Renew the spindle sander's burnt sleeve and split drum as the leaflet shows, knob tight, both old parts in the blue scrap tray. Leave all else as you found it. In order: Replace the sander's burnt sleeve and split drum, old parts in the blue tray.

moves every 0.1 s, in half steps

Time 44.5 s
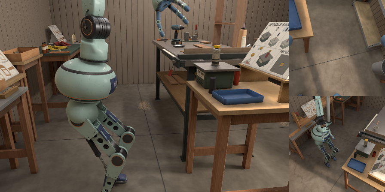C519 R537499490557573463446500416142t500418647i571541647m429541647e441413562

hold
B504501500
B515505500
B530509500
B543513500
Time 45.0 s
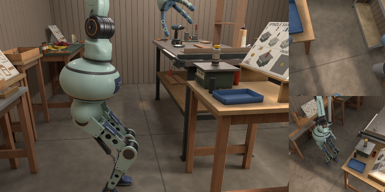C519 R545498492557573463446500416142t500418647i571541647m429541647e447413564

B551516500
B553517500
B551516500
B544513500
B532510500
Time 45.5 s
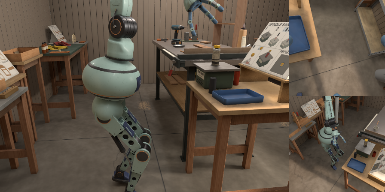C519 R574499499557573463446499416142t500418647i571541647m429541647e475413571

B519506500
hold
hold
hold
hold
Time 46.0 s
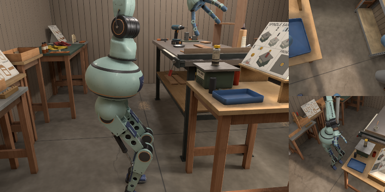C519 R576499500557573463446500416142t500418647i571541647m429541647e480413572

hold
hold
hold
hold
R500508500e500508500
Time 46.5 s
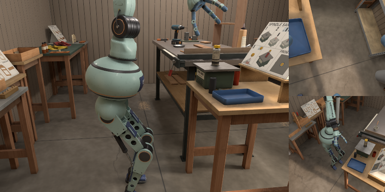C519 R576499500557573463446500416142t500418647i571541647m429541647e480413572

R500524500e500522500
R497538499e501536502
R497546499e502542499
R500548500e502542499
R503544501e502540499
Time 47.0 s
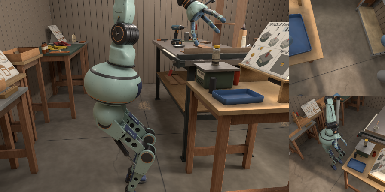C519 R576511500557573463446500416142t500418647i571541647m429541647e481422572

R503540501e501540502
R500538500e501540502
R500532500e499538503
R500522500e497534506
hold
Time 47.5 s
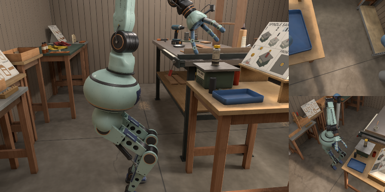C519 R576519500557573463446500416142t500418647i571541647m429541647e481433572

R500500500
hold
hold
hold
R509496529493478508500
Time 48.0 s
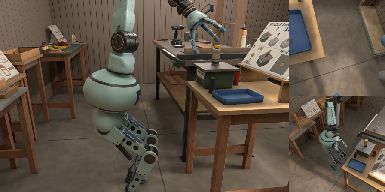C519 R577519500557573463446500416142t500418647i571541647m429541647e481433572

R520492560486458516500
R520490573482450518500
R518490572484448517500
R514490570484446517500
R510488571482446516500
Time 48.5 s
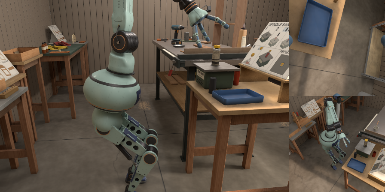C519 R581516520558579479495477403142t500418647i571541647m429541647e475433573

R505488570481446515500
R502488569482446514500
R500488565482446514500
R497486563480446513500
R492486563480446513500
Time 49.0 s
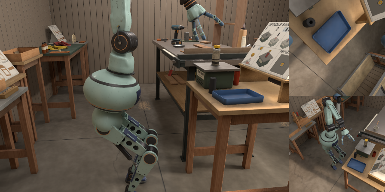C519 R581513537555583490541463417142t500418647i571541647m429541647e469433572

R489486560481446512500
R487486557481448510500
R484486556481446510500
R480486551481446510500
R479484550480446508500
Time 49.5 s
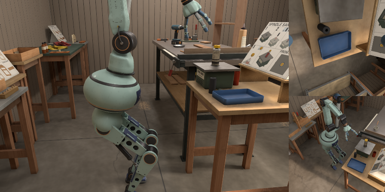C519 R576509554548588501581456462142t500418647i571541647m429541647e463434569

R478482548480446508500
R476482544480446508500
R474484541480448508500
R470482538480448508500
R470480534480446506500
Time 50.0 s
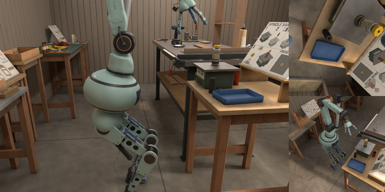C519 R569504566540591504590460516142t500418647i571541647m429541647e458434564

R469480532480446506500
R468482530479446507500
R469480527480446506500
R467478524480446504500
R467480519480450504500
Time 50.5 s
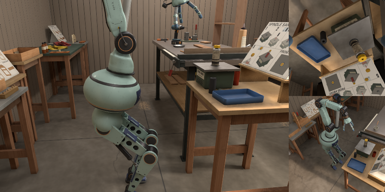C519 R560498574534594504570472566142t500418647i571541647m429541647e453436557

R481488510488472504500
R495496503496490502500
hold
hold
R533512512503514505500t500505500i495497500m505497500
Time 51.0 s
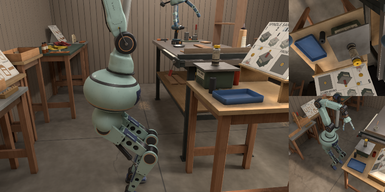C519 R559497575532595504565475572142t500418647i571541647m429541647e452436556

R566522522504526512500t500512500i490494500m510494500
R582528527503530514500i490494500m510494500
R582528527504532512500t500510499i491495499m509495499
R577530525504532512500t500506500i491495500m509495500
R577532525504530512500t500505500i490495500m510495500
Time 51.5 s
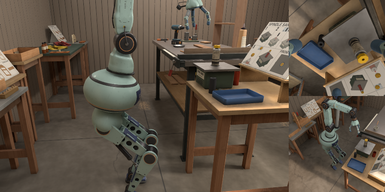C519 R580505582520598499586483549114t500434647i556532647m444532647e481433560

R579532526504530512500t500505500i490494500m510494500
R578532524504530512500t500507500i490494500m510494500
R578532524503532510500t500508500i490494500m510494500
R577534525503532510500t500508500i490494500m510494500
R576536524506530511500t500508500i490494500m510494500
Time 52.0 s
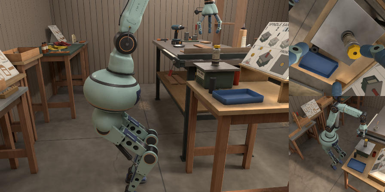C519 R601515589507600498598493520084t500444647i541523647m459523647e510440568

R573536523506528511500t500509500i496498500m504498500
R562536519503526510500t500509500i496498500m504498500
R549532515502522508500t500511500
R527520508502512504500t500507499i488493497m512493497
Rt500504500i499499500m501499500
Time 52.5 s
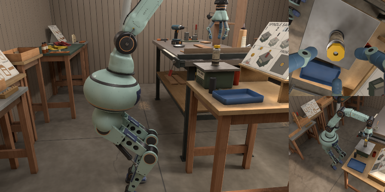C519 R614522593499600500600501502061t500458646i532518646m468518646e530451573

Rt500510498i489493497m511493497
Rt500501500i505503501m495503501
R500504500
R501522497500506500500t500496501
R499542494500510500500
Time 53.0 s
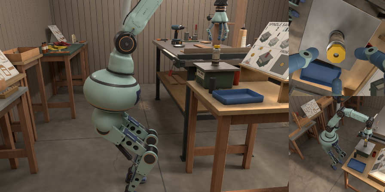C519 R614524593500600500600500500064t500460646i534520646m466520646e530451573

R500544496
R499538498499502498500t500505500i496498500m504498500
R500530500
R500522500t500505500
R500512500t500504499i495497499m505497499
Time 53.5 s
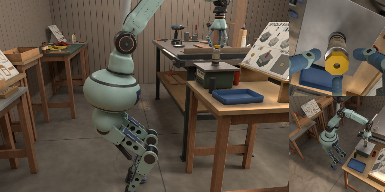C519 R614534592500600500600500497058t500464646i532519646m468519646e531451573

Rt500513497i484490495m516490495
Rt500505499i494496499m506496499
Rt500512497i486492495m514492495
Rt500504502i505503503m495503503
Rt500503500i496498500m504498500
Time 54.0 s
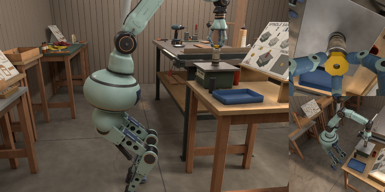C519 R614534592500600500600500497037t500474646i523513645m477513645e531452573

Rt500513495i481489491m519489491
Rt500524486i467481478m533481478
Rt500526485i467481476m534481476
Ri468483477
Rm533482477
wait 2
R502498499500456500500
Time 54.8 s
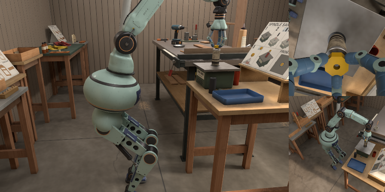C519 R614534592500600500600500497031t500477644i520511644m479512645e531451573

R502498499501412502500
R502498499503398501500
R502498499502394499500
R502498499500394500500
R503498501500394500500m532481477
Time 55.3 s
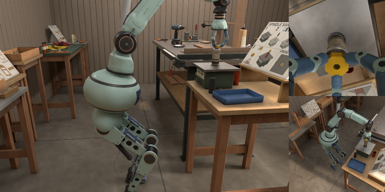C519 R613534592500600500563500578031t500477644i520511644m479512644e531452573

R503498501500394500500
R503498501500394500500
R503498501500394500500
R503498501502394499500
R501498502502396499500
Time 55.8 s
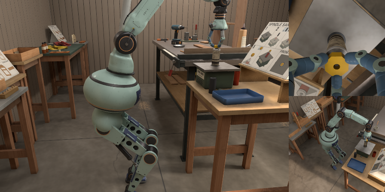C519 R614534592500600500469500595031t500476644i521510644m479512644e531452573

R501498502500394500500
R501498502500394500500
R501498502500394500500t500519491i474487485m525484484
R501498502500394500500t500507497i490495496m509494496
R501498502500400500500t500499500i501500500m499500500
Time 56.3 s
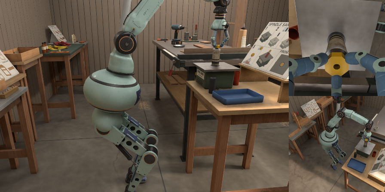C519 R614534592500600500403500526032t500476644i521511645m479512645e531452573

R501500502500440500500t500497500i502501500m498501500
R501500502500478500500m499501500
hold
R500500500500508500500
R500500500500548500500
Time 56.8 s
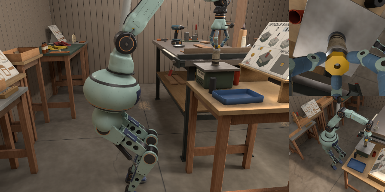C519 R614534592500600500400500501038t500473644i523512645m477513645e531452573

R500500500500588500500t500501500
R498500501500606500500
R501500502500610500500i498500499
R500500500500610500500
R500500500500608500500
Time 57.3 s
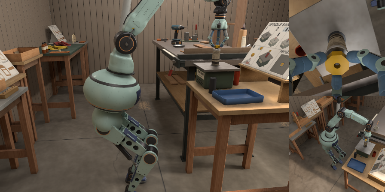C519 R614534592500600500442500582038t500473645i524512645m477513645e531452573

R500500500498610501500
R500500500498610501500
R500500500500610500500
R500500500500608500500
R500500500500608500500
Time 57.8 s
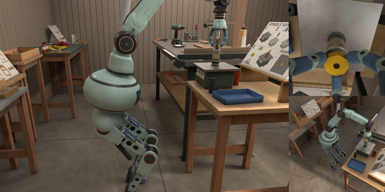C519 R614534592500600500541500591037t500473645i523512644m477514645e531452573

R500500500500610500500
R500500500500610500500
R501500502500610500500
R502500499500608500500
R500500500500608500500
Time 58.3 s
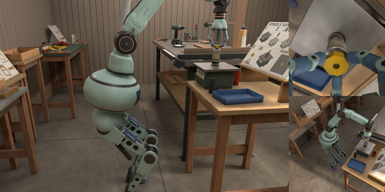C519 R614534592500600500599500511038t500473645i523512644m477514645e531451573

R500500500500610500500
R500500500500610500500
R500500500500610500500i500500501
R500500500500608500500
R500500500498610501500
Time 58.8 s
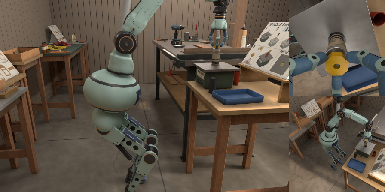C519 R614534592501600500559500419038t500474645i524512645m477513645e531451573

R500500500498608501500i499500500
R500500500500610500500i499500499
R500500500500610500500
R500500500500608500500
R500500500500610500500t500501502i502503502m502499502
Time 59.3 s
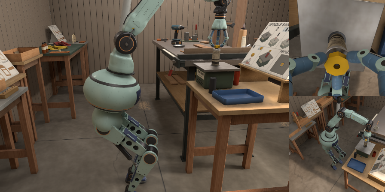C519 R614534592500600500460500409038t500474645i524512645m477514645e531452573

R500500500497608499500i503503502m497501501
R500500500498600501500t500497501i501502501m499501500
R500500500500562500500t500511496i483491494m516491493
R500500500t500523488i469482482m531482482
Rt500531483i463478473m537478473
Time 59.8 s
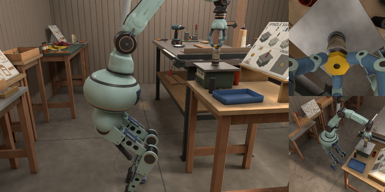C519 R614534592500600500411500455033t500476645i521512645m479513645e531452573

R501500502500500500500i465480474
Rt500528484m535479474
R501498502500492500500
R500498500500454500500
R500498500500412500500m534478474
R500498500502392499500
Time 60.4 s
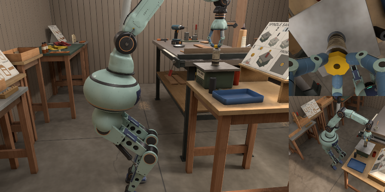C519 R614534592500600499424499435031t500477645i520512645m480513645e531452573

R500500500502392499500
R500500500500392500500
R500500500500392500500
R500500500500390500500
R500500500500392500500
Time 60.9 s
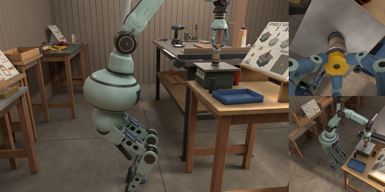C519 R614534592500600500517500401031t500477645i520512645m479512645e531451573

R500500500501390502500
R500500500501390502500
R500500500502390499500
R500500500502390499500
R500500500500390500500
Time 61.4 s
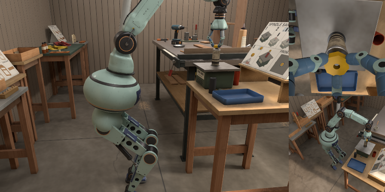C519 R614534592501600500597499475031t500477645i520512645m479512645e531451573

R500500500500390500500i467478475
R499500498501390502500
R499500498501392502500
R500500500500390500500
R499500498500392500500
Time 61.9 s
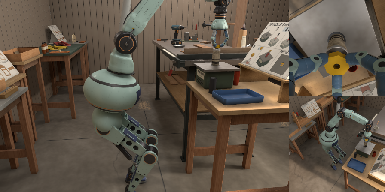C519 R614534592500600500571500571031t500477645i520512645m480512645e531451573

R499500498500390500500
R499500498500390500500
R499500498500392500500
R500500500500390500500
R500500500500390500500
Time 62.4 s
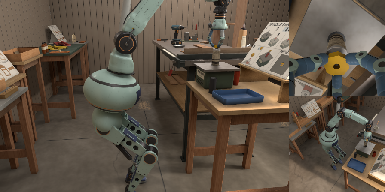C519 R614534592500600500485500599031t500477645i520512645m480512645e531451573

R499500498500390500500
R499500498500390500500
R499500498500392500500t500521490i474483483m528483483
R499502498500392500500t500508497i490494496m511494496
R499502498500398500500t500499500i501500500m500501500
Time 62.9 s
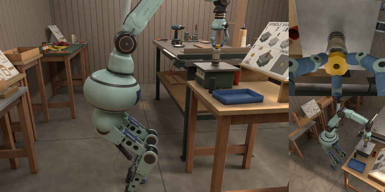C519 R613534592500600500404500527032t500476645i520512645m479512645e531451573

R500502500500436500500t500497500i503501500m498502500
Ri503501500m498502500
Ri502501500
R500500500500508500500t500499500
R500500500500546500500
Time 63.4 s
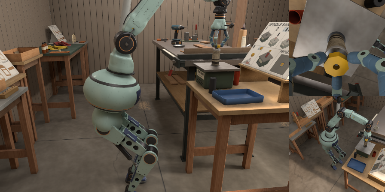C519 R613534592500600500400500500038t500473645i523514645m476514645e531451573

R500500500500588500500
R500500500500606500500i501501500m499501500
R500500500498608501500
R500500500498608501500i502501500
R500500500500610500500t500498501i502501501m498501501
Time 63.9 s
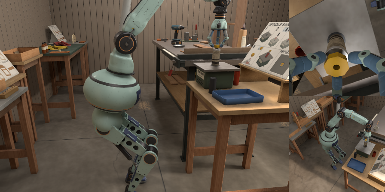C519 R613534592500600500442500582041t500472645i524515645m475515646e531452573

R500500500500610500500t500497501i502501501
R502500499500608500500i502500501
R502500499500610500500
R500500500500608500500i501500500m499500500
R500500500500608500500t500499500
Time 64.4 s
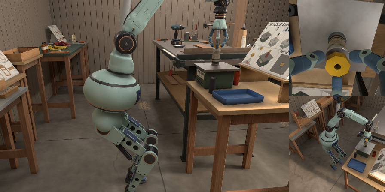C519 R614534592500600500542500591045t500470646i526515646m474515646e531451573

R500500500500608500500
R500500500500608500500
R500500500500610500500
R500500500500610500500
R500500500500608500500
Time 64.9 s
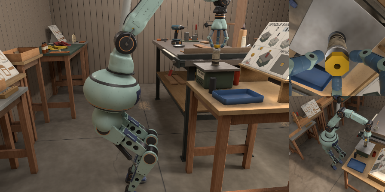C519 R614534592501600500600499509046t500469646i527515646m473515646e531451573

R500500500500608500500
R500500500500610500500
R498500501500608500500
R498500501500608500500
R500500500500608500500
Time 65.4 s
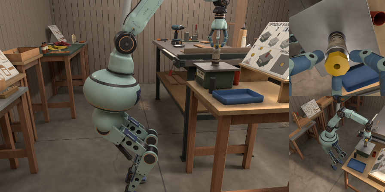C519 R613534592501600500559500419046t500469646i527515646m473515646e530451573

R500500500500608500500
R500500500500608500500
R500500500500608500500
R500500500500610500500
R500500500498610501500t500505500i496498500m504498500
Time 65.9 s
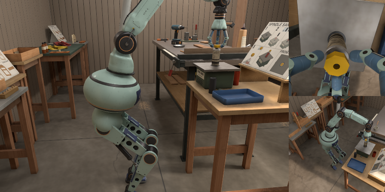C519 R614534592500600500460500408046t500469646i527515646m473515646e531451573

R500500500498608501500t500509500
R500500500500602500500t500504500m504498500
R500500500500562500500t500504500i497498500m504498500
R499500498500522500500t500498500i497498500m504498500
Ri497498500m504498500
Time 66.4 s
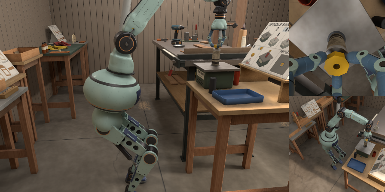C519 R613534592500600500410500456036t500473647i522513646m478513647e531452573

Rt500507498i494496498m507496497
R502500499t500521492i479488489m521487488
Rt500531484i468482477m534481476
R502498499500474500500t500533481i465480472m537479471
R499498498500430500500t500531482i465479473m536479472
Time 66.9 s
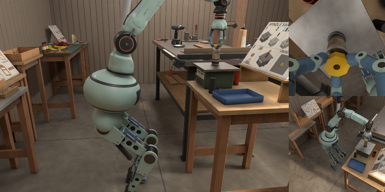C519 R614534592500600500418500442031t500476646i519513645m479511646e531452573

R499498498500402500500i466478474
R499498498500392500500i467478474
R499498498500388500500m537481472
R499498498502388499500
R499498498502390499500
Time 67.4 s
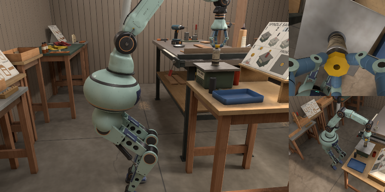C519 R614534592500600500506500400031t500476646i519512645m479511646e531451573

R499496498500390500500
R499496498500388500500
R499498498500390500500
R499498498500390500500
R500496500500390500500
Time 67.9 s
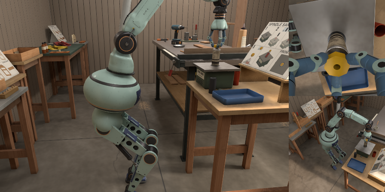C519 R614534592501600500589499455031t500476646i520512645m480511645e531451573

R499496498501390502500
R499498498501390502500
R499498498502392499500i467477474
R499496498502390499500
R499498498500392500500
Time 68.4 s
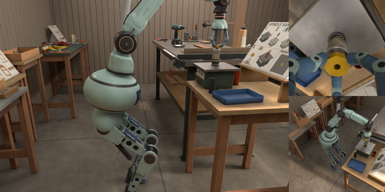C519 R614534592500600501584499554031t500476646i520512645m480512645e531451573

R499498498500390500500
R497498499500390500500
R497498499500390500500
R499498498500390500500
R499498498500390500500
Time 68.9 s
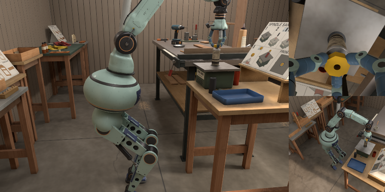C519 R614534592500600501496499600031t500477645i520512645m480512645e531451573

R499498498500392500500
R499498498500390500500
R499498498500388500500
R499498498500390500500i467476473m537481473
R499498498500390500500t500516493i481487489m521489489
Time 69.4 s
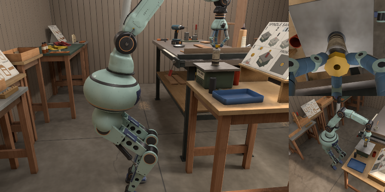C519 R614534592500600500411500546031t500476646i520512645m480512645e531452573

R499498498500392500500t500501500i499500500m501500500
R499498498500416500500t500498500i502501500m498501500
R499498498500460500500t500496500i504502500m497502500
Rt500496500i504501500
Rt500497500m499502500
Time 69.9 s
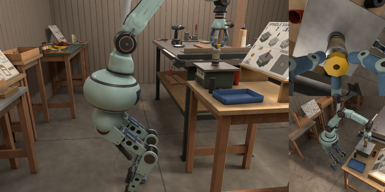C519 R614534592500600500400500499041t500472646i523515646m475513646e531452573

R500500500500526500500t500499500
R500500500500568500500
R500500500500598500500i502501500m499501500
R500500500500608500500t500499500m498501500
R500500500498608501500t500498500i502501500
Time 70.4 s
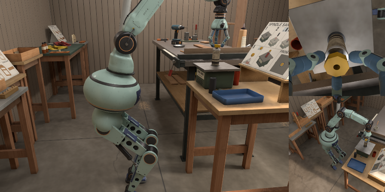C519 R614534592500600500427500568044t500471646i526516646m474515646e531451573

R500500500498610501500
R500500500500610500500
R500500500500610500500
R500500500500610500500i501500501
R500500500500608500500
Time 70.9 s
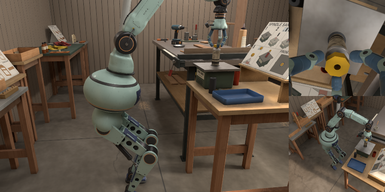C519 R613534592500600501522499598046t500469646i527516646m473515646e531451573

R500500500498608501500
R500500500498610501500
R500500500500608500500
R500500500500608500500
R500500500500610500500
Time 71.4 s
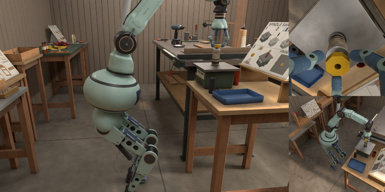C519 R613534592500600500595500530047t500469646i527516647m473515646e531451573

R500500500500610500500
R500500500500608500500
R500500500500610500500
R500500500498610501500
R500500500498608501500
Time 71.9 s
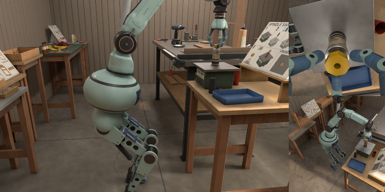C519 R613534592500600500574500433047t500469646i527516647m473515646e531451573

R500500500499610498500
R500500500499608498500
R500500500500608500500
R500500500500608500500
R500500500500610500500
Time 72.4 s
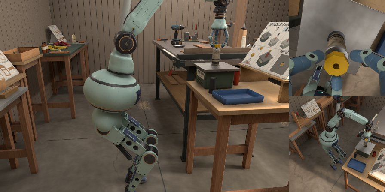C519 R614534591500600500480500402047t500469646i527516647m473515646e531451573

R500500500500608500500
R500500500498610501500t500509501i495497500m504498501
R500500500498608501500
R500500500500584500500t500504500i495497500m504498500
R500500500500540500500t500499499i495497499m505497499
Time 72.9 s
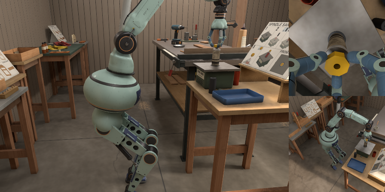C519 R614534592500600500411500454037t500474647i523513647m477513647e531452573

Rt500506498i495497498m505497498
Rt500518494i483490492m517490492
Rt500526488i475485484m527485484
R499500498500474500500t500527486i472483481m530483481
R499500498500430500500t500528485i470482479m531482479
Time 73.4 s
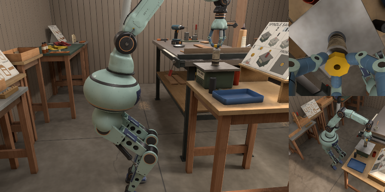C519 R614534592500600500414500449032t500476646i520513646m479511646e531452573

R499498498500402500500t500529484i469480477m533482477
R497498499500392500500t500530483i468479476m535482475
R498498496500390500500
R498498496500390500500
R499498498500390500500
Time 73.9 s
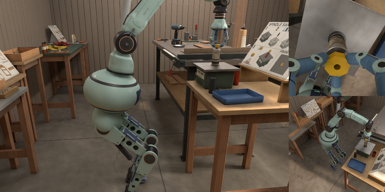C519 R614534592500600500506500400031t500477646i520512645m479511646e531451573

R499498498500388500500
R499498498502390499500
R501498497502390499500
R501498497500390500500
R501498497500388500500
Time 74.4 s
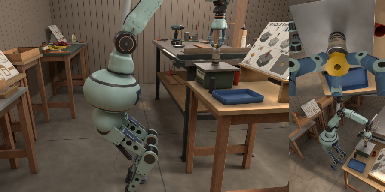C519 R613534592500600500589500455031t500477646i520513645m479511645e530451573

R501498497500390500500t500531483i467478475m535483475
R499498498500392500500
R500498500500390500500
R502498499500392500500
R502498499500390500500t500530483i468479476m535482476
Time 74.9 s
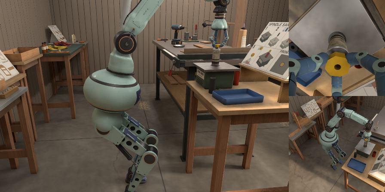C519 R613534592500600500584500554031t500477646i520512646m480512645e531451573

R500498500500392500500
R500498500500390500500
R500498500500390500500
R500498500501390502500t500529484i468479477m534483477
R498498501501390502500
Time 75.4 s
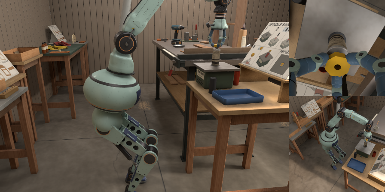C519 R614534592499600500494500600031t500477646i520513646m480512646e531452573

R498498501500392500500
R498498501500392500500
R497498499500390500500
R497498499500392500500
R497498499501392502500t500515494i483488491m519491491
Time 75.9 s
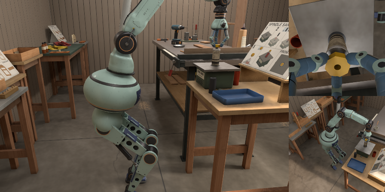C519 R614534592500600500411500546031t500477646i520513646m479512646e531452573

R497498499501392502500t500501500i500499500m501500500
R497498499500416500500t500498500i502501500m499501500
R497500499500460500500t500496500i503502500m497502500
Rt500494499i505502500m496503500
Rt500494499i505502500m496504500
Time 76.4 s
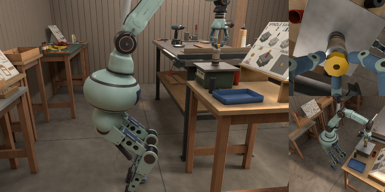C519 R614533592500600500400500499042t500471646i524515646m475514646e531452573

R500500500500524500500t500496500
R500500500500568500500m499501500
R500500500500596500500
R500500500500604500500
R500500500500606500500
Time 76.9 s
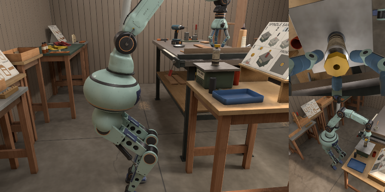C519 R614533592500600500425500567047t500468647i527516646m473516646e531451573

R500500500498606501500
R500500500498606501500
R500500500500606500500
R500500500500606500500
R500500500500606500500
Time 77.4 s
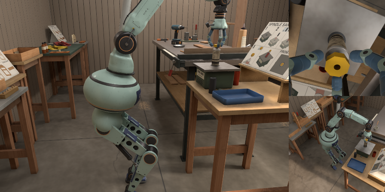C519 R613533592500600500517500599047t500468647i527516646m473516646e531451573

R500500500500606500500
R500500500500606500500
R500500500498604501500
R500500500498604501500
R500500500500606500500
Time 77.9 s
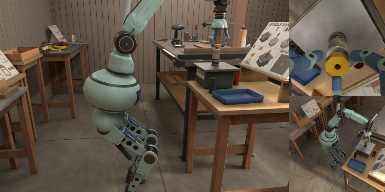C519 R613533592500600500592500539047t500468647i527516646m473516646e531451573

R500500500500606500500
R500500500500606500500
R500500500500608500500
R500500500500606500500
R500500500500606500500
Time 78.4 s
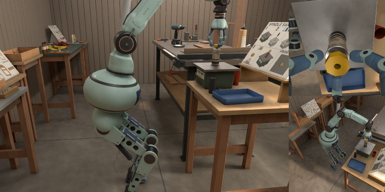C519 R613533592500600500582500442047t500468647i527516646m473516646e531451573

R500500500500606500500
R500500500498606501500
R500500500498606501500
R500500500499604498500
R500500500499606498500
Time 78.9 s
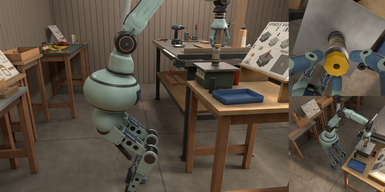C519 R613533592500600500494500400047t500468647i527516646m473516646e530451573

R500500500500606500500
R500500500500604500500
R500500500498604501500
R500500500498582501500
R500500500500540500500
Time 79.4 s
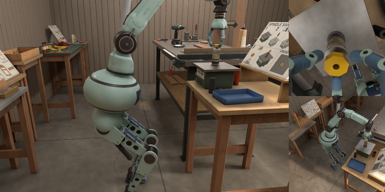C519 R614533592500600500420500440047t500468647i527516646m473516646e531452573

hold
hold
hold
R500498500500486500500t500510500i492495500m504498500
R500498500500474500500
R500498500500482500500t500505500i497498500m504498500
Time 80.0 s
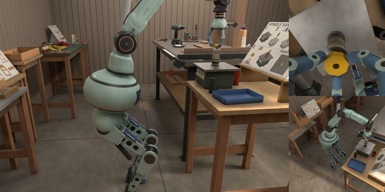C519 R613533592500600500424500435041t500472647i524514646m474515646e531451573

R500500500500494500500t500499499i497498500m504498500
R498500501500498500500i501500500m504498500
R498500501500492500500t500507498i495496498m505497498
R500500500500454500500t500517494i483490492m516491492
R502500499500416500500t500524490i473485484m525485485
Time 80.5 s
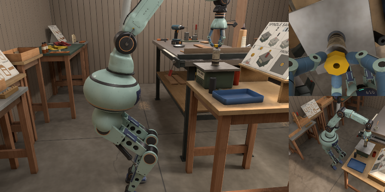C519 R613533592500600500433500426035t500474646i521512646m478512646e531451573

R500500500500398500500t500526487i470482480m529484481
R499500498500394500500t500528485i468480477m533483478
R499498498500392500500t500530483i466478473m536482474
R499498498501394502500t500531482i465477471m537482473
R499498498501392502500
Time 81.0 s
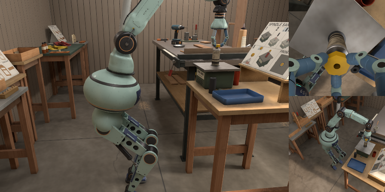C519 R614533592500600500533500406031t500477646i520513646m479511645e531451573

R500498500502394499500
R500498500502394499500
R500498500500394500500
R500498500500392500500
R500498500500392500500m537483474
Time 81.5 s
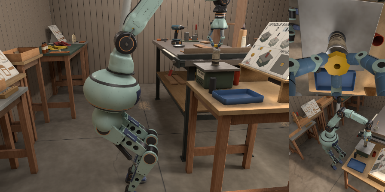C519 R614533592501600500598500478031t500477646i520513646m479511645e530451573

R500498500500394500500
R500498500500394500500
R500498500500392500500
R500498500500394500500
R500498500500394500500
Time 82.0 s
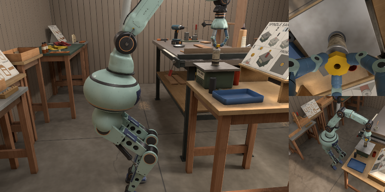C519 R614533592500600500577499564031t500477646i520513646m479511645e530451573

R498498501500392500500
R498498501500392500500
R497498499500394500500m537484474
R497498499500394500500
R497498499500392500500
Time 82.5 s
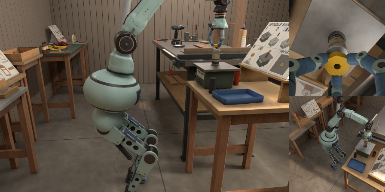C519 R614533592500600500476500597031t500477645i520513646m479512645e531451573

R497498499500394500500
R497498499500396500500
R497498499500394500500
R497496499500400500500
R497494499500438500500i465476471m538485474
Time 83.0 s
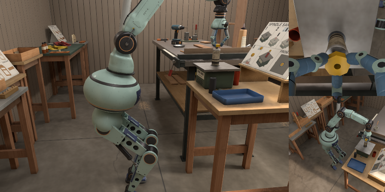C519 R614533592500600500406500533031t500477645i520513646m480512645e531451573

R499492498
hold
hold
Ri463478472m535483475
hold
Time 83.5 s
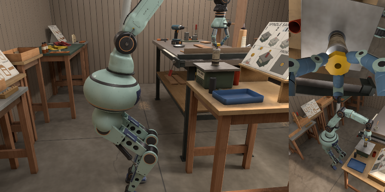C519 R614532592500600500403500524031t500477645i522512646m482514645e531451573

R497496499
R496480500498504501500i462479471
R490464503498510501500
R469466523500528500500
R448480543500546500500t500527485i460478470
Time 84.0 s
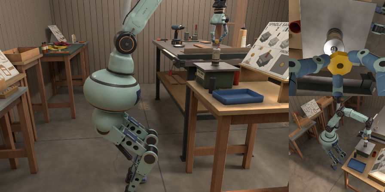C519 R611526594500600500406500533030t500482644i525513647m482512645e527449573

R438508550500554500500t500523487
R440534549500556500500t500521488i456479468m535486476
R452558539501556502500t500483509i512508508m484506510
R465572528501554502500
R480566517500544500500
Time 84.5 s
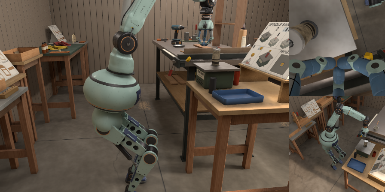C519 R596537606500600500435500576013t500484644i512506643m490509643e520445575

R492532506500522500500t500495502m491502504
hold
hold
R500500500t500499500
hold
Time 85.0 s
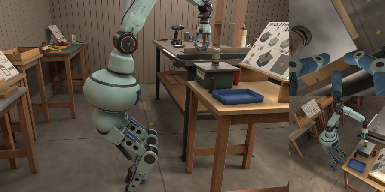C519 R595541606500600500443500582027t500479646i519510646m481511647e521445575

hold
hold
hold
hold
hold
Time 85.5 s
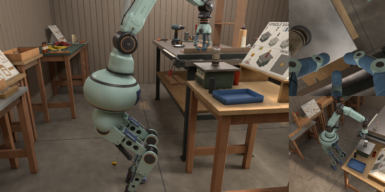C519 R595541606500600500443500582028t500478646i519510646m481511647e521445575

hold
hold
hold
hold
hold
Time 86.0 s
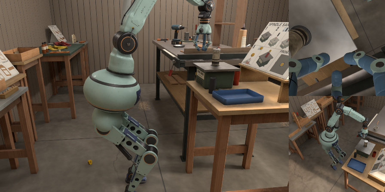C519 R595541606500600500443500582028t500478646i519510646m481511647e521445575

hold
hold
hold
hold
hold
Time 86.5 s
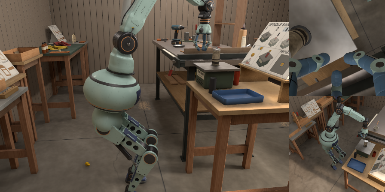C519 R595541606500600500443500582028t500478646i519510646m481511647e521445575

R474484507500476496500t500488500i510507500m490506499
R447466514499452494500t500481500i517510500m483510499
R428464518499442494500t500483500m485509500
R424470519501438493500
R423474520501436493500
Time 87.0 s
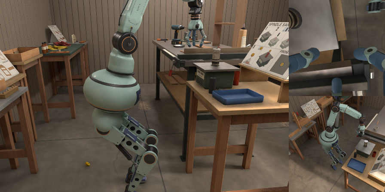C519 R584535610505600500418504557062t500461647i533519646m467519647e507439571

R420476519501438493500
R420480519500438491500
R422482519501438493500
R423484520499438494500
R421486521499438494500
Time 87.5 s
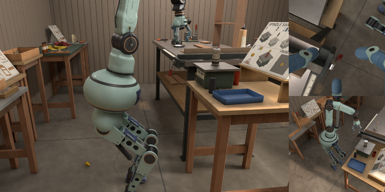C519 R562529615512599505401512500066t500459647i536520646m465520647e490434561

R421490521501440493500
R426494518502444495500
R455498510501466497500
hold
R501500502
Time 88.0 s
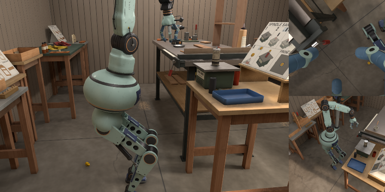C519 R545527620515598511411518457066t500459647i536520646m465520647e482434552

R503500501499500503500
hold
R500500500
hold
B499501504
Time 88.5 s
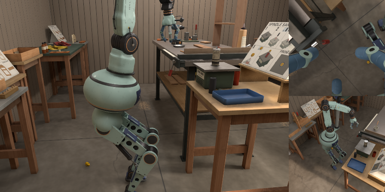C519 R545527620513599511411517457066t500459647i536520646m465520647e482434553

B498503512
B497504520
B496506528
B494508536
B493509544
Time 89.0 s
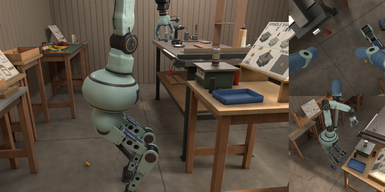C519 R539527628512599512415517450066t500459647i536520646m465520647e481434556

B492510550
B491512556
B489513562
B488514567
B488515571
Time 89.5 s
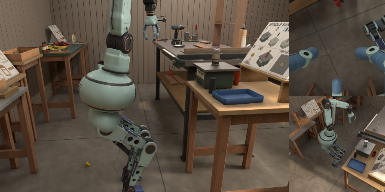C519 R515527646509599514430517430066t500459647i536520646m465520647e478434562

B488515576
B487516579
B486516580
B486516580
B486517581
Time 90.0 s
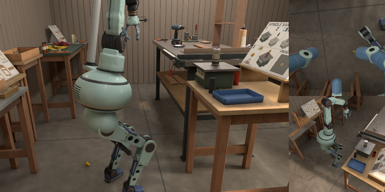C519 R481527660505599516454517413066t500459647i536520646m465520647e472434568

B486517582
B487516580
B487516577
B488515574
B488514571
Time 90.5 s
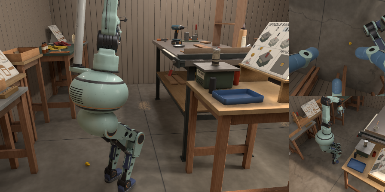C519 R445527664500599517482517403066t500459647i536520646m465520647e463434573

B489513565
B490513559
B491512553
B492510547
B494508541
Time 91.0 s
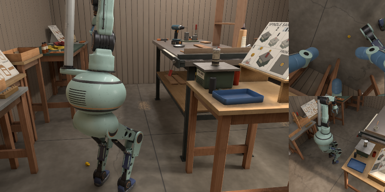C519 R420527659496599517503517401066t500459647i536520646m465520647e456434574

B495507534
B496505526
B497504517
B499502509
hold
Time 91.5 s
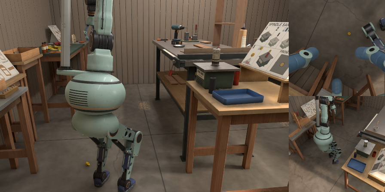C519 R412527657495599516510517402066t500459647i536520646m465520647e454434575

hold
hold
hold
hold
R500506500e500506500
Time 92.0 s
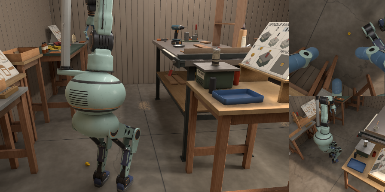C519 R412527657495599516510517402066t500459647i536520646m465520647e454434575

R500518500e501518502
R500532500e504530503
R500542500e505538504
R500550500e504542507
R501550502e504542507
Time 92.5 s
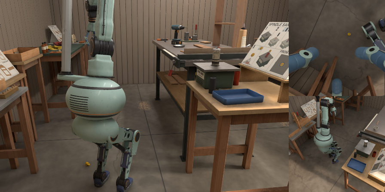C519 R412538657495599516510517402066t500459647i536520646m465520647e454442576

R501542502e507542505
R500540500e509544504
R500540500e509544504
R500542500e510544506
R501542502e510546506
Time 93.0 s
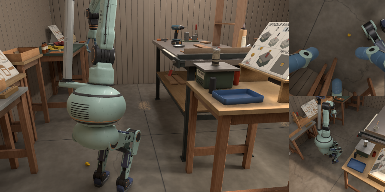C519 R412549657495599516510517402066t500459647i536520646m465520647e457454578

R501540502e512546505
R500538500e514546504
R500538500e514546506
R500538500e514546506
R500538500e514544506
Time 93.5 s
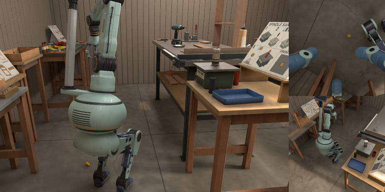C519 R412560657495599516510517402066t500459647i536520646m465520647e460467579

R501536497e514542504
R499532498e514540504
R499522498e513536502
R499512498
hold
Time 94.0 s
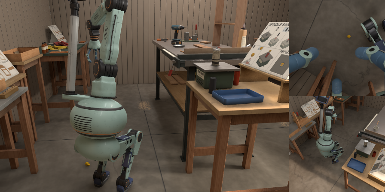C519 R412567657495599516510517402066t500459647i536520646m465520647e464476580

hold
hold
hold
B498499500
B488496500
B476491500
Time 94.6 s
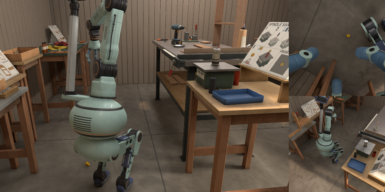C519 R412567654495599516510516402066t500459647i536520646m465520647e463476578

B470489500
B475491500
hold
hold
hold
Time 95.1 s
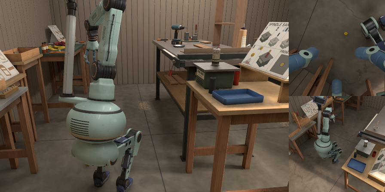C519 R411567645495599516510517402066t500459647i536520646m465520647e463476568

hold
hold
hold
R494540510498502501500
R487580518496504502500
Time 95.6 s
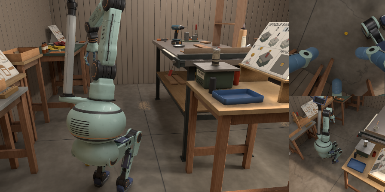C519 R410573646494599515509516402066t500459647i536520646m465520647e461476570

R483598520494504501500
R483600516492506502500
R481602510490508503500
R478602505489510506500
R476604497486516507500
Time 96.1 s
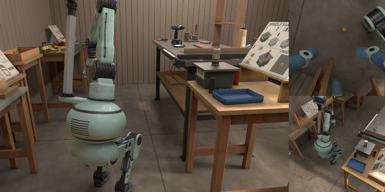C519 R405601649492600506501506400066t500459647i536520646m465520647e448478592

R473602492484520508500
R472598490482526509500
R471598488482534509500
R471598488480540508500
R471600488479544507500
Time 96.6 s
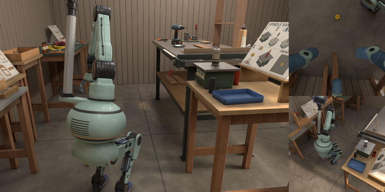C519 R397629645484598491471486405066t500459647i536520646m465520647e436489617

R474600489480550504500
R475600491479554502500
R477598492479556500500
R481598494480556497500
R484598495479558495500
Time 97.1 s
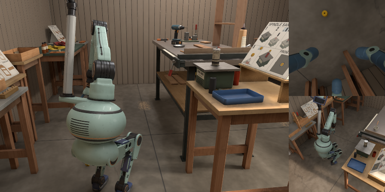C519 R390657643477595481428470437066t500459647i536520646m465520647e426511639

R486596496481558494500
R488596495482558491500
R490596494482558491500
R490600494482558491500
R491598496482556491500
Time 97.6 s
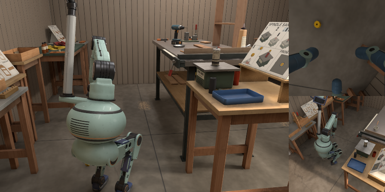C519 R387684641473593477405470491066t500459647i536520646m465520647e420537652

R491602496482556491500
R492602497485554492500
R495602498488550490500
R496604500491546491500
R497606499492542493500
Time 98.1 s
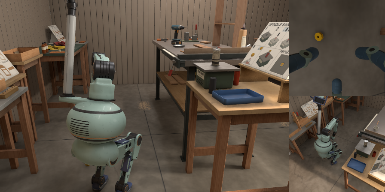C519 R386713639470593478411481540066t500459647i536520646m465520647e417566656

R500604500493538495500
R502602499495532496500
R504602498497526495500
R503604496500520496500
R504606495504516498500
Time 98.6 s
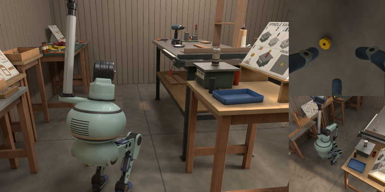C519 R386742637469593482423487563066t500459647i536520646m465520647e418595652

R505602497506512499500
R505600497507510501500
R504588498507508501500
R504566503507506501500
R503536505
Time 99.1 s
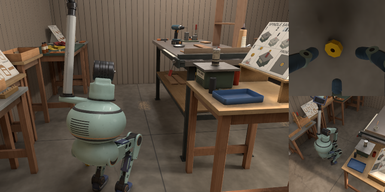C519 R388765636467594488429483568066t500459647i536520646m465520647e421619642

hold
R499502503502500499500
hold
hold
hold
hold
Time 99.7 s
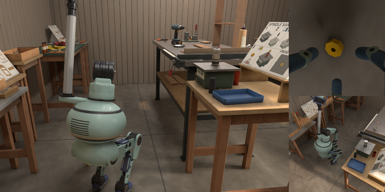C519 R388765637468594489429483568066t500459647i536520646m465520647e421620641

R490518489500500504500
R482538482500500509500
R485544485
R494540492t500505500i496498500m505497500
R496532497501500502500
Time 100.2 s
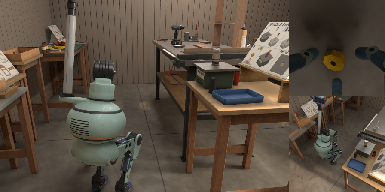C519 R385774633464593489429480568065t500460647i535520646m465520647e421630633

R498524501t500505500i496498500
R501514502t500503500i496498500m503498500
Rt500508498i491495498m510494497
Rt500501500i498499500m501500500
Rm499501500
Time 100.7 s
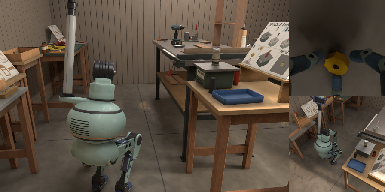C519 R385777633463592490429480568047t500468646i528516646m474515646e422634629

Rt500503501i497498501m503498501
Rt500511501i491495501m509495501
Rt500512500
Rt500503499i496498499m504498499
Rt500508496i488493494m511493494
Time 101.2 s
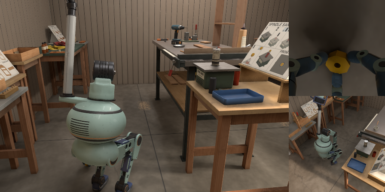C519 R385777633463592490429480568036t500475647i523514647m478513647e421634629

Rt500514493i480488489m519489489
R500498500t500517492i478487488m521488488
R500494500t500513494i482490491m517491492
R500488500t500510496i485492493m513493494
R499480503
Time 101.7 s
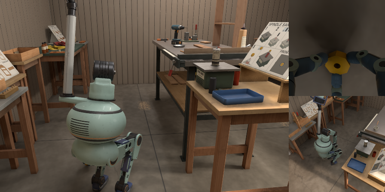C519 R385776633463592490430480568033t500476645i522513646m480511646e421632631

R500476500i485491493
R500484500
hold
hold
hold
R506466495490506498500t500513495i482490491m516492493
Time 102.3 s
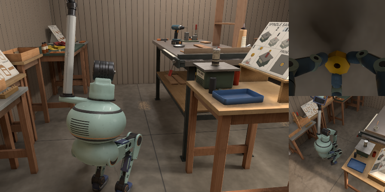C519 R385773634463592490429480568033t500476646i522513646m480511646e421629634

R511432490482512496500i481489491m517492492
R513412491479516495500t500514494i480488489m518491491
R515400490478518493500t500516493i477487487m521489489
R515392494478518493500t500518492i475485486m523488488
R515392494481514494500t500519491i474485484m524487486
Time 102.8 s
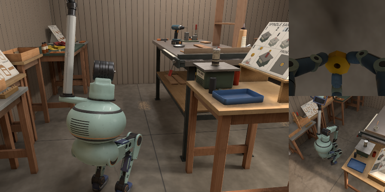C519 R388749632465591479440496580032t500476646i522512646m480511645e421605649

R515392494484510495500
R516392496486508496500
R516394496489502497500
R519394497490498498500
R519394497492494497500
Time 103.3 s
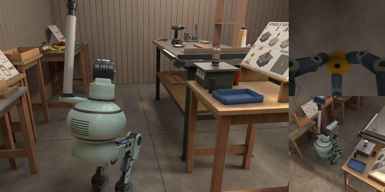C519 R392722631467590472445505583032t500476645i522512646m480511645e424577657

R519394497495490498500
R521394498497488499500
R525396500500486500500
R524398503503482501500
R525396505504480500500
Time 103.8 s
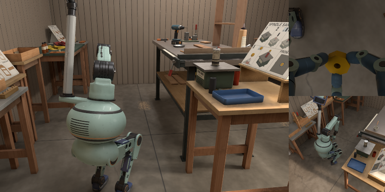C519 R399691632472591468435506576032t500476645i522512646m480511645e428548656

R527398508507478501500
R528398510509478500500
R529398512511478499500m524488487
R529400516513478500500
R531400520515478499500
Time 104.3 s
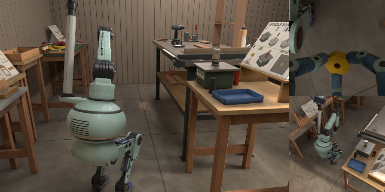C519 R407663636477594473421499562032t500476645i522512646m480511645e434518645

R532400522514478497500
R533402524516480496500
R535404527518484495500
R534404530519488492500
R535406532520490492500
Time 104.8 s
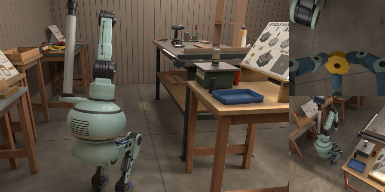C519 R416636643484598486412493547032t500476645i522512646m480511645e442494623

R535406532520494492500
R533408532519498490500
R533408532519502490500
R533406532520506492500
R534404530519512492500
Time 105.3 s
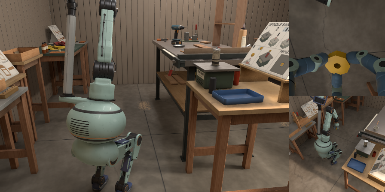C519 R425612652492600504411491545032t500476645i522512646m480511645e449479597

R530406527518516495500
R527404526519518497500
R527400522517522498500
R524400517514526502500
R523402513514528504500
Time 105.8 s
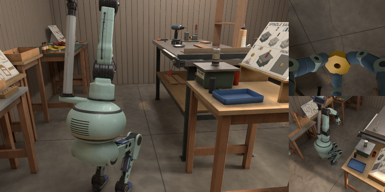C519 R434582660497597523421483560032t500476645i522512646m480511645e454475573

R523404510513526502500
R522414507511524503500
R513450502506514503500
R503486501i473484484m524489488
R499498503
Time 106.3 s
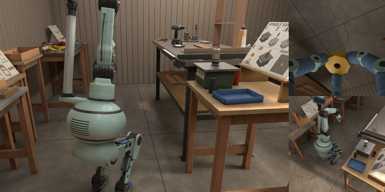C519 R438564661499595531433476570032t500476645i522512646m480511645e455475561

R500500500499500498500
hold
hold
hold
R500494500e499494498
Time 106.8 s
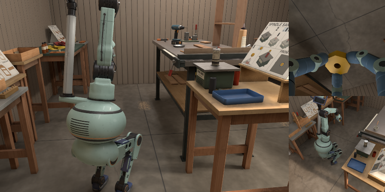C519 R438564661500595531433477570032t500476645i522512646m481512646e456475562

R500482500e496484497
R500470500e494470497
R499458498e493462495
R499446498e494458492
R500448500e492456493
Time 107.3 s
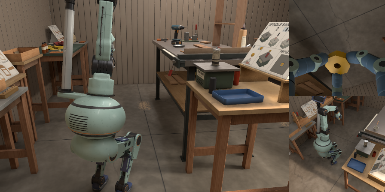C519 R438553661500595531433477570032t500476645i522512646m481512646e454467560

R500456500e489454497
R498460501e490454498
R498458501e490456498
R501462502e490456498
R501462502e491456500
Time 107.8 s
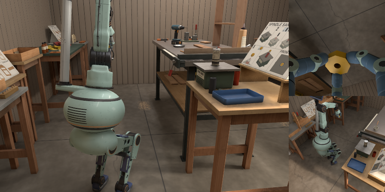C519 R438542661500595531433477570032t500476645i522512646m481512646e451454560

R500462500e493456499
R500462500e493456499
R500464500e493456499
R501464502e494458501
R501462502t501518492i472485483m523488487e496460500
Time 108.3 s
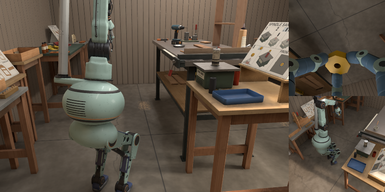C519 R438531661500595531433477570032t500476645i522512646m481512646e449443560

R501462502e496460500
R500466500e496460500
R500474500e495460503
R500486500e497474504
hold
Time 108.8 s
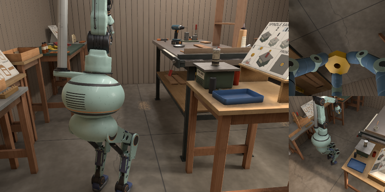C519 R438525661500595531433477570032t500476645i522512646m480511646e448433561

hold
hold
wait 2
B501500499
B502499493
B503498485
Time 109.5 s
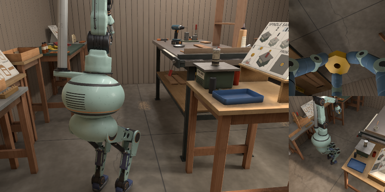C519 R439524661500595531433477571032t500476645i522512646m480511646e448433561

B504496477
B506495470
B508494462
B509493455
B510492448
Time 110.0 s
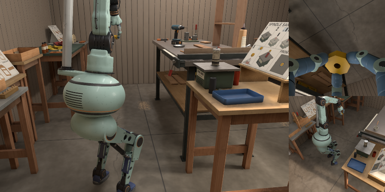C519 R455524663504595531443477579032t500476645i522512646m480511646e452433563

Rt501518492i472484482 B512490442
B513489437
B513489432
B514488428
B515487423
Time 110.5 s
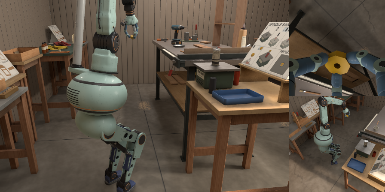C519 R483524662510595529461477589032t500476645i522512646m480511646e458433565

B516487421
B516487419
B516486418
B516486419
B516487420
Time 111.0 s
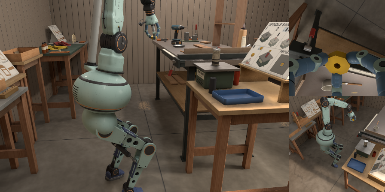C519 R523524648519595524493477597032t500476645i522512646m480511646e467433565

B515487421
B515487421
B515487426
B514488430
B513489433
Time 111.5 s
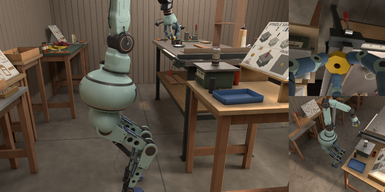C519 R553524626526595517522477595032t500476645i522512646m480511646e475433562

B512490439
Rt501518493m523489488 B511491444
B510492451
B509493457
B507495464
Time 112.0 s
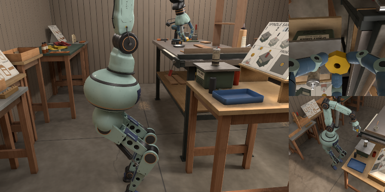C519 R568524607528595512539477589032t500476646i522512646m480511646e480433559

Rt501518492i471483481 B505496472
B504497480
B503498488
Rt501518492i472484482
hold
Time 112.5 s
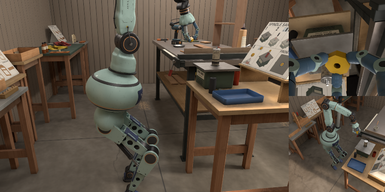C519 R574524598529595510547477585032t500476646i522512646m480511646e481433558

hold
hold
hold
R524522512492484502500
R549544524482466505500
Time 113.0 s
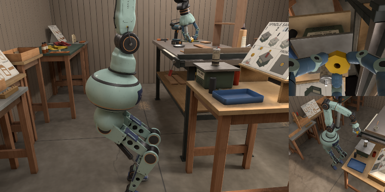C519 R575526599529595509542479588032t500476646i522512646m480511646e485433560

R561562529479456507500
R560572527477452508500
R554578526476450506500
R549582524478452505500
R540576520480456506500
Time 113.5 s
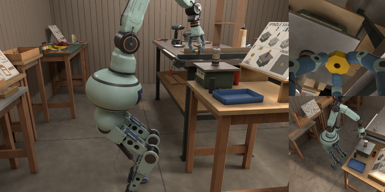C519 R590546606520598498500502600032t500476646i522512646m480511646e512439573

R528566515482462505500
R513540507489478501500
hold
Rt501518491i471484481
Rt501518491
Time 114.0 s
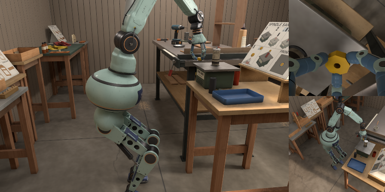C519 R594555608518598493482510598032t500476646i522512646m480511646e521444577

R500502500t501518492i472484482m522490489
R500510500
R500520500499500498500
R502522499
R500516500t501514494i478487488m517492492
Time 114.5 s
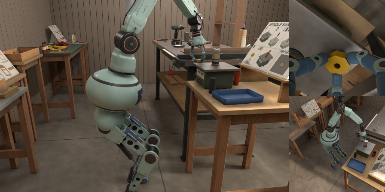C519 R594559608519598493482511598032t500477646i522513646m480512646e522445578

R500508500t500505498i492495497m506497498
Rt500499500i501500500m499500500
R500500500t500497500i503502500m498502500
Rt500495500i504502500m496503500
Rt500492500i507504500m492505500
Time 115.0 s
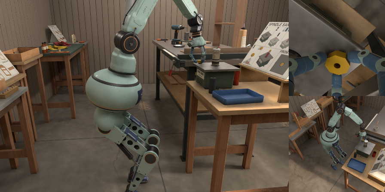C519 R594560608519598493482511598039t500473646i525514646m477513646e522445578

hold
Ri503502500
hold
hold
hold
R500478500500502500500t500493500i506503500m494503500
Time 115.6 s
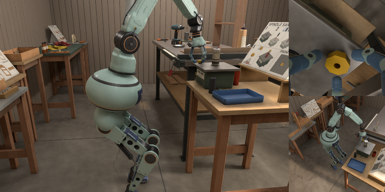C519 R594560608519598493482511598053t500466646i530517646m470517646e523445578

R502456499501506502500
R509432495505514506500
R516418487507522510500
R528416476507526512500
R540424468507526512500
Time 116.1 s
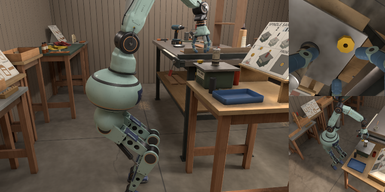C519 R596544606514599494495506600066t500459646i536520646m465520646e519442575

R555434458508528511500
R560450451508528511500
R560476451506524511500
R552494457505520509500
R532502474503512505500
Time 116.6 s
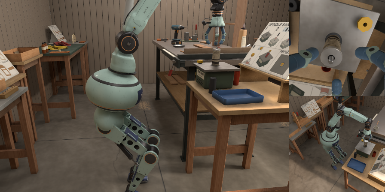C519 R612530593501600500520500598066t500459646i536520646m465520646e529448573

hold
R500500500
hold
R502504499
R502522499
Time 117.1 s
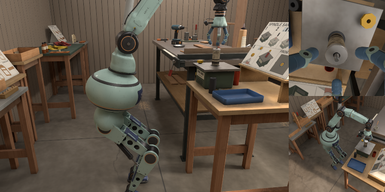C519 R613531592500600500522500598066t500459646i536520646m465520646e530449573

R502540499
R500540500t500504499i494497499m506497499
R500530500t500502500i498499500m502499500
R500516500t500506500i492496499m508496499
Rt500499501i500501501m500500501
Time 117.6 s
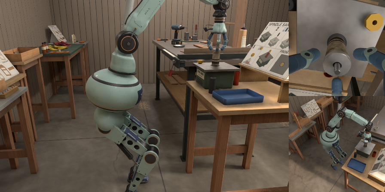C519 R614539592500600500522500598059t500462646i532518646m468518646e532450573

Rt500499501i501501501m499501501
Rt500509501i492496501m507496501
Rt500512500i490494500m510494500
Rt500512500i490494500m510494500
Rt500505498i494496498m506496498
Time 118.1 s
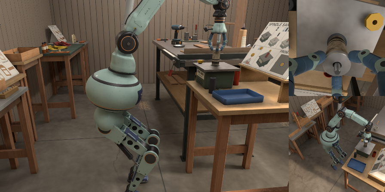C519 R614539592500600500522500598042t500472647i525515647m475514647e532450573

Rt500509496i488493494m513493494
Rt500515493i480488490m520489490
Rt500516494i480488490m521489490
hold
Rt500515494
hold
Rm519489490
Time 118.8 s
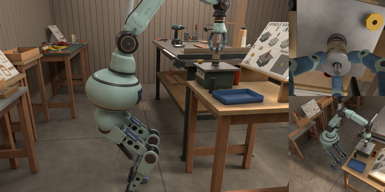C519 R614539592500600500522500598039t500473646i524514646m476514646e532450573

R500488500
R500466500
R490452507
R474450520500496500500
R458468536500490500500
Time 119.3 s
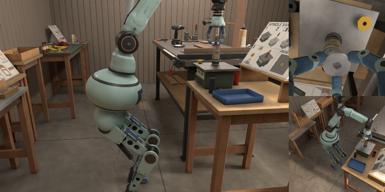C519 R610529595501600500520500598039t500473646i524513646m476514646e528448573

R439504548498488501500
R433538553500488500500
R438562550500486500500
R453574536501488502500
R472578524501488502500i480490490m519489491
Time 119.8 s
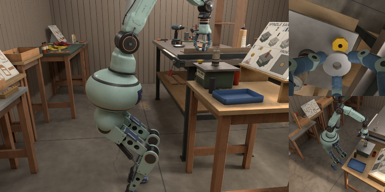C519 R595543607501600500508500600039t500473646i524513646m477514646e521444575

R488556511
R495526503502496499500
hold
hold
hold
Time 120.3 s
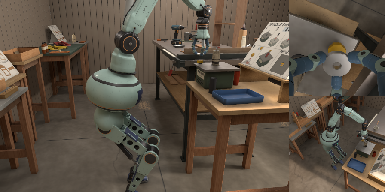C519 R594549608501600500505499600039t500473646i523514646m476513646e523445576

R503524501
R503546501
R503546501
R501530502t500512496i485492494m515492494
R500514500t500504499i495497499m505497499
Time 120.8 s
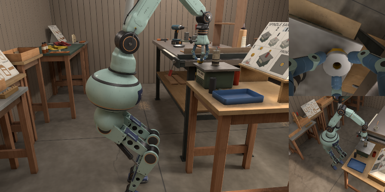C519 R594558608501600500505499600039t500473646i524514646m476513646e527447578

Rt500499500i501500500m499500500
Rt500497500i503501500m498501500
Rt500495500i504502500m496502500
Rt500491500i507504500m493504500
Rt500493500m494504500
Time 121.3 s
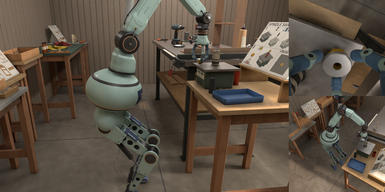C519 R594558608501600501505499600053t500465646i529517646m470517647e527447578

Rt500496500
Rm499501500
hold
hold
R500480500501502497500t500496500i503502500m497502500
R501456497502504495500
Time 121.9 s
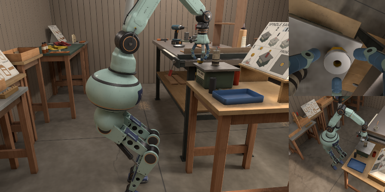C519 R594555608502600501506499600061t500461646i533519646m467519647e526447577

R511436487504510486500m497502500
R525428475508516480500
R538426464508520477500
R547432457508522476500
R555444453508522476500
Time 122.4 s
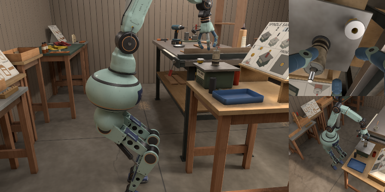C519 R604536599522597506522489597066t500459646i535520646m465520646e515440571

R555460451508520476500
R542502460506514481500
R527542474502510487500
R515556490501506493500
R504550498t500504500i497498500m503498500
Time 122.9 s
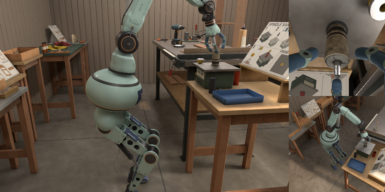C519 R613541592535593507530482594066t500459646i535520646m465520646e516441569

R497536499i495497499m506497499
R497526499i497498500m503499500
R500514500t500505499i493496499m507496499
Rt500501500i500500501m499500500
hold
Rt500510501i492495501m508495501
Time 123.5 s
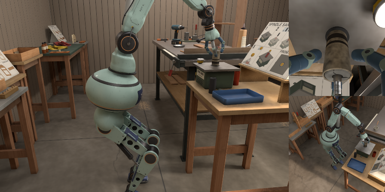C519 R613546592535593506530482594055t500464646i530518647m469517646e519442570

Ri490494500
Rt500512500i490494500m510495500
Rt500501499i498499499m502499499
Rt500507497i491495496m509495496
Rt500513495i483490492m517490492
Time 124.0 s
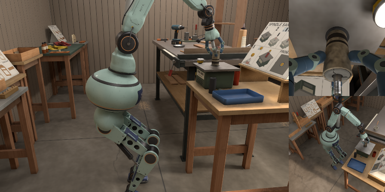C519 R613546592535593506530482594041t500472647i525514647m475515647e519442570

Rt500518493i478487489m522487489
hold
Rt500516493m521488490
hold
hold
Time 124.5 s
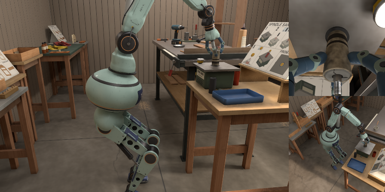C519 R613546592535593506530482594038t500474646i523514646m475514646e519442570

R500476500
R500452500
R500432500
R500422500
R500414500
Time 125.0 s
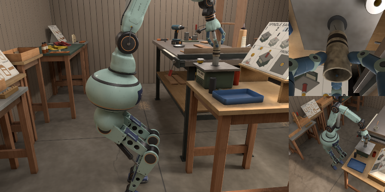C519 R613532592535593506530482594038t500474646i523514646m476513646e513439568

R500416500
R504414498500502500500
R506422490500504500500i480486490m521489490
R515462460501506502500
R525508431501510502500
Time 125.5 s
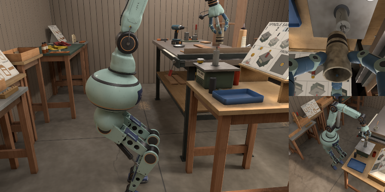C519 R615513585535594506533482593038t500474646i523514647m476514646e509438567

R530540419499514503500
R527554423499514503500
R527560427498514501500
R525564428498514501500
R524566429498512501500
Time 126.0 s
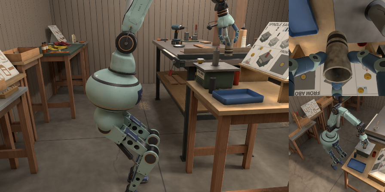C519 R623529564533594501545483588038t500474646i524513647m477514646e518442565

R525568431500514500500
R524568433500514500500
R524568433498514501500
R524570433499514503500
R522570434499512503500
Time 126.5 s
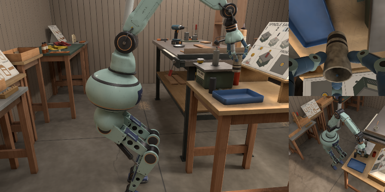C519 R629548545531595497556484581038t500474646i524513647m477514646e531449559

R523570436498512501500
R522572439498514501500
R520568444498512501500
R515558456500510500500
R508534476
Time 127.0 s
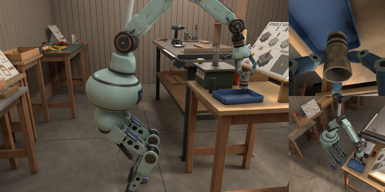C519 R634566531529595494565485575038t500474646i524513647m477514646e543460553

hold
Ri479488489
hold
R502504499
R502524499
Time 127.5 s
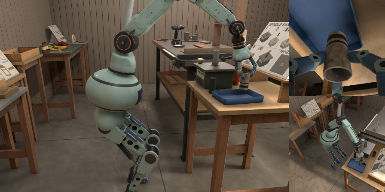C519 R635567530530595494565485575038t500474646i523514647m477514646e544461552

R502544499502500499500
R503548501
R500540500
R498528501
R500520500t500512496i484490493m515492494
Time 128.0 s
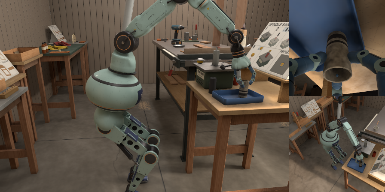C519 R635578530530595494565484574038t500474646i523514647m477514646e548466551

R500510500t500504499i494497498m505497499
Rt500499500i501500500m499500500
R500502500t500497500i503501500m498501500
Rt500495500i504502500m496502500
Rt500492500i507503500m494504500
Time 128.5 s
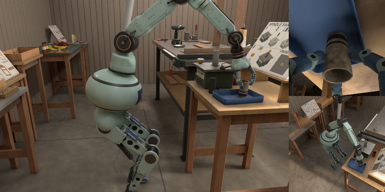C519 R635579530530595494565484574045t500470647i526515647m474515646e549467551

Rm494503500
Rt500496500i503502500m497502500
R500496500t500495500i504503500m496502500
R500474500t500495500i504503500m496502500
R498450501m496502500
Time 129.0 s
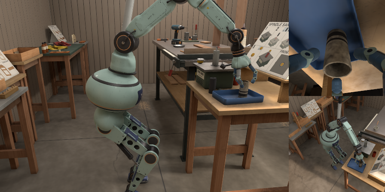C519 R635575531530595494565484574063t500460647i534520647m466519647e548465551

R496424509500496500500
R493406522502490499500t500499500
R486404539502486499500
R480410553499486498500
R477418564499486498500
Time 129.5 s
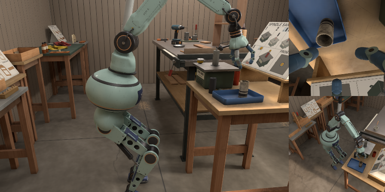C519 R632553538532595497558483580066t500459647i535521647m465520647e536454556

R474424570500486500500
R474430575500486500500
R472436580499486498500
R470440586501486497500
R470444588502486499500
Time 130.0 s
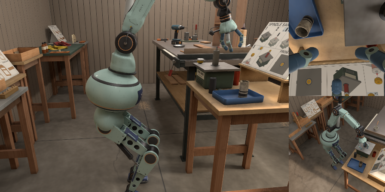C519 R624532562534594501545482587066t500459647i535521647m465520647e522444563

R468452589500486500500
R467462592500486500500
R466478595502486499500
R467500592501486497500
R475540569499488498500
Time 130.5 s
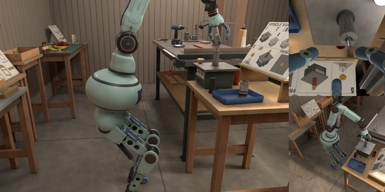C519 R614527588536593505533483593066t500459647i535521647m465520647e512439567

R486574541500490500500
R494580519
R498564505t500505500i495497500m504498500
R498546501
R498532501t500505500m504498500
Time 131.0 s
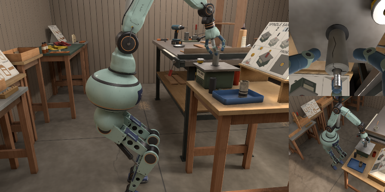C519 R613544592535593506530483594058t500463647i531518647m468519647e518442570

R500516500t500502500
Rt500507498i491494497m509495498
Rt500503499i496497499m504498499
Rt500508498i490494497m510494497
Rt500507501i494497501m506497501
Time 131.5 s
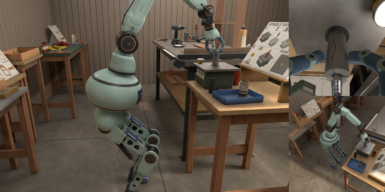C519 R613546592535593506530482594044t500469645i525514645m474515645e519442570

Rt500509501i492496501m508495501
Rt500508502i503502502m496502502
Rt500501499i496498498m504497498
R500502500t500506495i488493493m513493493
Ri486491493m515491493
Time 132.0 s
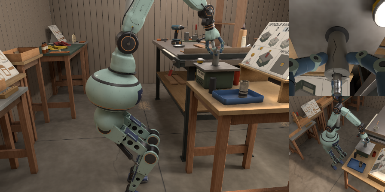C519 R613546592535593506530482594034t500476645i521512645m477513646e519442570

Rt500506497i488493495m513493495
Ri489494495m512495495
Rt500508497i487494494m514494494
Rt500510497i485493493m516493493
R499496498t500507498i488494495m513494495
R499476498t500506498m512495495
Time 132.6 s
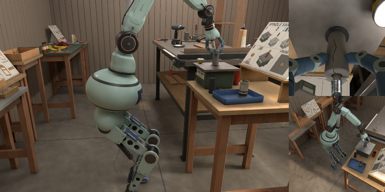C519 R613545592535594506530483594033t500476645i521512645m478513646e519442570

R500454500i489494495
R500432500
R500420500i487494494m513494494
R500416500i488495495m512495495
R501416497t500508497i486494494m514494494
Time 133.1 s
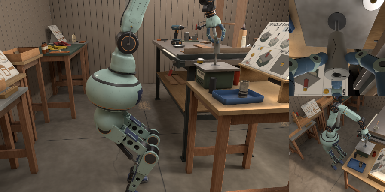C519 R613525592535593506530482594033t500476645i521512645m478512645e511439568

R502418495t500509496i484493493m516493493
R501426484500504500500t500511495i482491491m518492491
R502466452500508500500m518492492
R502508422501512502500
R503536410501516502500t500510496
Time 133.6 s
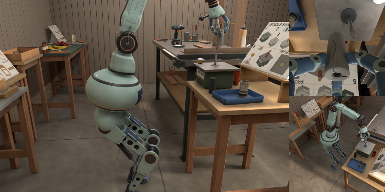C519 R613516579535594504537482591032t500476645i521512645m479512645e507437566

R501548411499516503500
R498554415499516503500
R500554419498516501500
R500558419498516501500
R501560420499514503500
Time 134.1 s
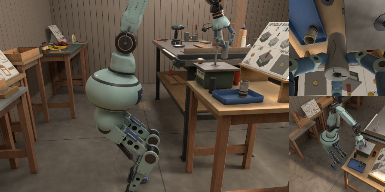C519 R613531556533594499550483585032t500476645i521511645m479512645e511439563

R500564423499514503500
R499566426498516501500
R500568428498516501500
R500568432499516503500
R501572436499516503500
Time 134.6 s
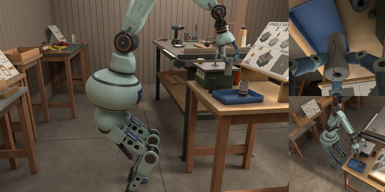C519 R614548537531595495561484577032t500476645i521511645m479512645e522444558

R502576443498514501500
R500574457498512501500
R500568470498512501500
R500540487
hold
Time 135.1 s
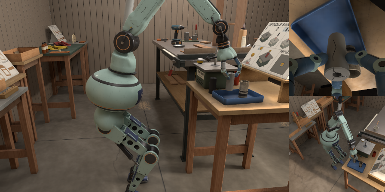C519 R614566527529595492569485571032t500476645i521511645m479512645e532451553

hold
hold
R503524501503500501500
R503546501
R503546501503500501500
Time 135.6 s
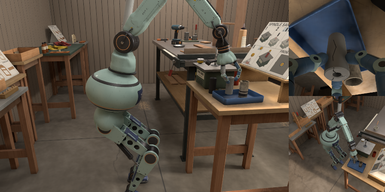C519 R614573527528596493569485570032t500476645i521511645m479512645e535453552

R501536502
R500530500i482492491m517493493
R500522500t500508497i486494494m513495495
R500510500t500503499i495498498m505498498
Rt500499500i501500500m499500500
Rt500496500i503501500m497501500
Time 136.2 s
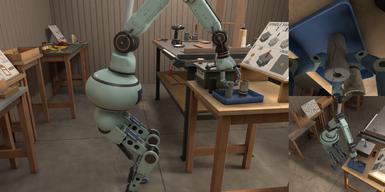C519 R614578527529596493569484570034t500476645i521512645m478513645e538456551

R500500500t500496500i503501500m497501500
hold
Ri503502500
R500496500t500493501i507504501m494503501
R500476500t500488501i511506501m490506501
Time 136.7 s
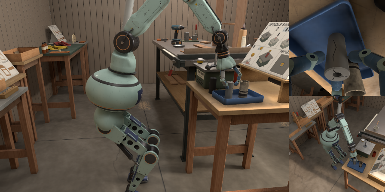C519 R614577527528596493569484570047t500469645i527515646m473515646e538456551

R496454502500496500500t500489501i509506501
R486448516500478500500t500493501
R476454533497458499500i503502500
R468466546497444499500
R463478554499438498500m499501500
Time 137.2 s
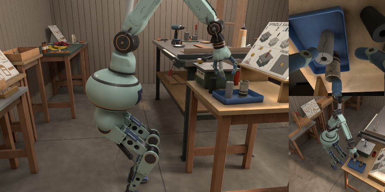C519 R608566535530595501542486590065t500459647i535520646m465520646e529449554

R461486559499436498500
R463490558500438500500
R464498555500438500500
R469506548499444498500
R482506530500464500500
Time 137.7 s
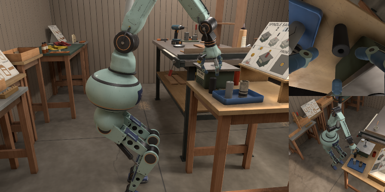C519 R599565550526595516488487598066t500459647i535520646m465521646e522444557

hold
hold
hold
R505526504
R508552507
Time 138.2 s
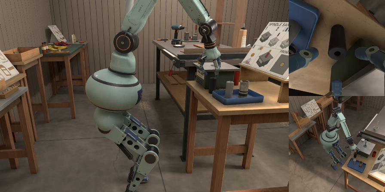C519 R599569551525595517486486598066t500459647i535520646m465521646e524445557

R507554505
R503544501t500505500i496498500m504498500
R500532500
R500524500t500505500i496498500m504498500
Rt500503500i496498500m503498500
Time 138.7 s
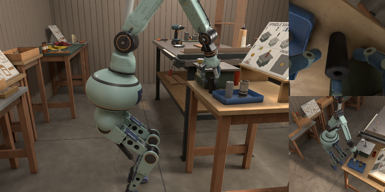C519 R600578551525595517486486598058t500464647i532519646m468519646e532450555

R500504500t500505499i495497499m505497499
Rt500501500i498499500m502499500
Rt500505499i495497499m505497499
Rt500504501i497498501m502498501
Rt500511501i491495501m509495501
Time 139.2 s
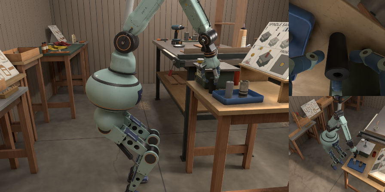C519 R600579552525595517486486598046t500469646i527515646m473516646e532451555

Rt500511501i491495501m509495501
Rt500506500i494497500m509495500
Rt500503499i497498499m503498499
Rt500509495i489493494m510494494
Rt500515493i481489490m518490490
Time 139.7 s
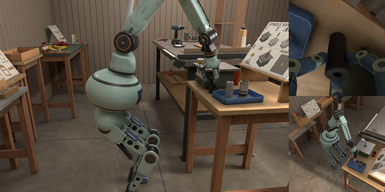C519 R600579552525595517486486598034t500477647i522513647m478513647e532451555

Rt500518491i478488488m521488488
Rt500517493i479488489m520489490
hold
Rt500516493
Ri480487489
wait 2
R500480500
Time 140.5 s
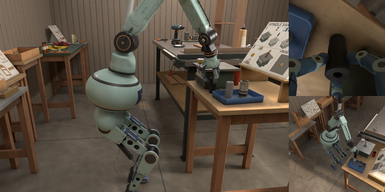C519 R600579552525595517486486598032t500478646i521513646m479512646e532451555

R500456500500502500500
R499432503500508500500
R502412504498512501500
R502400508499512503500
R504398512499512503500
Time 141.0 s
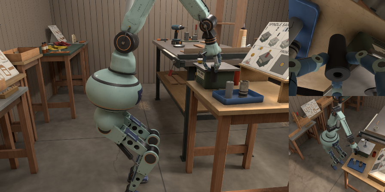C519 R600559552526595514493487599032t500478646i521513646m479512646e519443559

R506396515499512503500
R507400521499514503500
R510402528501514502500
R512402536501512502500
R515406546499512503500
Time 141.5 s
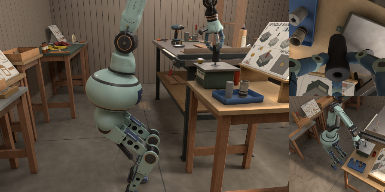C519 R602534558526596511505487599032t500478646i521513646m479512646e506437563

R520414555499514503500
R524426567501514502500
R527438578501512502500
R530456588501512502500
R531476590501512502500
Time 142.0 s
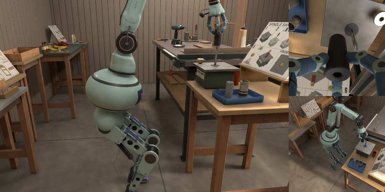C519 R608513576526596507518488598032t500478646i521513646m479512646e507437566

R527498578500512500500
R520514560500508500500
R510512533500504500500
hold
R500500500502500499500
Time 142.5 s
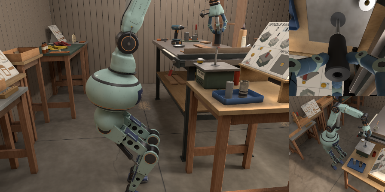C519 R613513592525597504526489596032t500478646i521513646m479512646e514440569

hold
hold
R499510498501500502500
R500520496502500504500
R501524497
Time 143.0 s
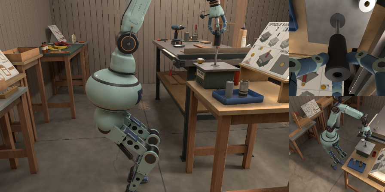C519 R613516591524597505526488596032t500478646i521513646m479512646e514440569

R500522500
R498520501
R500522500
R500522500
R500520500
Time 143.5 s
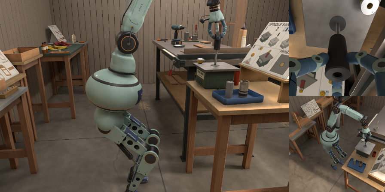C519 R613522591524597506526488596032t500478646i521513646m479512646e516441569

R500512500
hold
hold
R500528500
R500556500
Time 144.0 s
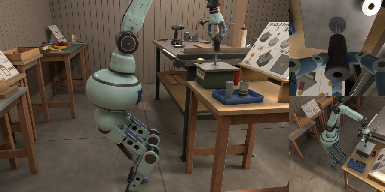C519 R613526591524597506526488596032t500478646i521513646m479512646e517441569

R500568500
R500566500
R500560500i479486488m519490491
R500548500
R499536498
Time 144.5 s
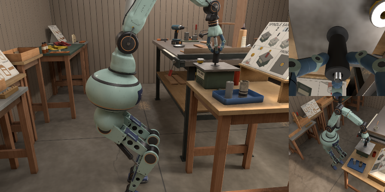C519 R614543591524597506526488596032t500478646i521512646m479513646e522444570

R499526498t500512495i484490492m515492494
R500512500t500504499i494496498m505497499
Rt500499500i501500500m499500500
R500504500t500497500i503501500m497501500
Rt500495500i504502500m496502500
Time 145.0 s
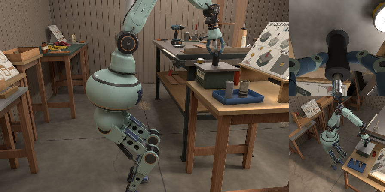C519 R613546591524597506526488596036t500476647i523513647m477514646e523444571

Rt500491500i507504500m493504500
Ri505503500m495503500
Rt500496500i503502500m497501500
R500496500
R500476500
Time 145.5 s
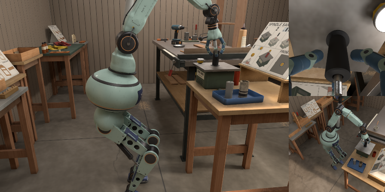C519 R613546591524597506526488596050t500467647i529516647m472517646e523444571

R500450500t500506500i495497500m505497500
R503426501498492501500t500512500i489494500m510494500
R508418503496482502500t500512500m510494500
R531434507489464501500t500512500i489494500m510494500
R554460512485448501500t500503499i497498499m503498499
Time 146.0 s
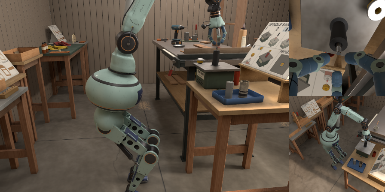C519 R616528592523597505511492599026t500480647i518511647m481511647e521443570

R567486517483442502500t500508497i490494496m509495496
R570504517482440500500t500502499i497498499m502499499
R569518516484440499500t500508497i491495496m509495496
R566528515484440499500t500511495i487492492m513493493
R562538515484440499500t500498501i501501501m498501501
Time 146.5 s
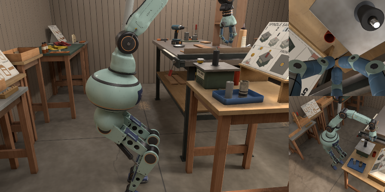C519 R635530596519598501456508589003t500490643i508504642m491505642e539456576

R559546514483440498500t500501500i497498499m502499500
R551552512483440498500t500494504i507504505m494503505
R543558509482440500500t500501500i499499500m501499500
R536562508484442499500t500496502i505503503m496503503
R531566507483442498500m498502502
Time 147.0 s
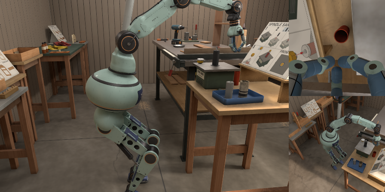C519 R648544599519598496415519549008t500488645i509505645m489506645e552471580

R523570506483440498500
R516572505484440499500
R509568504484444499500
R505558502486452498500
R503534501491470500500
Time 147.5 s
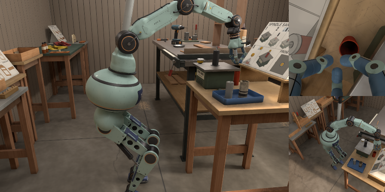C519 R652562600523597492403523499014t500485646i513507646m487508647e557479583

R500512500
hold
hold
R499520498
R499542498
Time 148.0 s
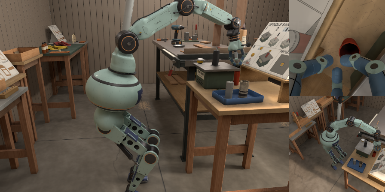C519 R652566600523597492403522490014t500485646i513507646m487508647e557480583

R499544498
R500536500
R498526501
R500520500
R500510500
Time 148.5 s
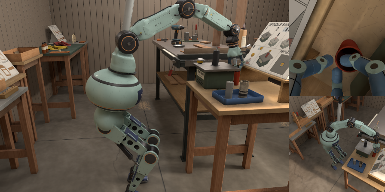C519 R652575600523597492403522490014t500485646i513507646m487508647e559483584

hold
hold
Rt500504500i496498500m505497499
hold
Rt500504500m505497500
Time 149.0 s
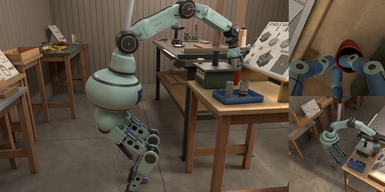C519 R652576600523597492403522490007t500488646i510506646m491506646e559483584

Rt500504500i496498500m504497500
Rt500504500i496498500m504497500
Rt500505500i501500500m501500500
Rt500501499i497498498m503499498
Rt500504497i493496495m507496495
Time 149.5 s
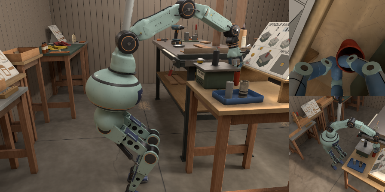C519 R652576600523597492403522490003t500491647i509505647m493504647e559483584

Rt500506496i488493493m511494493
Rt500507496i488493493
hold
Ri489494494
hold
R500496500
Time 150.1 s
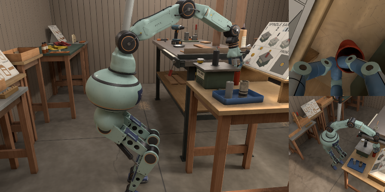C519 R652576600523597492403522490000t500492646i508504646m494503646e559483584

R500492500
R500488500
R500486500
hold
R500498500
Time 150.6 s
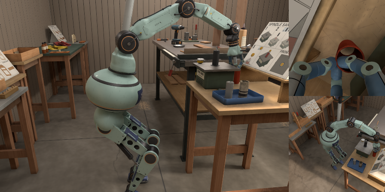C519 R652573600523597492403522490000t500492646i508504646m494503646e559482583

hold
Rm510497495
R500496500
R500476500
R500454500
R500436500
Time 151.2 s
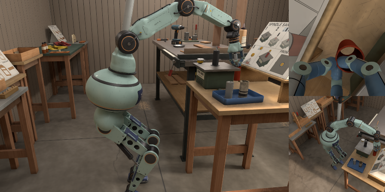C519 R652568600523597492403522490000t500492646i508504646m494503646e558480583

R500428500
R500424500
R500422500
R500424500
R495426496500504500500
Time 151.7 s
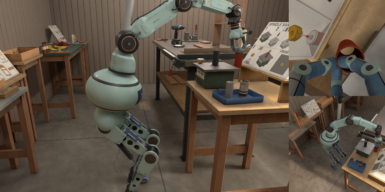C519 R652545600523597492403523490000t500492646i508504646m494503646e554474582

R473438471497514504500
R451456445496524505500
R440480432494528505500
R441500434495526507500
R452516448497520506500
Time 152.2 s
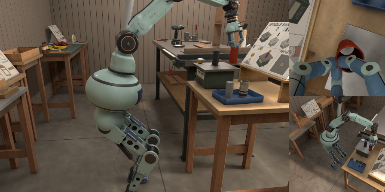C519 R638538585517597484402519511000t500492646i508504646m494503646e545462577

R468520465496514505500
R484514482497508504500i488494493m511498495
hold
hold
hold
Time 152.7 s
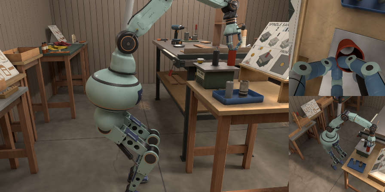C519 R635540581514597482403517515000t500492646i508504646m494504646e543460575

R498510501
R498518501501500502500
R501518502
R503512501t500505498i491496495m508498496
R500506500t500502499i497499498m503499498
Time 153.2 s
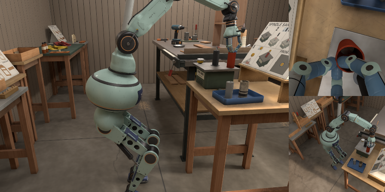C519 R635544581514598483403516515000t500492646i508504646m494504646e544461575

Rt500499500i501501500m499501500
Rt500497500i503502500m497502500
Rt500495500i504502500m496503500
hold
Ri502501500m496502500
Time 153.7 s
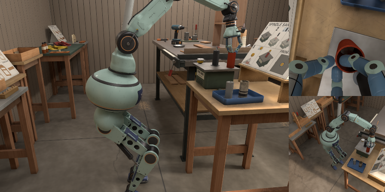C519 R635544581514598483403516515009t500487646i512506646m490506646e544461575

hold
Rt500499500
Rt500499501m499501501
Rt500499501m499501501
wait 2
R500492500
R500484500
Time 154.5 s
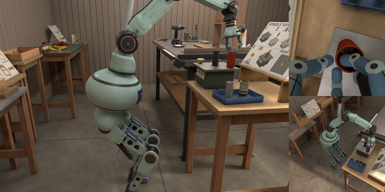C519 R635544581513598483403516515014t500485647i513507646m487508647e544461575

R500476500
R500474500502504499500t500494500i505503501m495503500
R496478497507514496500t500482500i515509501m485509500
R495486496511526492500t500475500i522513500m478513500
R495490494513530491500
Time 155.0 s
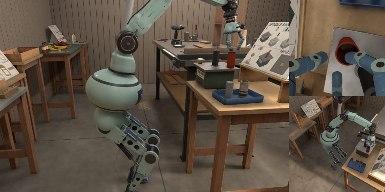C519 R635538581515598486405518527042t500470647i524514647m476514647e541458574

R493490495515530490500
R492492493515532490500
R491492491513532491500
R491494491515532490500
R491494491515532490500
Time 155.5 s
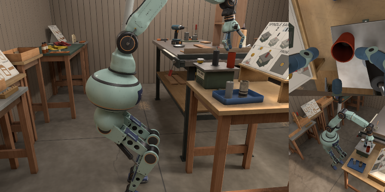C519 R633536579522597494420521556066t500459647i535520646m465521647e536453571

R489494492515530490500
R489494492513530491500
R490496494513532491500
R492498493515532490500
R492496493515530490500
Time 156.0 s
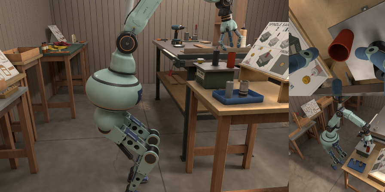C519 R630534577530595500443518580066t500459647i535520646m465521647e529448568

R492498493515530490500
R493498495515532490500
R494500497514530493500
R496500497507516496500
hold
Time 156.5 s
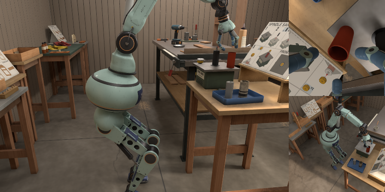C519 R629534576537593503466511593066t500459647i535520646m465521647e524445567

R500500500500500500500
hold
R500504500
R509524500
R516542501
R514546502
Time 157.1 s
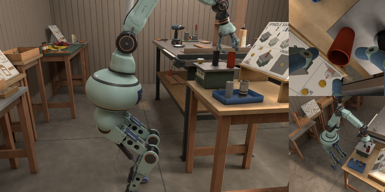C519 R630539576537593503466511593066t500459647i535520646m465521647e527447567

R504540500t500504500i497498500m503498500
R500530500t500505499i494497499m506496499
R500522500t500503500i497499500m503498500
R500512500t500507498i492496498m508495498
Rt500499500i501500500m499500500
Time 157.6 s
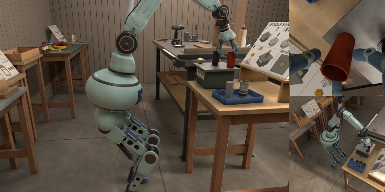C519 R631546576538593503466511593056t500464646i531518646m469518646e530449567

Rt500499500
Rt500504501i497498501m504498501
Rt500511501i491495501m510495501
Rt500511500
Rt500502499i498499499m503499499
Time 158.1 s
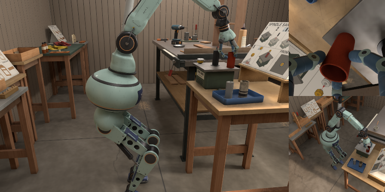C519 R631546576538593503466511593043t500471647i526515647m474515647e530449567

Rt500505497i492496496m508495495
Rt500511495i485491493m516490492
Rt500516494i480489491m520488490
hold
Ri482490492m518490492
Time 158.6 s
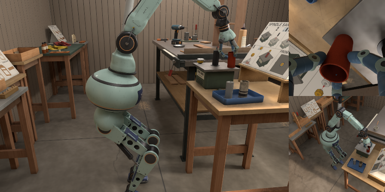C519 R631546576538593503466511593038t500473646i524514646m477513646e530449567

hold
hold
R500484500m518489492
R500464500
R496442502501498502500
R494426505499494503500
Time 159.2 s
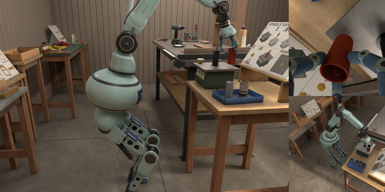C519 R631539576537593503465511593038t500473646i524514646m477513646e527447567

R488416511499494503500
R482414516500494504500
R471418527500492504500
R461424534500492504500
R450440542500494504500
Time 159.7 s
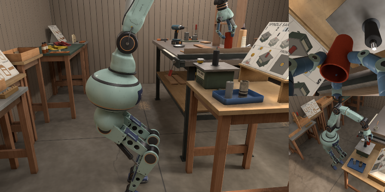C519 R624516582534594505459510591038t500473646i524514646m477513646e518442567

R445458549499494503500
R453490540499494503500i483489492
R466514529500494504500
R483516516
R494506505
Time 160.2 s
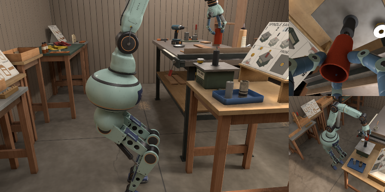C519 R613513592532595506455510589038t500473646i524513646m477513646e510438568

hold
hold
R503520501496500502500
R504540503496500505500
R504542503497500504500
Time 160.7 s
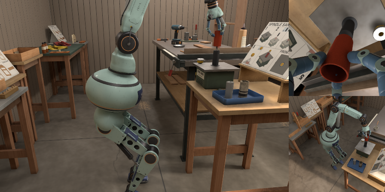C519 R613516592530595504454510588038t500473646i524513646m477513646e512439569

R502534499498500501500
R499524498
R498518501
R500518500
R500518500
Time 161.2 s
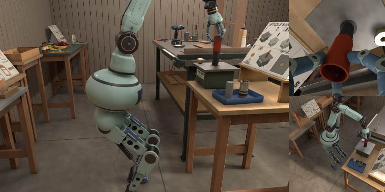C519 R613525592529595504454511588038t500473646i524513646m477513646e514440569

R500510500
R500502500
hold
hold
R500526500
R500552500
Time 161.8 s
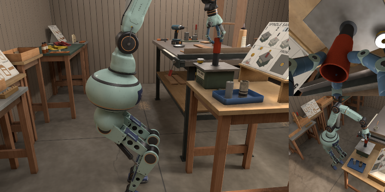C519 R613527592530595504454511588038t500473646i524513646m477513646e515440569

R500560500
R500560500i482489491m516489492
R500552500
R500542500
R500532500
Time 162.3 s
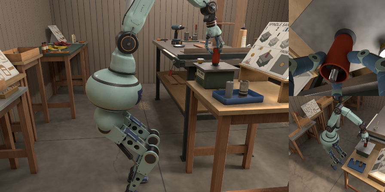C519 R613543592529596504454511588038t500473646i524513646m477513646e520443570

R500522500t500511496i487491494m513492495
R500512500t500504499i495497499m504497499
R500502500t500499500i501501500m499500500
Rt500497500i503502500m497502500
Rt500495500i504502500m496502500
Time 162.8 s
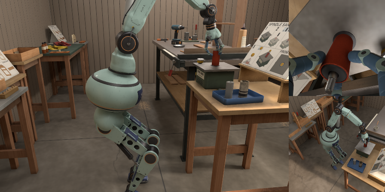C519 R613546592530595504454511588042t500471646i525514646m475514646e521443571

Rt500494500i506503500m494503500
Rt500495500
R500496500t500494500i505503500m494503500
R500480500t500493500i505504500m494504500
R500462500
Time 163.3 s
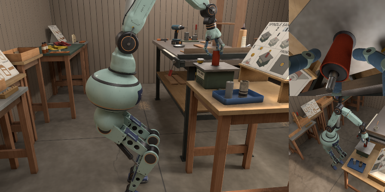C519 R613544592529596504454511588059t500462646i532518646m467518646e521443571

R500438500
R495426503501506502500
R474440520503522510500i501500501
R455466539502540517500
R445498549504548520500
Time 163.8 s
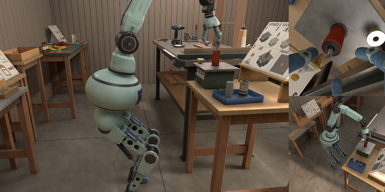C519 R608529596524597501469507595066t500459646i535520647m465520646e515440570

R441524551505550522500
R446548544505550522500
R458562536506546520500
R473568526506542520500
R487562514505536518500
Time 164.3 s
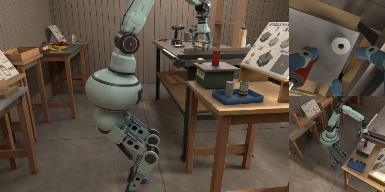C519 R595540607507600499509501600066t500459646i536520647m465520646e520443575

R496538505503522510500
hold
hold
R500500500500500500500
hold
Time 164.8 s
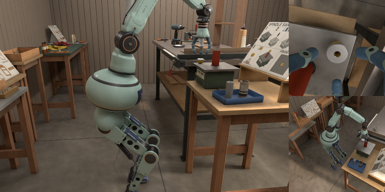C519 R594547608500600500523500597066t500459646i536520647m465520646e523445576

R500504500
R500518500
R503534501
R503538501
R500532500i499500499
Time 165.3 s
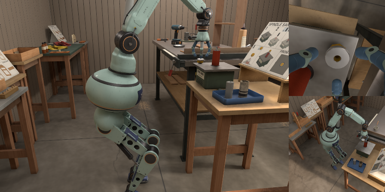C519 R594552608500600500523500597066t500459646i536520647m465520646e526446577

R500524500t500504499i493496498m505497499
R500516500t500503501i498499500m502499501
R500508500t500506499i493496499m507496499
Rt500499501i501501501m499500501
R500500500t500505500i496498500m504498500
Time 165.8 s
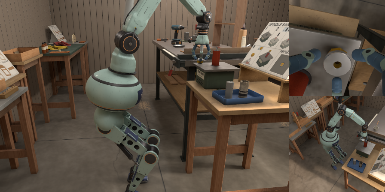C519 R594557608500600500523500597056t500463646i530518646m469518646e527448578

Rt500510501i491495501m509495501
Rt500512500
Rt500501500i498499500m502499500
Rt500505497i492495496m508495496
Rt500512495i484491492m516491492
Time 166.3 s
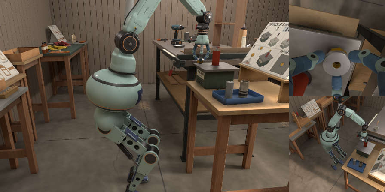C519 R594557608500600500523500597043t500470646i525514647m474515647e527447578

Rt500517493i480488490m520489490
Rt500516494
Ri482489492m518490492
hold
hold
R500482500
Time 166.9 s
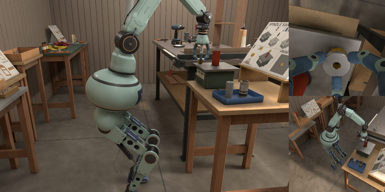C519 R594557608500600500523500597040t500472646i523514646m476514645e527448578

R502458499500502500500
R506434495500506500500
R516414487500508500500
R530412475500510500500
R542418464500512500500
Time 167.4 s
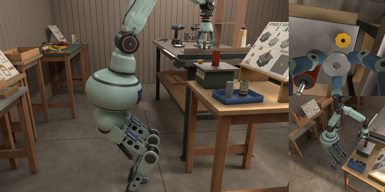C519 R599536604501600500529500596040t500472646i523514646m476514645e522444575

R556432452501512502500
R565450448498510501500
R559484453498508501500
R544510463500508500500
R524514481
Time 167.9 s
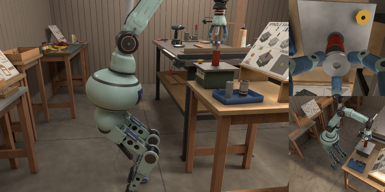C519 R613529592499600500537500593040t500472646i523514646m476514645e530449573

hold
hold
hold
hold
R500510500
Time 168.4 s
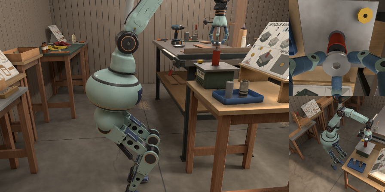C519 R614530592500600500537500593040t500472646i523514646m476514645e530449573

R499520503
R499524503i483488491
R500522500
R499522498
R500522500
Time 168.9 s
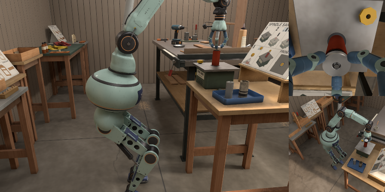C519 R613536592500600500537500593040t500472646i523513646m476514645e532450573

R500522500
R500520500t500511496i487491494m514492495
R500512500t500504499i495497499m505497499
R500502500t500499500i501500500m499500500
Rt500497500i503501500m497502500
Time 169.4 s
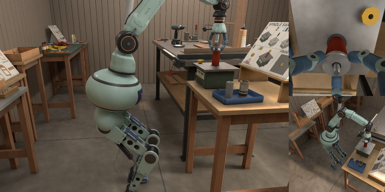C519 R613539592500600500537500593042t500471646i524514646m475514646e533451573

Rt500495500i504502500m496502500
Rt500493500i507504500m494504500
hold
hold
R500476500t500495501i505503501m495503501
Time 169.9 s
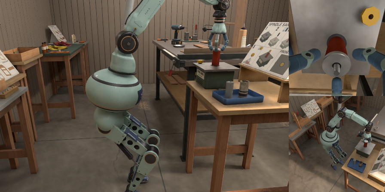C519 R613539592500600500537500593058t500463646i532518646m468518646e533451573

R497454504500498500500
R482458514500486500500i503502500
R465476528500474500500t500499500
R455494535500468500500
R451512539500464500500
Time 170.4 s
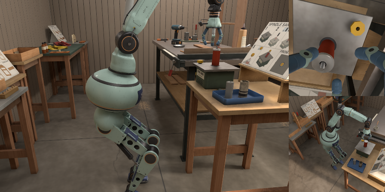C519 R606532598501600500518500598066t500459647i535520646m464520647e526446574

R452526539500462500500
R457534534500464500500
R461544529501464502500
R470550525501464502500
R478558518500464500500
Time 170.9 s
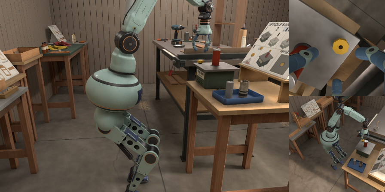C519 R595544607500600500483500598066t500459647i535520646m464520647e522444575

R487558509500468500500
R493536504501480502500
hold
R500500500
hold
R500502500500502500500
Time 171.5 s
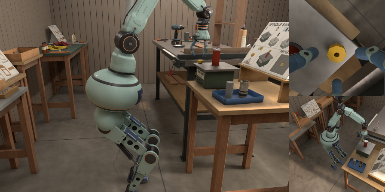C519 R594550608500600500471500596066t500459647i535520646m464520647e524446577

R500516500500512500500
R500532500500520500500
R502536499499516498500
R500532500499508498500t500505500i496498500m505497500
R500526500500504500500
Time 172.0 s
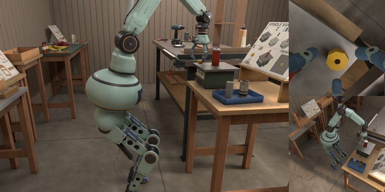C519 R594557608500600500482500598065t500460647i535520646m465520647e527447578

R500520500i496498500
R500510500t500506499i493496499m508496498
Rt500501500i499499500m501500500
R500500500
Rt500510501i492495501m508495501
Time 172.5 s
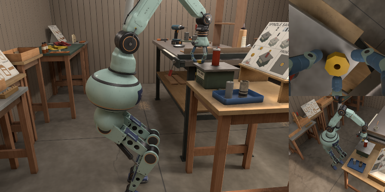C519 R594560608500600500483500598052t500466647i530517646m471517647e528448578

Rt500512500i490495500m510494500
Rt500512500i490494500m510494500
Rt500505498i495497498m506497498
Rt500510495i488493494m513492493
Rt500517492i479488489m521487488
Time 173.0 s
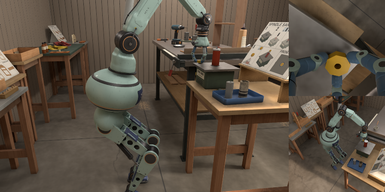C519 R594560608500600500483500598034t500476646i522513646m479512647e528448578

Rt500519491i476486487m524486486
Ri476486487
Rt500519491i476486486
Ri475486486m524487486
Rt500520491m525487486
R500490500500498500500t500520490i474485485m525486485
R500474500500496500500
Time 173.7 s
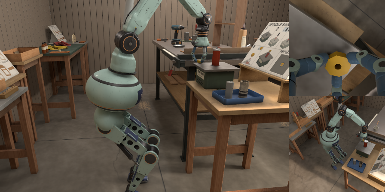C519 R594559608500600500482500598032t500477646i522513646m480512646e528448578

R502454499500486500500
R505434497500468500500
R511418492500454500500
R517412484500450500500
R528412476500448500500
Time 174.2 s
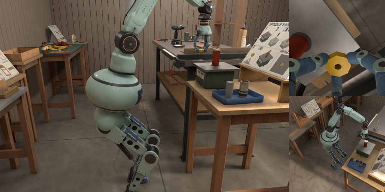C519 R596540606501600500452501588032t500478646i522513646m480511646e522444575

R539422471500448500500
R550436462500448500500
R559450453500448500500t500519491m526487485
R559476453500452500500
R546506462498460501500
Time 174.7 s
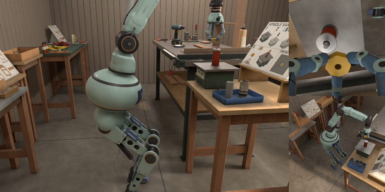C519 R610525595500600500417500555032t500478646i522513646m480512646e527447573

R528518476498474501500
hold
R502502499
hold
hold
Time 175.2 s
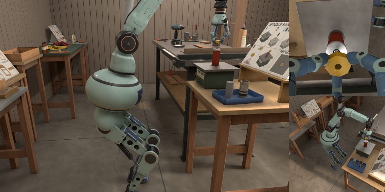C519 R614527592500600499411500545032t500478646i522513646m480512646e530449573

hold
R503510501
R504520503
R504522503
R501518502
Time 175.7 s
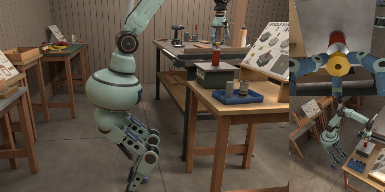C519 R614531592500600499411500545032t500478646i522513646m480512646e531450573

R500516500
R500516500
R500510500
hold
hold
R502502499500544500500t500527485i465479474m534482475
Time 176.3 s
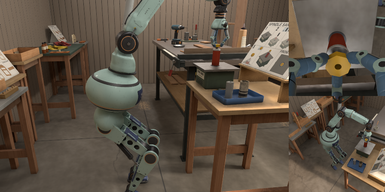C519 R614533592500600499411500546031t500478646i522512646m480512646e532450573

R501502497500590500500t500529484i463478472m536481473
R501502497500606500500t500529483i462478471m536480473
R501502497499608498500i462479471
R499500498499610498500
R499500498500608500500
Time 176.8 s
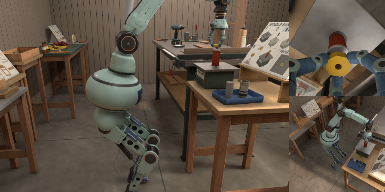C519 R614533592500600499485501599031t500478645i522512646m481512645e532450573

R498500496500608500500
R498500496500608500500
R499500498500608500500
R497500499500608500500
R497500499498606501500
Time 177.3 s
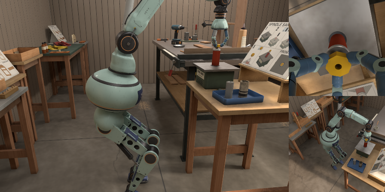C519 R614533591500600500577500563031t500478645i522512646m481512645e531450573

R497500499498606501500
R497498499498608501500
R497498499500608500500
R498498501499608498500
R498498501498608501500
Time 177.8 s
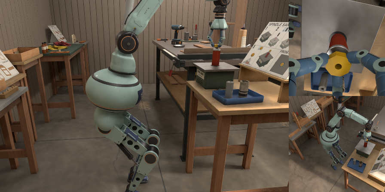C519 R613533591500600501594500467031t500478645i522512646m481512645e531449573

R498498501498608501500
R498498501500608500500
R498498501500606500500
R499498503498608501500
R501498502498608501500
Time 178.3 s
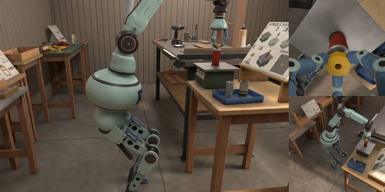C519 R613534592500600500521500402031t500478645i522512646m481512645e531449573

R501496502500608500500
R501496502500606500500t501529484i461480471
R501496502500608500500t501522489i469484481m528484482
R503496501500608500500t500508497i488494496m510494496
R502496499500602500500t500499500i501500500m499500500
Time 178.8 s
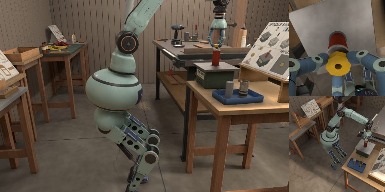C519 R614533592501600500427501431032t500478646i522512646m480512646e531449573

R500498500500564500500t500497500i503501500m498501500
Rt500496499i504502499m497502499
Rt500494500i504503500m494503500
R500500500501492502500t500494500i503503500
R500500500501454502500t500496501i501502501
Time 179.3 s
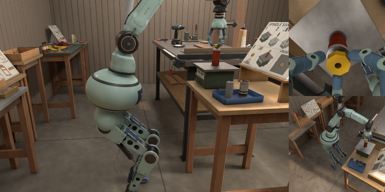C519 R614533592500600500412501453045t500470646i528515646m475515646e531449573

R500500500500412500500
R500500500500394500500
R500500500500392500500
R499500498502392499500
R499500498502390499500
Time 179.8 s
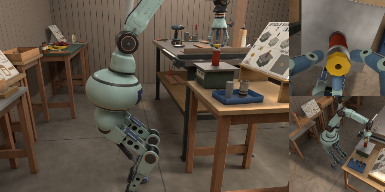C519 R614533592500600500486500401047t500469647i528516647m473516646e531449573

R500500500500390500500
R500500500500390500500
R500500500500392500500
R500500500500392500500
R500500500501390502500
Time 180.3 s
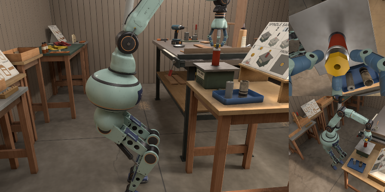C519 R614533592500600500579500438047t500469647i528516647m473516646e531450573

R500502500501390502500
R502502499500392500500
R502500499500390500500
R500498500502392499500
R500500500502392499500
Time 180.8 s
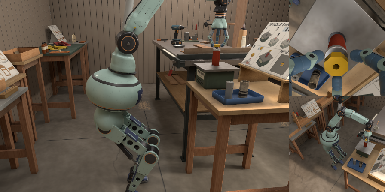C519 R614533592500600500593500537047t500469647i528516647m473516646e531450573

R499500498500390500500
R499500498500390500500
R500500500500392500500
R500500500500392500500
R500500500500392500500
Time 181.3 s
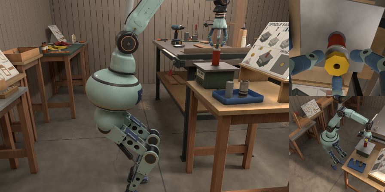C519 R614533592500600500515500599047t500469647i528516647m473516646e531450573

R500500500500390500500
R500500500500390500500
R500500500500390500500
R500500500500392500500
R499500498500392500500t500505500i495497500m504497500
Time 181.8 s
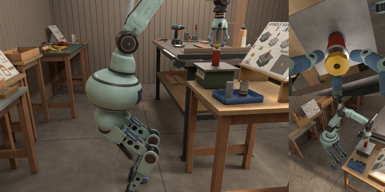C519 R614533592500600500429500571047t500469647i528516647m473516646e531450573

R499500498500390500500
R500500500502398499500t500505500i495497500
R500500500502438499500t500505500i495497500m504498500
R500500500500476500500t500502500i498499500m501500500
R500500500t500508496i488493494m511494495
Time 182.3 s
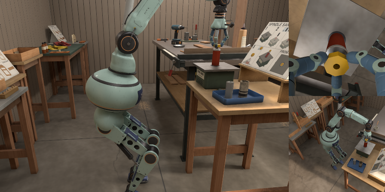C519 R614533592501600500400501498036t500475647i522513647m477513647e531449573

Rt500520490i474484484m526485485
R500500500500508500500t500527486i468480477m533481478
R500498500500544500500t500526486
R500498500500582500500t500526486i468481477m531481478
R500498500500600500500m531480478
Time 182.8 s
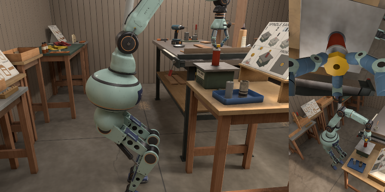C519 R614533592500600500405500530031t500477645i520512646m480513645e531449573

R500498500500602500500t500529483i465479472m534478474
R500498500498602501500
R500498500498602501500i465478473
R500498500500602500500
R499498498500604500500
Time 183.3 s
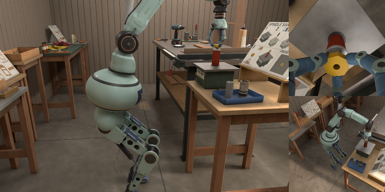C519 R614534592500600500471500596031t500477645i520512646m480513645e531450573

R499498498500604500500
R499498498498604501500
R499498498498600501500
R499498498500602500500
R499498498500604500500
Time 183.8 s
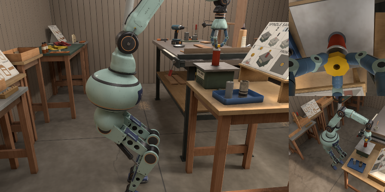C519 R614534592500600500563500578031t500477645i520512646m480513645e531450573

R499498498500604500500
R499498498500602500500
R499498498500602500500m533477474
R499498498498602501500
R499498498498602501500
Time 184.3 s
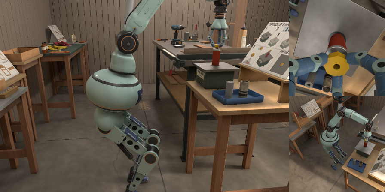C519 R614534592500600500600500491031t500477645i520512646m480513645e531450573

R499498498500600500500
R499498498500604500500
R497498499500602500500
R497498499500600500500
R499498498500602500500
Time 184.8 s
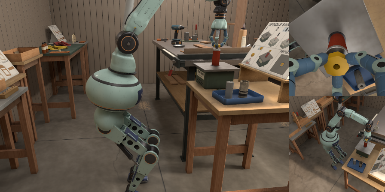C519 R614534592500600500549500413031t500477645i520512646m480512645e531450573

R500498500500604500500
R498498501500602500500
R498498501500600500500
R500498500500602500500i466478473m532476474
R500498500500604500500t500523489i473482482m526482483
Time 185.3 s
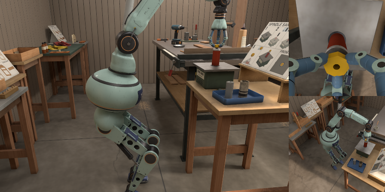C519 R614534592500600501455501410031t500477645i520512646m480512645e531449573

R500498500498602501500t500508497i490493496m510493496
R500498500498596501500t500499500i501500500m500501500
R500498500500558500500t500497500i502502500m498502500
R500500500500520500500t500496500i503502500m497502500
R500500500
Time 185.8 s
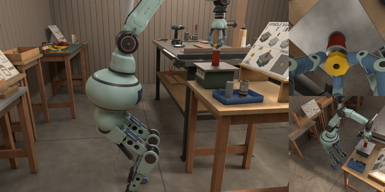C519 R614533592500600500410500456038t500473646i522513646m477515646e531449573

R500500500500492500500i502501500
R500500500500454500500i503501500m498500500
R500500500500412500500t500498500i503501500m498500500
R500500500500396500500i503501500m497501500
R500500500502390499500
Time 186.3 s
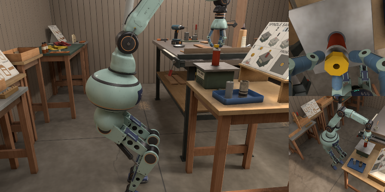C519 R614533592500600500438500421043t500470646i526515646m475515646e531449573

R500500500503392501500
R500500500500392500500t500499501
R500500500500392500500
R498500501500392500500
R500500500500392500500
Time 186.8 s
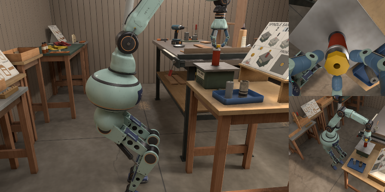C519 R614533592500600500546500411047t500469647i527515646m473516646e531449573

R500500500500392500500
R500500500501392502500
R500500500501392502500
R500500500502390499500
R500500500502392499500
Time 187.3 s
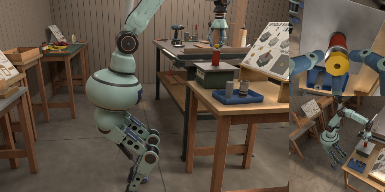C519 R614533592500600500600500495047t500469647i527515646m473516646e531450573

R500500500500392500500
R500500500500392500500
R500500500500390500500
R500500500500392500500
R500500500500390500500
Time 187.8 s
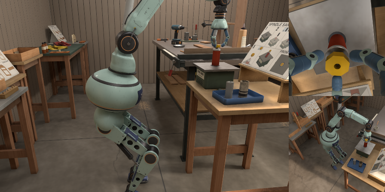C519 R614533592500600500556500583047t500469647i527515646m473516646e531450573

R500500500500390500500
R500500500500390500500
R500500500500390500500
R500500500500390500500
R500500500500392500500
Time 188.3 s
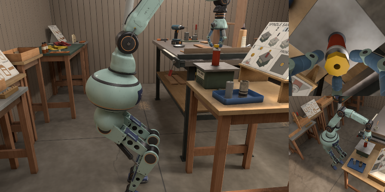C519 R614533592500600499456501590047t500469647i527515646m473516646e531450573

R500500500500392500500
R500500500500398500500
R500500500500436500500
hold
hold
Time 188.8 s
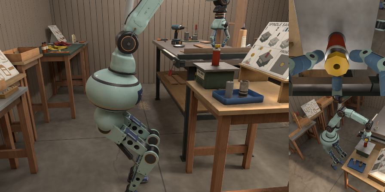C519 R614533592500600499408501540047t500469647i527515646m473516646e531449573

hold
R500500500500454500500t500505500i496498501m508495501
R500500500502414499500
R500500500502440499500t500505500i496498500m504497500
R500500500500480500500t500505500i495497500m501499500
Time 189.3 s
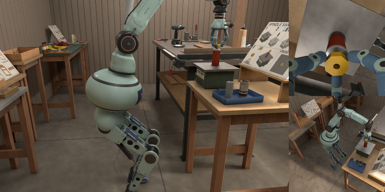C519 R614533592501600500400501502037t500473647i524514647m478512647e531449573

Rt500506498i492496497m509496496
Rt500513494i483490491m520489490
R500500500500508500500t500520490i475486485m528485483
R500500500500546500500t500521490i474485485m529484483
R500498500500588500500t500522489i472485483m530483481
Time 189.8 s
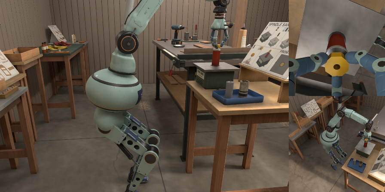C519 R614534592501600500401501515032t500476646i521511646m480512646e531449573

R500498500500606500500t500524487i469485480m532481478
R500498500500608500500t500527485i466483476m535479474
R500498500498608501500t500529483i463482472m537477470
R500498500498608501500
R500498500500610500500
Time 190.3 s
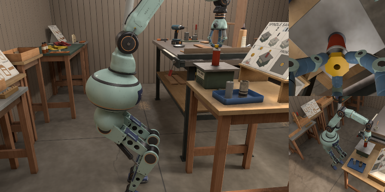C519 R614534592500600499461501592031t500477645i521510645m480512646e531450573

R500498500500610500500i462483473
R500498500500608500500
R500498500500608500500
R500498500498610501500
R500498500498610501500
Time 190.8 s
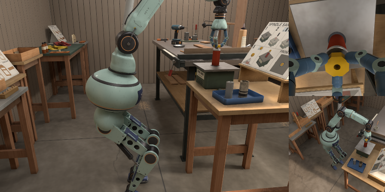C519 R614534592500600500551500586031t500477645i521511646m480512646e531450573

R500498500500610500500
R500498500500610500500
R500498500500608500500i462484473m537476471
R500498500500608500500
R499498498500608500500
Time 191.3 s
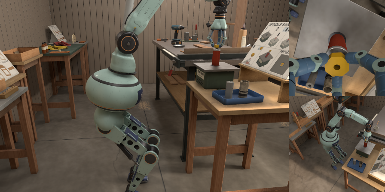C519 R614534592500600500599500489031t500477645i521511645m480512646e531450573

R501498497500608500500
R499498498500610500500
R499498498501610502500
R499498498501610502500
R499498498498608501500
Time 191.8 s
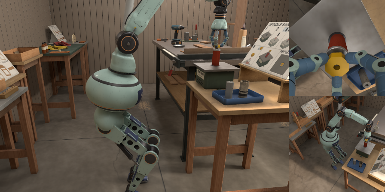C519 R614534592500600501541501409031t500477645i521511645m480512646e531450573

R499498498498610501500
R499498498500610500500
R497498499500608500500
R497498499500608500500t500522489i470486482m530481480
R497498499500610500500t500508497i488496495m511493495
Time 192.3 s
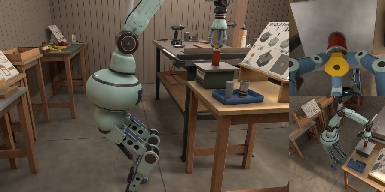C519 R614534592500600501442500419031t500477645i521511645m479512646e531450573

R497498499500602500500t500499500i501500500m499500500
R498498501500562500500t500497500i502502500m497502500
Rt500496500i504503500m496502500
R500500500498504501500i502503500
R500500500498494501500m498501500
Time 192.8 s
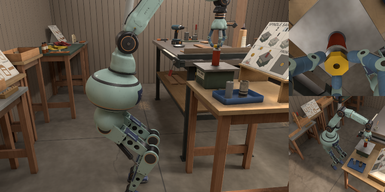C519 R614534592500600500410500456041t500472646i525513646m476514646e531450573

R500500500500454500500t500499500i501501500m497502500
R500500500502412499500t500498500i502501500
R500500500502394499500
R500500500500390500500i502501500
R500500500500392500500t500499501i501501501
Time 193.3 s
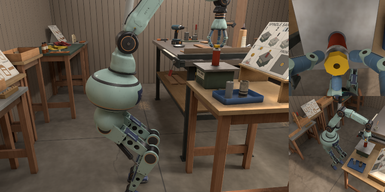C519 R614534592500600500465500406046t500470646i527515646m473516646e531450573

R500500500500390500500
R500500500500392500500
R500500500500392500500
R500500500501392502500
R500500500501392502500
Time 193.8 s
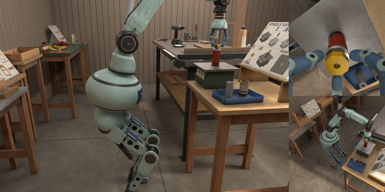C519 R614534592500600500555500417047t500469647i527516647m473516646e531450573

R500502500502392499500
R500500500502390499500
R500500500500390500500
R500500500500392500500
R500500500500390500500
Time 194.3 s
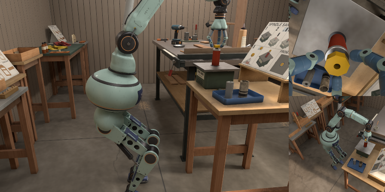C519 R614534592500600500600500506047t500469647i527516647m473516646e531450573

R500500500500392500500
R500500500500390500500
R500500500500392500500
R500500500500392500500
R500500500500392500500
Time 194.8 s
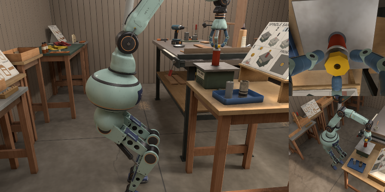C519 R614534592500600500536500593047t500469647i527516647m473516646e531450573

R500500500500392500500
R500500500500392500500
R500500500500390500500
R500500500500392500500
R500500500500390500500
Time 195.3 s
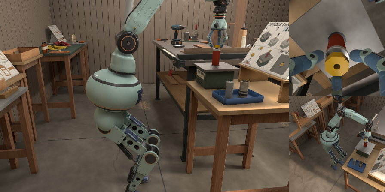C519 R614534592500600500447500585047t500469647i527516647m473516646e531450573

R500500500500390500500t500505500i495497500m504498500
R500500500500392500500
R500500500500398500500t500506500i495497500m504498500
R500500500500438500500t500506500i495497500m504498500
R500500500500480500500t500501500m504498500
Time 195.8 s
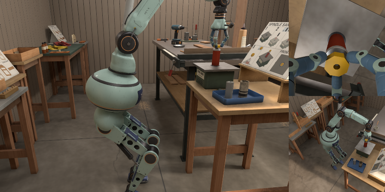C519 R614534592500600500400500503038t500474647i523513647m476514647e531450573

R498500501t500502499i498499499m501499500
Rt500514494i484491492m516491493
Rt500525488i472484482m528485483
Rt500527486i469483479m530484480
R500498500500524500500t500521490i476486485m524488486
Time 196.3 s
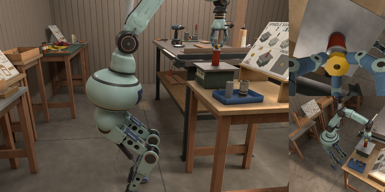C519 R614534592500600500400500502032t500476646i520511646m479512646e531450573

R499498498500568500500t500523488i472484482m527486484
R499498498500600500500t500523489m526486485
R497498499500610500500m527485484
R498498501500608500500t500526486i468482478m530483480
R500498500500610500500t500529484i466480475m534482477
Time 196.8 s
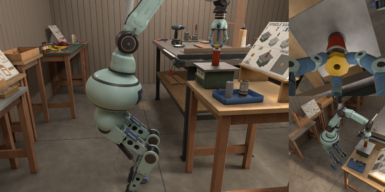C519 R614534592500600500443500582032t500476646i520512646m479512646e531450573

R500498500500608500500t500530483i464479473m535481475
R500498500500608500500
R498498501500608500500
R498498501498610501500
R500498500498608501500
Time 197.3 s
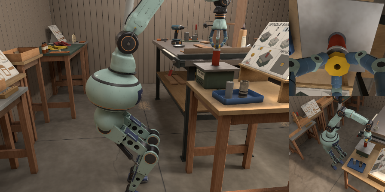C519 R614534592500600500532501595031t500477646i520512646m479512646e532450573

R500498500500608500500
R500498500500608500500
R500498500500610500500i465479473m534482476
R500498500497610499500
R500498500498608501500
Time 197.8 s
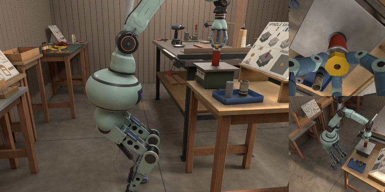C519 R614534592500600500600500510031t500477646i521511646m480512646e531450573

R500498500500608500500
R500498500500608500500
R500498500500610500500
R500498500498610501500
R500498500498610501500
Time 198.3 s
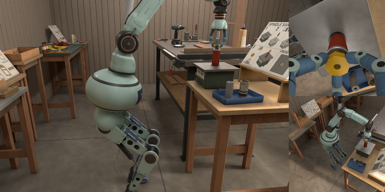C519 R614534592500600500559501419031t500477646i521511646m480512646e531450573

R500498500500608500500
R499498498500608500500
R499498498498610501500
R500498500498608501500
R499498498500610500500
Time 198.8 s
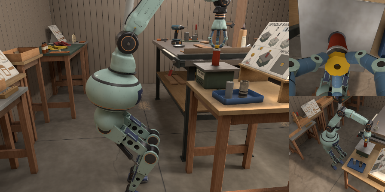C519 R614534592500600500460500408031t500477646i521511646m480512645e531450573

R499498498500610500500t500516493i480489489m519490490
R499498498500608500500t500501500i499500500m501500500
R499498498500584500500t500498500i502501500m498501500
R499498498498540501500t500496500i503502500m497502500
Rt500495499i505504500m495503500
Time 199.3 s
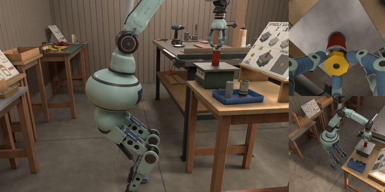C519 R613534592501600500411500455037t500473647i523512646m477513646e531449573

Rt500495499m495503500
R500502500502476499500t500497500
R500502500502432499500m498501500
R500500500500404500500
R500498500500396500500
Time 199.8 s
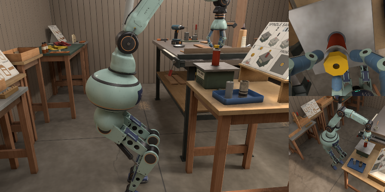C519 R614534592501600500445500416048t500468646i527515647m473516646e531449573

R501500502500394500500
R500500500500394500500
R500500500501394502500
R500500500501394502500
R500500500500394500500
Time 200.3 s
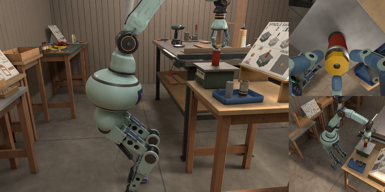C519 R614534592500600500543500410048t500468646i527515647m473516646e531450573

R500500500500396500500
R500500500502394499500
R500502500503394501500
R500500500500396500500
R500500500500396500500
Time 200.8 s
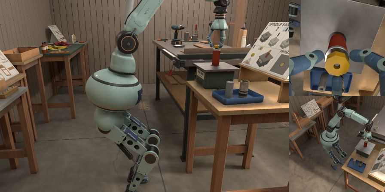C519 R614534592500600500599500487048t500468646i527515647m473516646e531450573

R500500500500392500500
R500500500500394500500
R500500500500394500500
R500500500500392500500
R500500500500394500500
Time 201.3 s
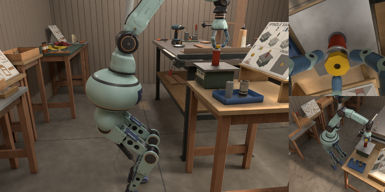C519 R614534592500600500563500578048t500468646i527515647m473516646e531450573

R500500500500396500500
R500500500500396500500
R500500500500394500500
R500500500500394500500
R500500500500396500500
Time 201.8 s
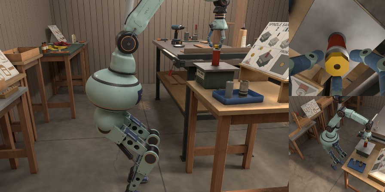C519 R614534592500600499477501597048t500468646i527515647m473516646e531450573

R500500500500396500500
R500500500500394500500
R500500500500394500500
R500500500500394500500
R500500500500418500500
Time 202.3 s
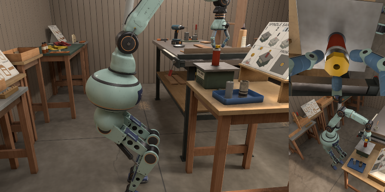C519 R614534592501600499403501526048t500468646i527515647m473516646e531450573

R500500500500460500500
hold
hold
R500502500501510502500t500505500i495497500m504498500
R500504500501516502500t500511500i489494500m509495500
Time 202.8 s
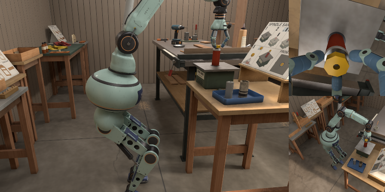C519 R614534592500600500402500520043t500471646i525514647m474515646e531450573

R500504500t500511500m509494500
R500502500500504500500t500503499i496498498m503498499
Rt500512494i485492491m515491492
R500502500500508500500t500523487i472484480m528483481
R500500500500544500500t500531482i464480472m536479473
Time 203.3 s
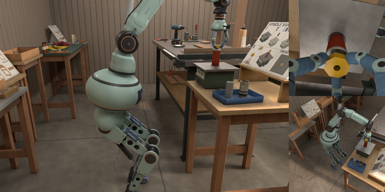C519 R614535592500600500405500530032t500476646i520511645m479512645e532450573

R498500501500582500500t500529483
R498498501500598500500m535480475
R498498501500600500500
R500498500500602500500
R500498500500602500500
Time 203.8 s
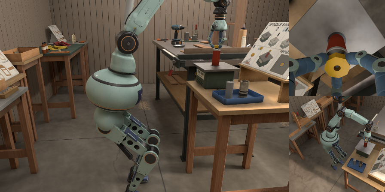C519 R614535592500600500467500595031t500477645i520511645m479512645e531450573

R498498501498600501500
R498498501498604501500
R500498500500602500500
R500498500500602500500
R500498500500602500500
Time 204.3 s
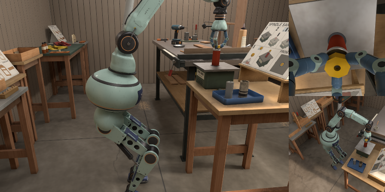C519 R614535592500600500559500580031t500477645i520511645m479512645e532450573

R500498500500602500500
R500498500498604501500
R500498500498602501500
R500498500500600500500
R500498500500600500500
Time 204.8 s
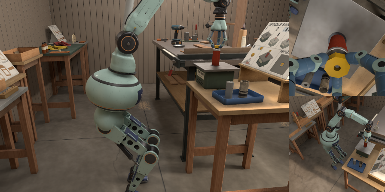C519 R614535592500600500600500497031t500477645i520511645m479512645e532450573

R500498500498588501500
R500498500498572501500
R500498500500564500500
R500498500500566500500
R500498500500564500500
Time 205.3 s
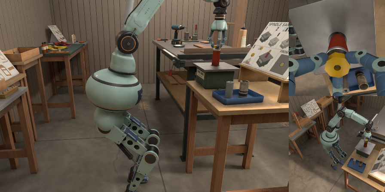C519 R613535592500600500579500439031t500477645i521510645m481513645e532450573

R500498500500562500500
R502498499500554500500
R503498501500546500500i462483474m530478476
R503498501500544500500
R503498501498542501500i460486474m528475477
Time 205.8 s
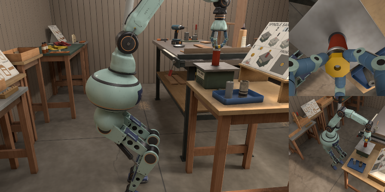C519 R613535592500600501541501409031t500477645i523506645m484517645e531450573

R502498499498542501500i460488474m527473476
R499498498500542500500i460491474m526471476
R499498498500542500500i460494474m525469475
R499496498500542500500i459496475m523467476
R499496498500542500500t501527485i458497475m523465476
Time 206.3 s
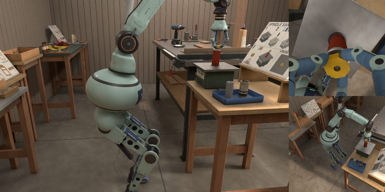C519 R614535592500600501500501400030t500478644i523502644m486519644e532450573

R499496498500544500500t501527485i458498475m523464475
R499496498497544499500t501527484i458499475m522463474
R497496499497540499500t501527484i458501475m522462473
R496496497500526500500t501528484i458502475m521461473
Rt501527484i458503475m521459473
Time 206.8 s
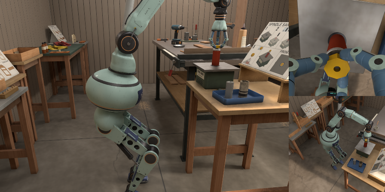C519 R614536592500600500471500404030t500478644i522501644m486520644e532450573

R496496497500506500500t501528485i457505476m520458473
Rt501528484i457506475m519457472
R496496497500508500500t502528484i456507476m519456472
R496496497500522500500t502528484i456508476
R496496497498536501500t502528484i456509476
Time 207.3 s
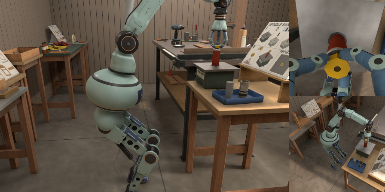C519 R614536592500600501462500407030t500478644i522500644m488521644e532450573

R496496497498544501500t502527484i456509475
R496496497500542500500t502527484i455510475
R498496496499530498500t502527485m515453472
Rt502527485m514452472
Rt502527485i454512475m512452473
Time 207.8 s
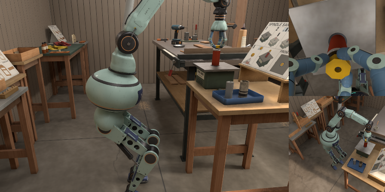C519 R614536592501600500442501418030t500478644i520496643m492524643e532450573

Rt502527484i456513476
R493494499498504501500t502527484m514452473
R493494499498518501500t503527484i459514477
R493494499500534500500t503527484
R491494500500540500500t503526484
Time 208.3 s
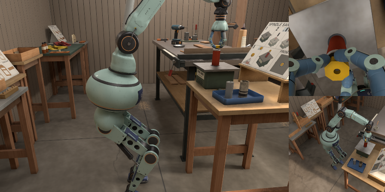C519 R615536592500600500429500430028t500480643i517493641m493525642e532450573

R491494500500540500500t503526485
R491492500500526500500t503525485i461517479
Rt503525485m509450475
Rt503525486
Rt503525485
Rt502519490i467510483m511458479
Rt501507497i488501495m509483493
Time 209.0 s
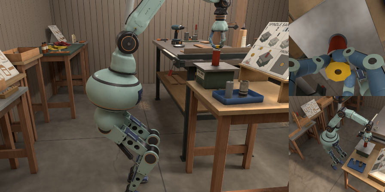C519 R615536592500600501419501441028t500481643i517491641m497527641e532450573

R488490499t500499500i501500500m499500500
Rt500497500i503502500m497502500
R493492499t500497499i503505500m495503500
Rt500485501i516518503m479505503
R497494499t500488502i511521505m485498505
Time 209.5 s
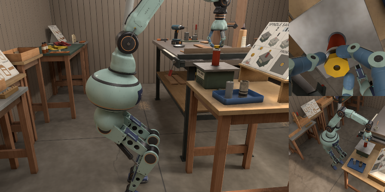C519 R614535592500600501419500442045t500469644i528498642m486530642e531450573

R497476499t500479502i520533504m476498505
R496454500t500475501i521524502m473505503
R480438497501500493500t500467501i526523501m465509501
R462428493502500483500t500465500i528519500m462513500
R443430490505500479500t500475500i522515501m471509500
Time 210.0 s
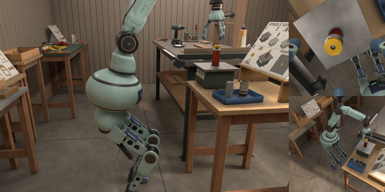C519 R608520591509600502419508442128t500425647i562535647m441537648e522444571

R435438489505500479500t500488499m482506499
R434444487504500478500t500496500i505504500
R430446487504500478500t500499500
R427456486503500480500
R434468485502500483500
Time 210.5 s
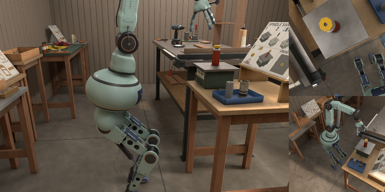C519 R590506587530595506423527442142t500417647i571541647m429541646e491433563

R460484492502500490500
hold
hold
hold
hold
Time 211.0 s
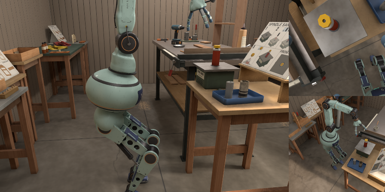C519 R587504587532594506424530442142t500418647i571541647m429541646e483433561

hold
hold
hold
hold
hold
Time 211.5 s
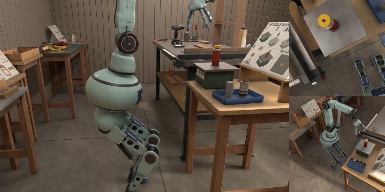C519 R587504587532595506424530442142t500418647i571541647m429541646e483433561

hold
hold
hold
hold
hold
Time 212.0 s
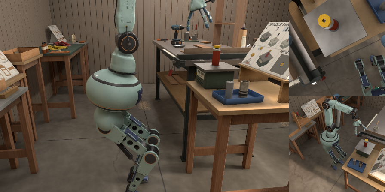C519 R587504587532595506424530442142t500418647i571541647m429541646e483433561

done
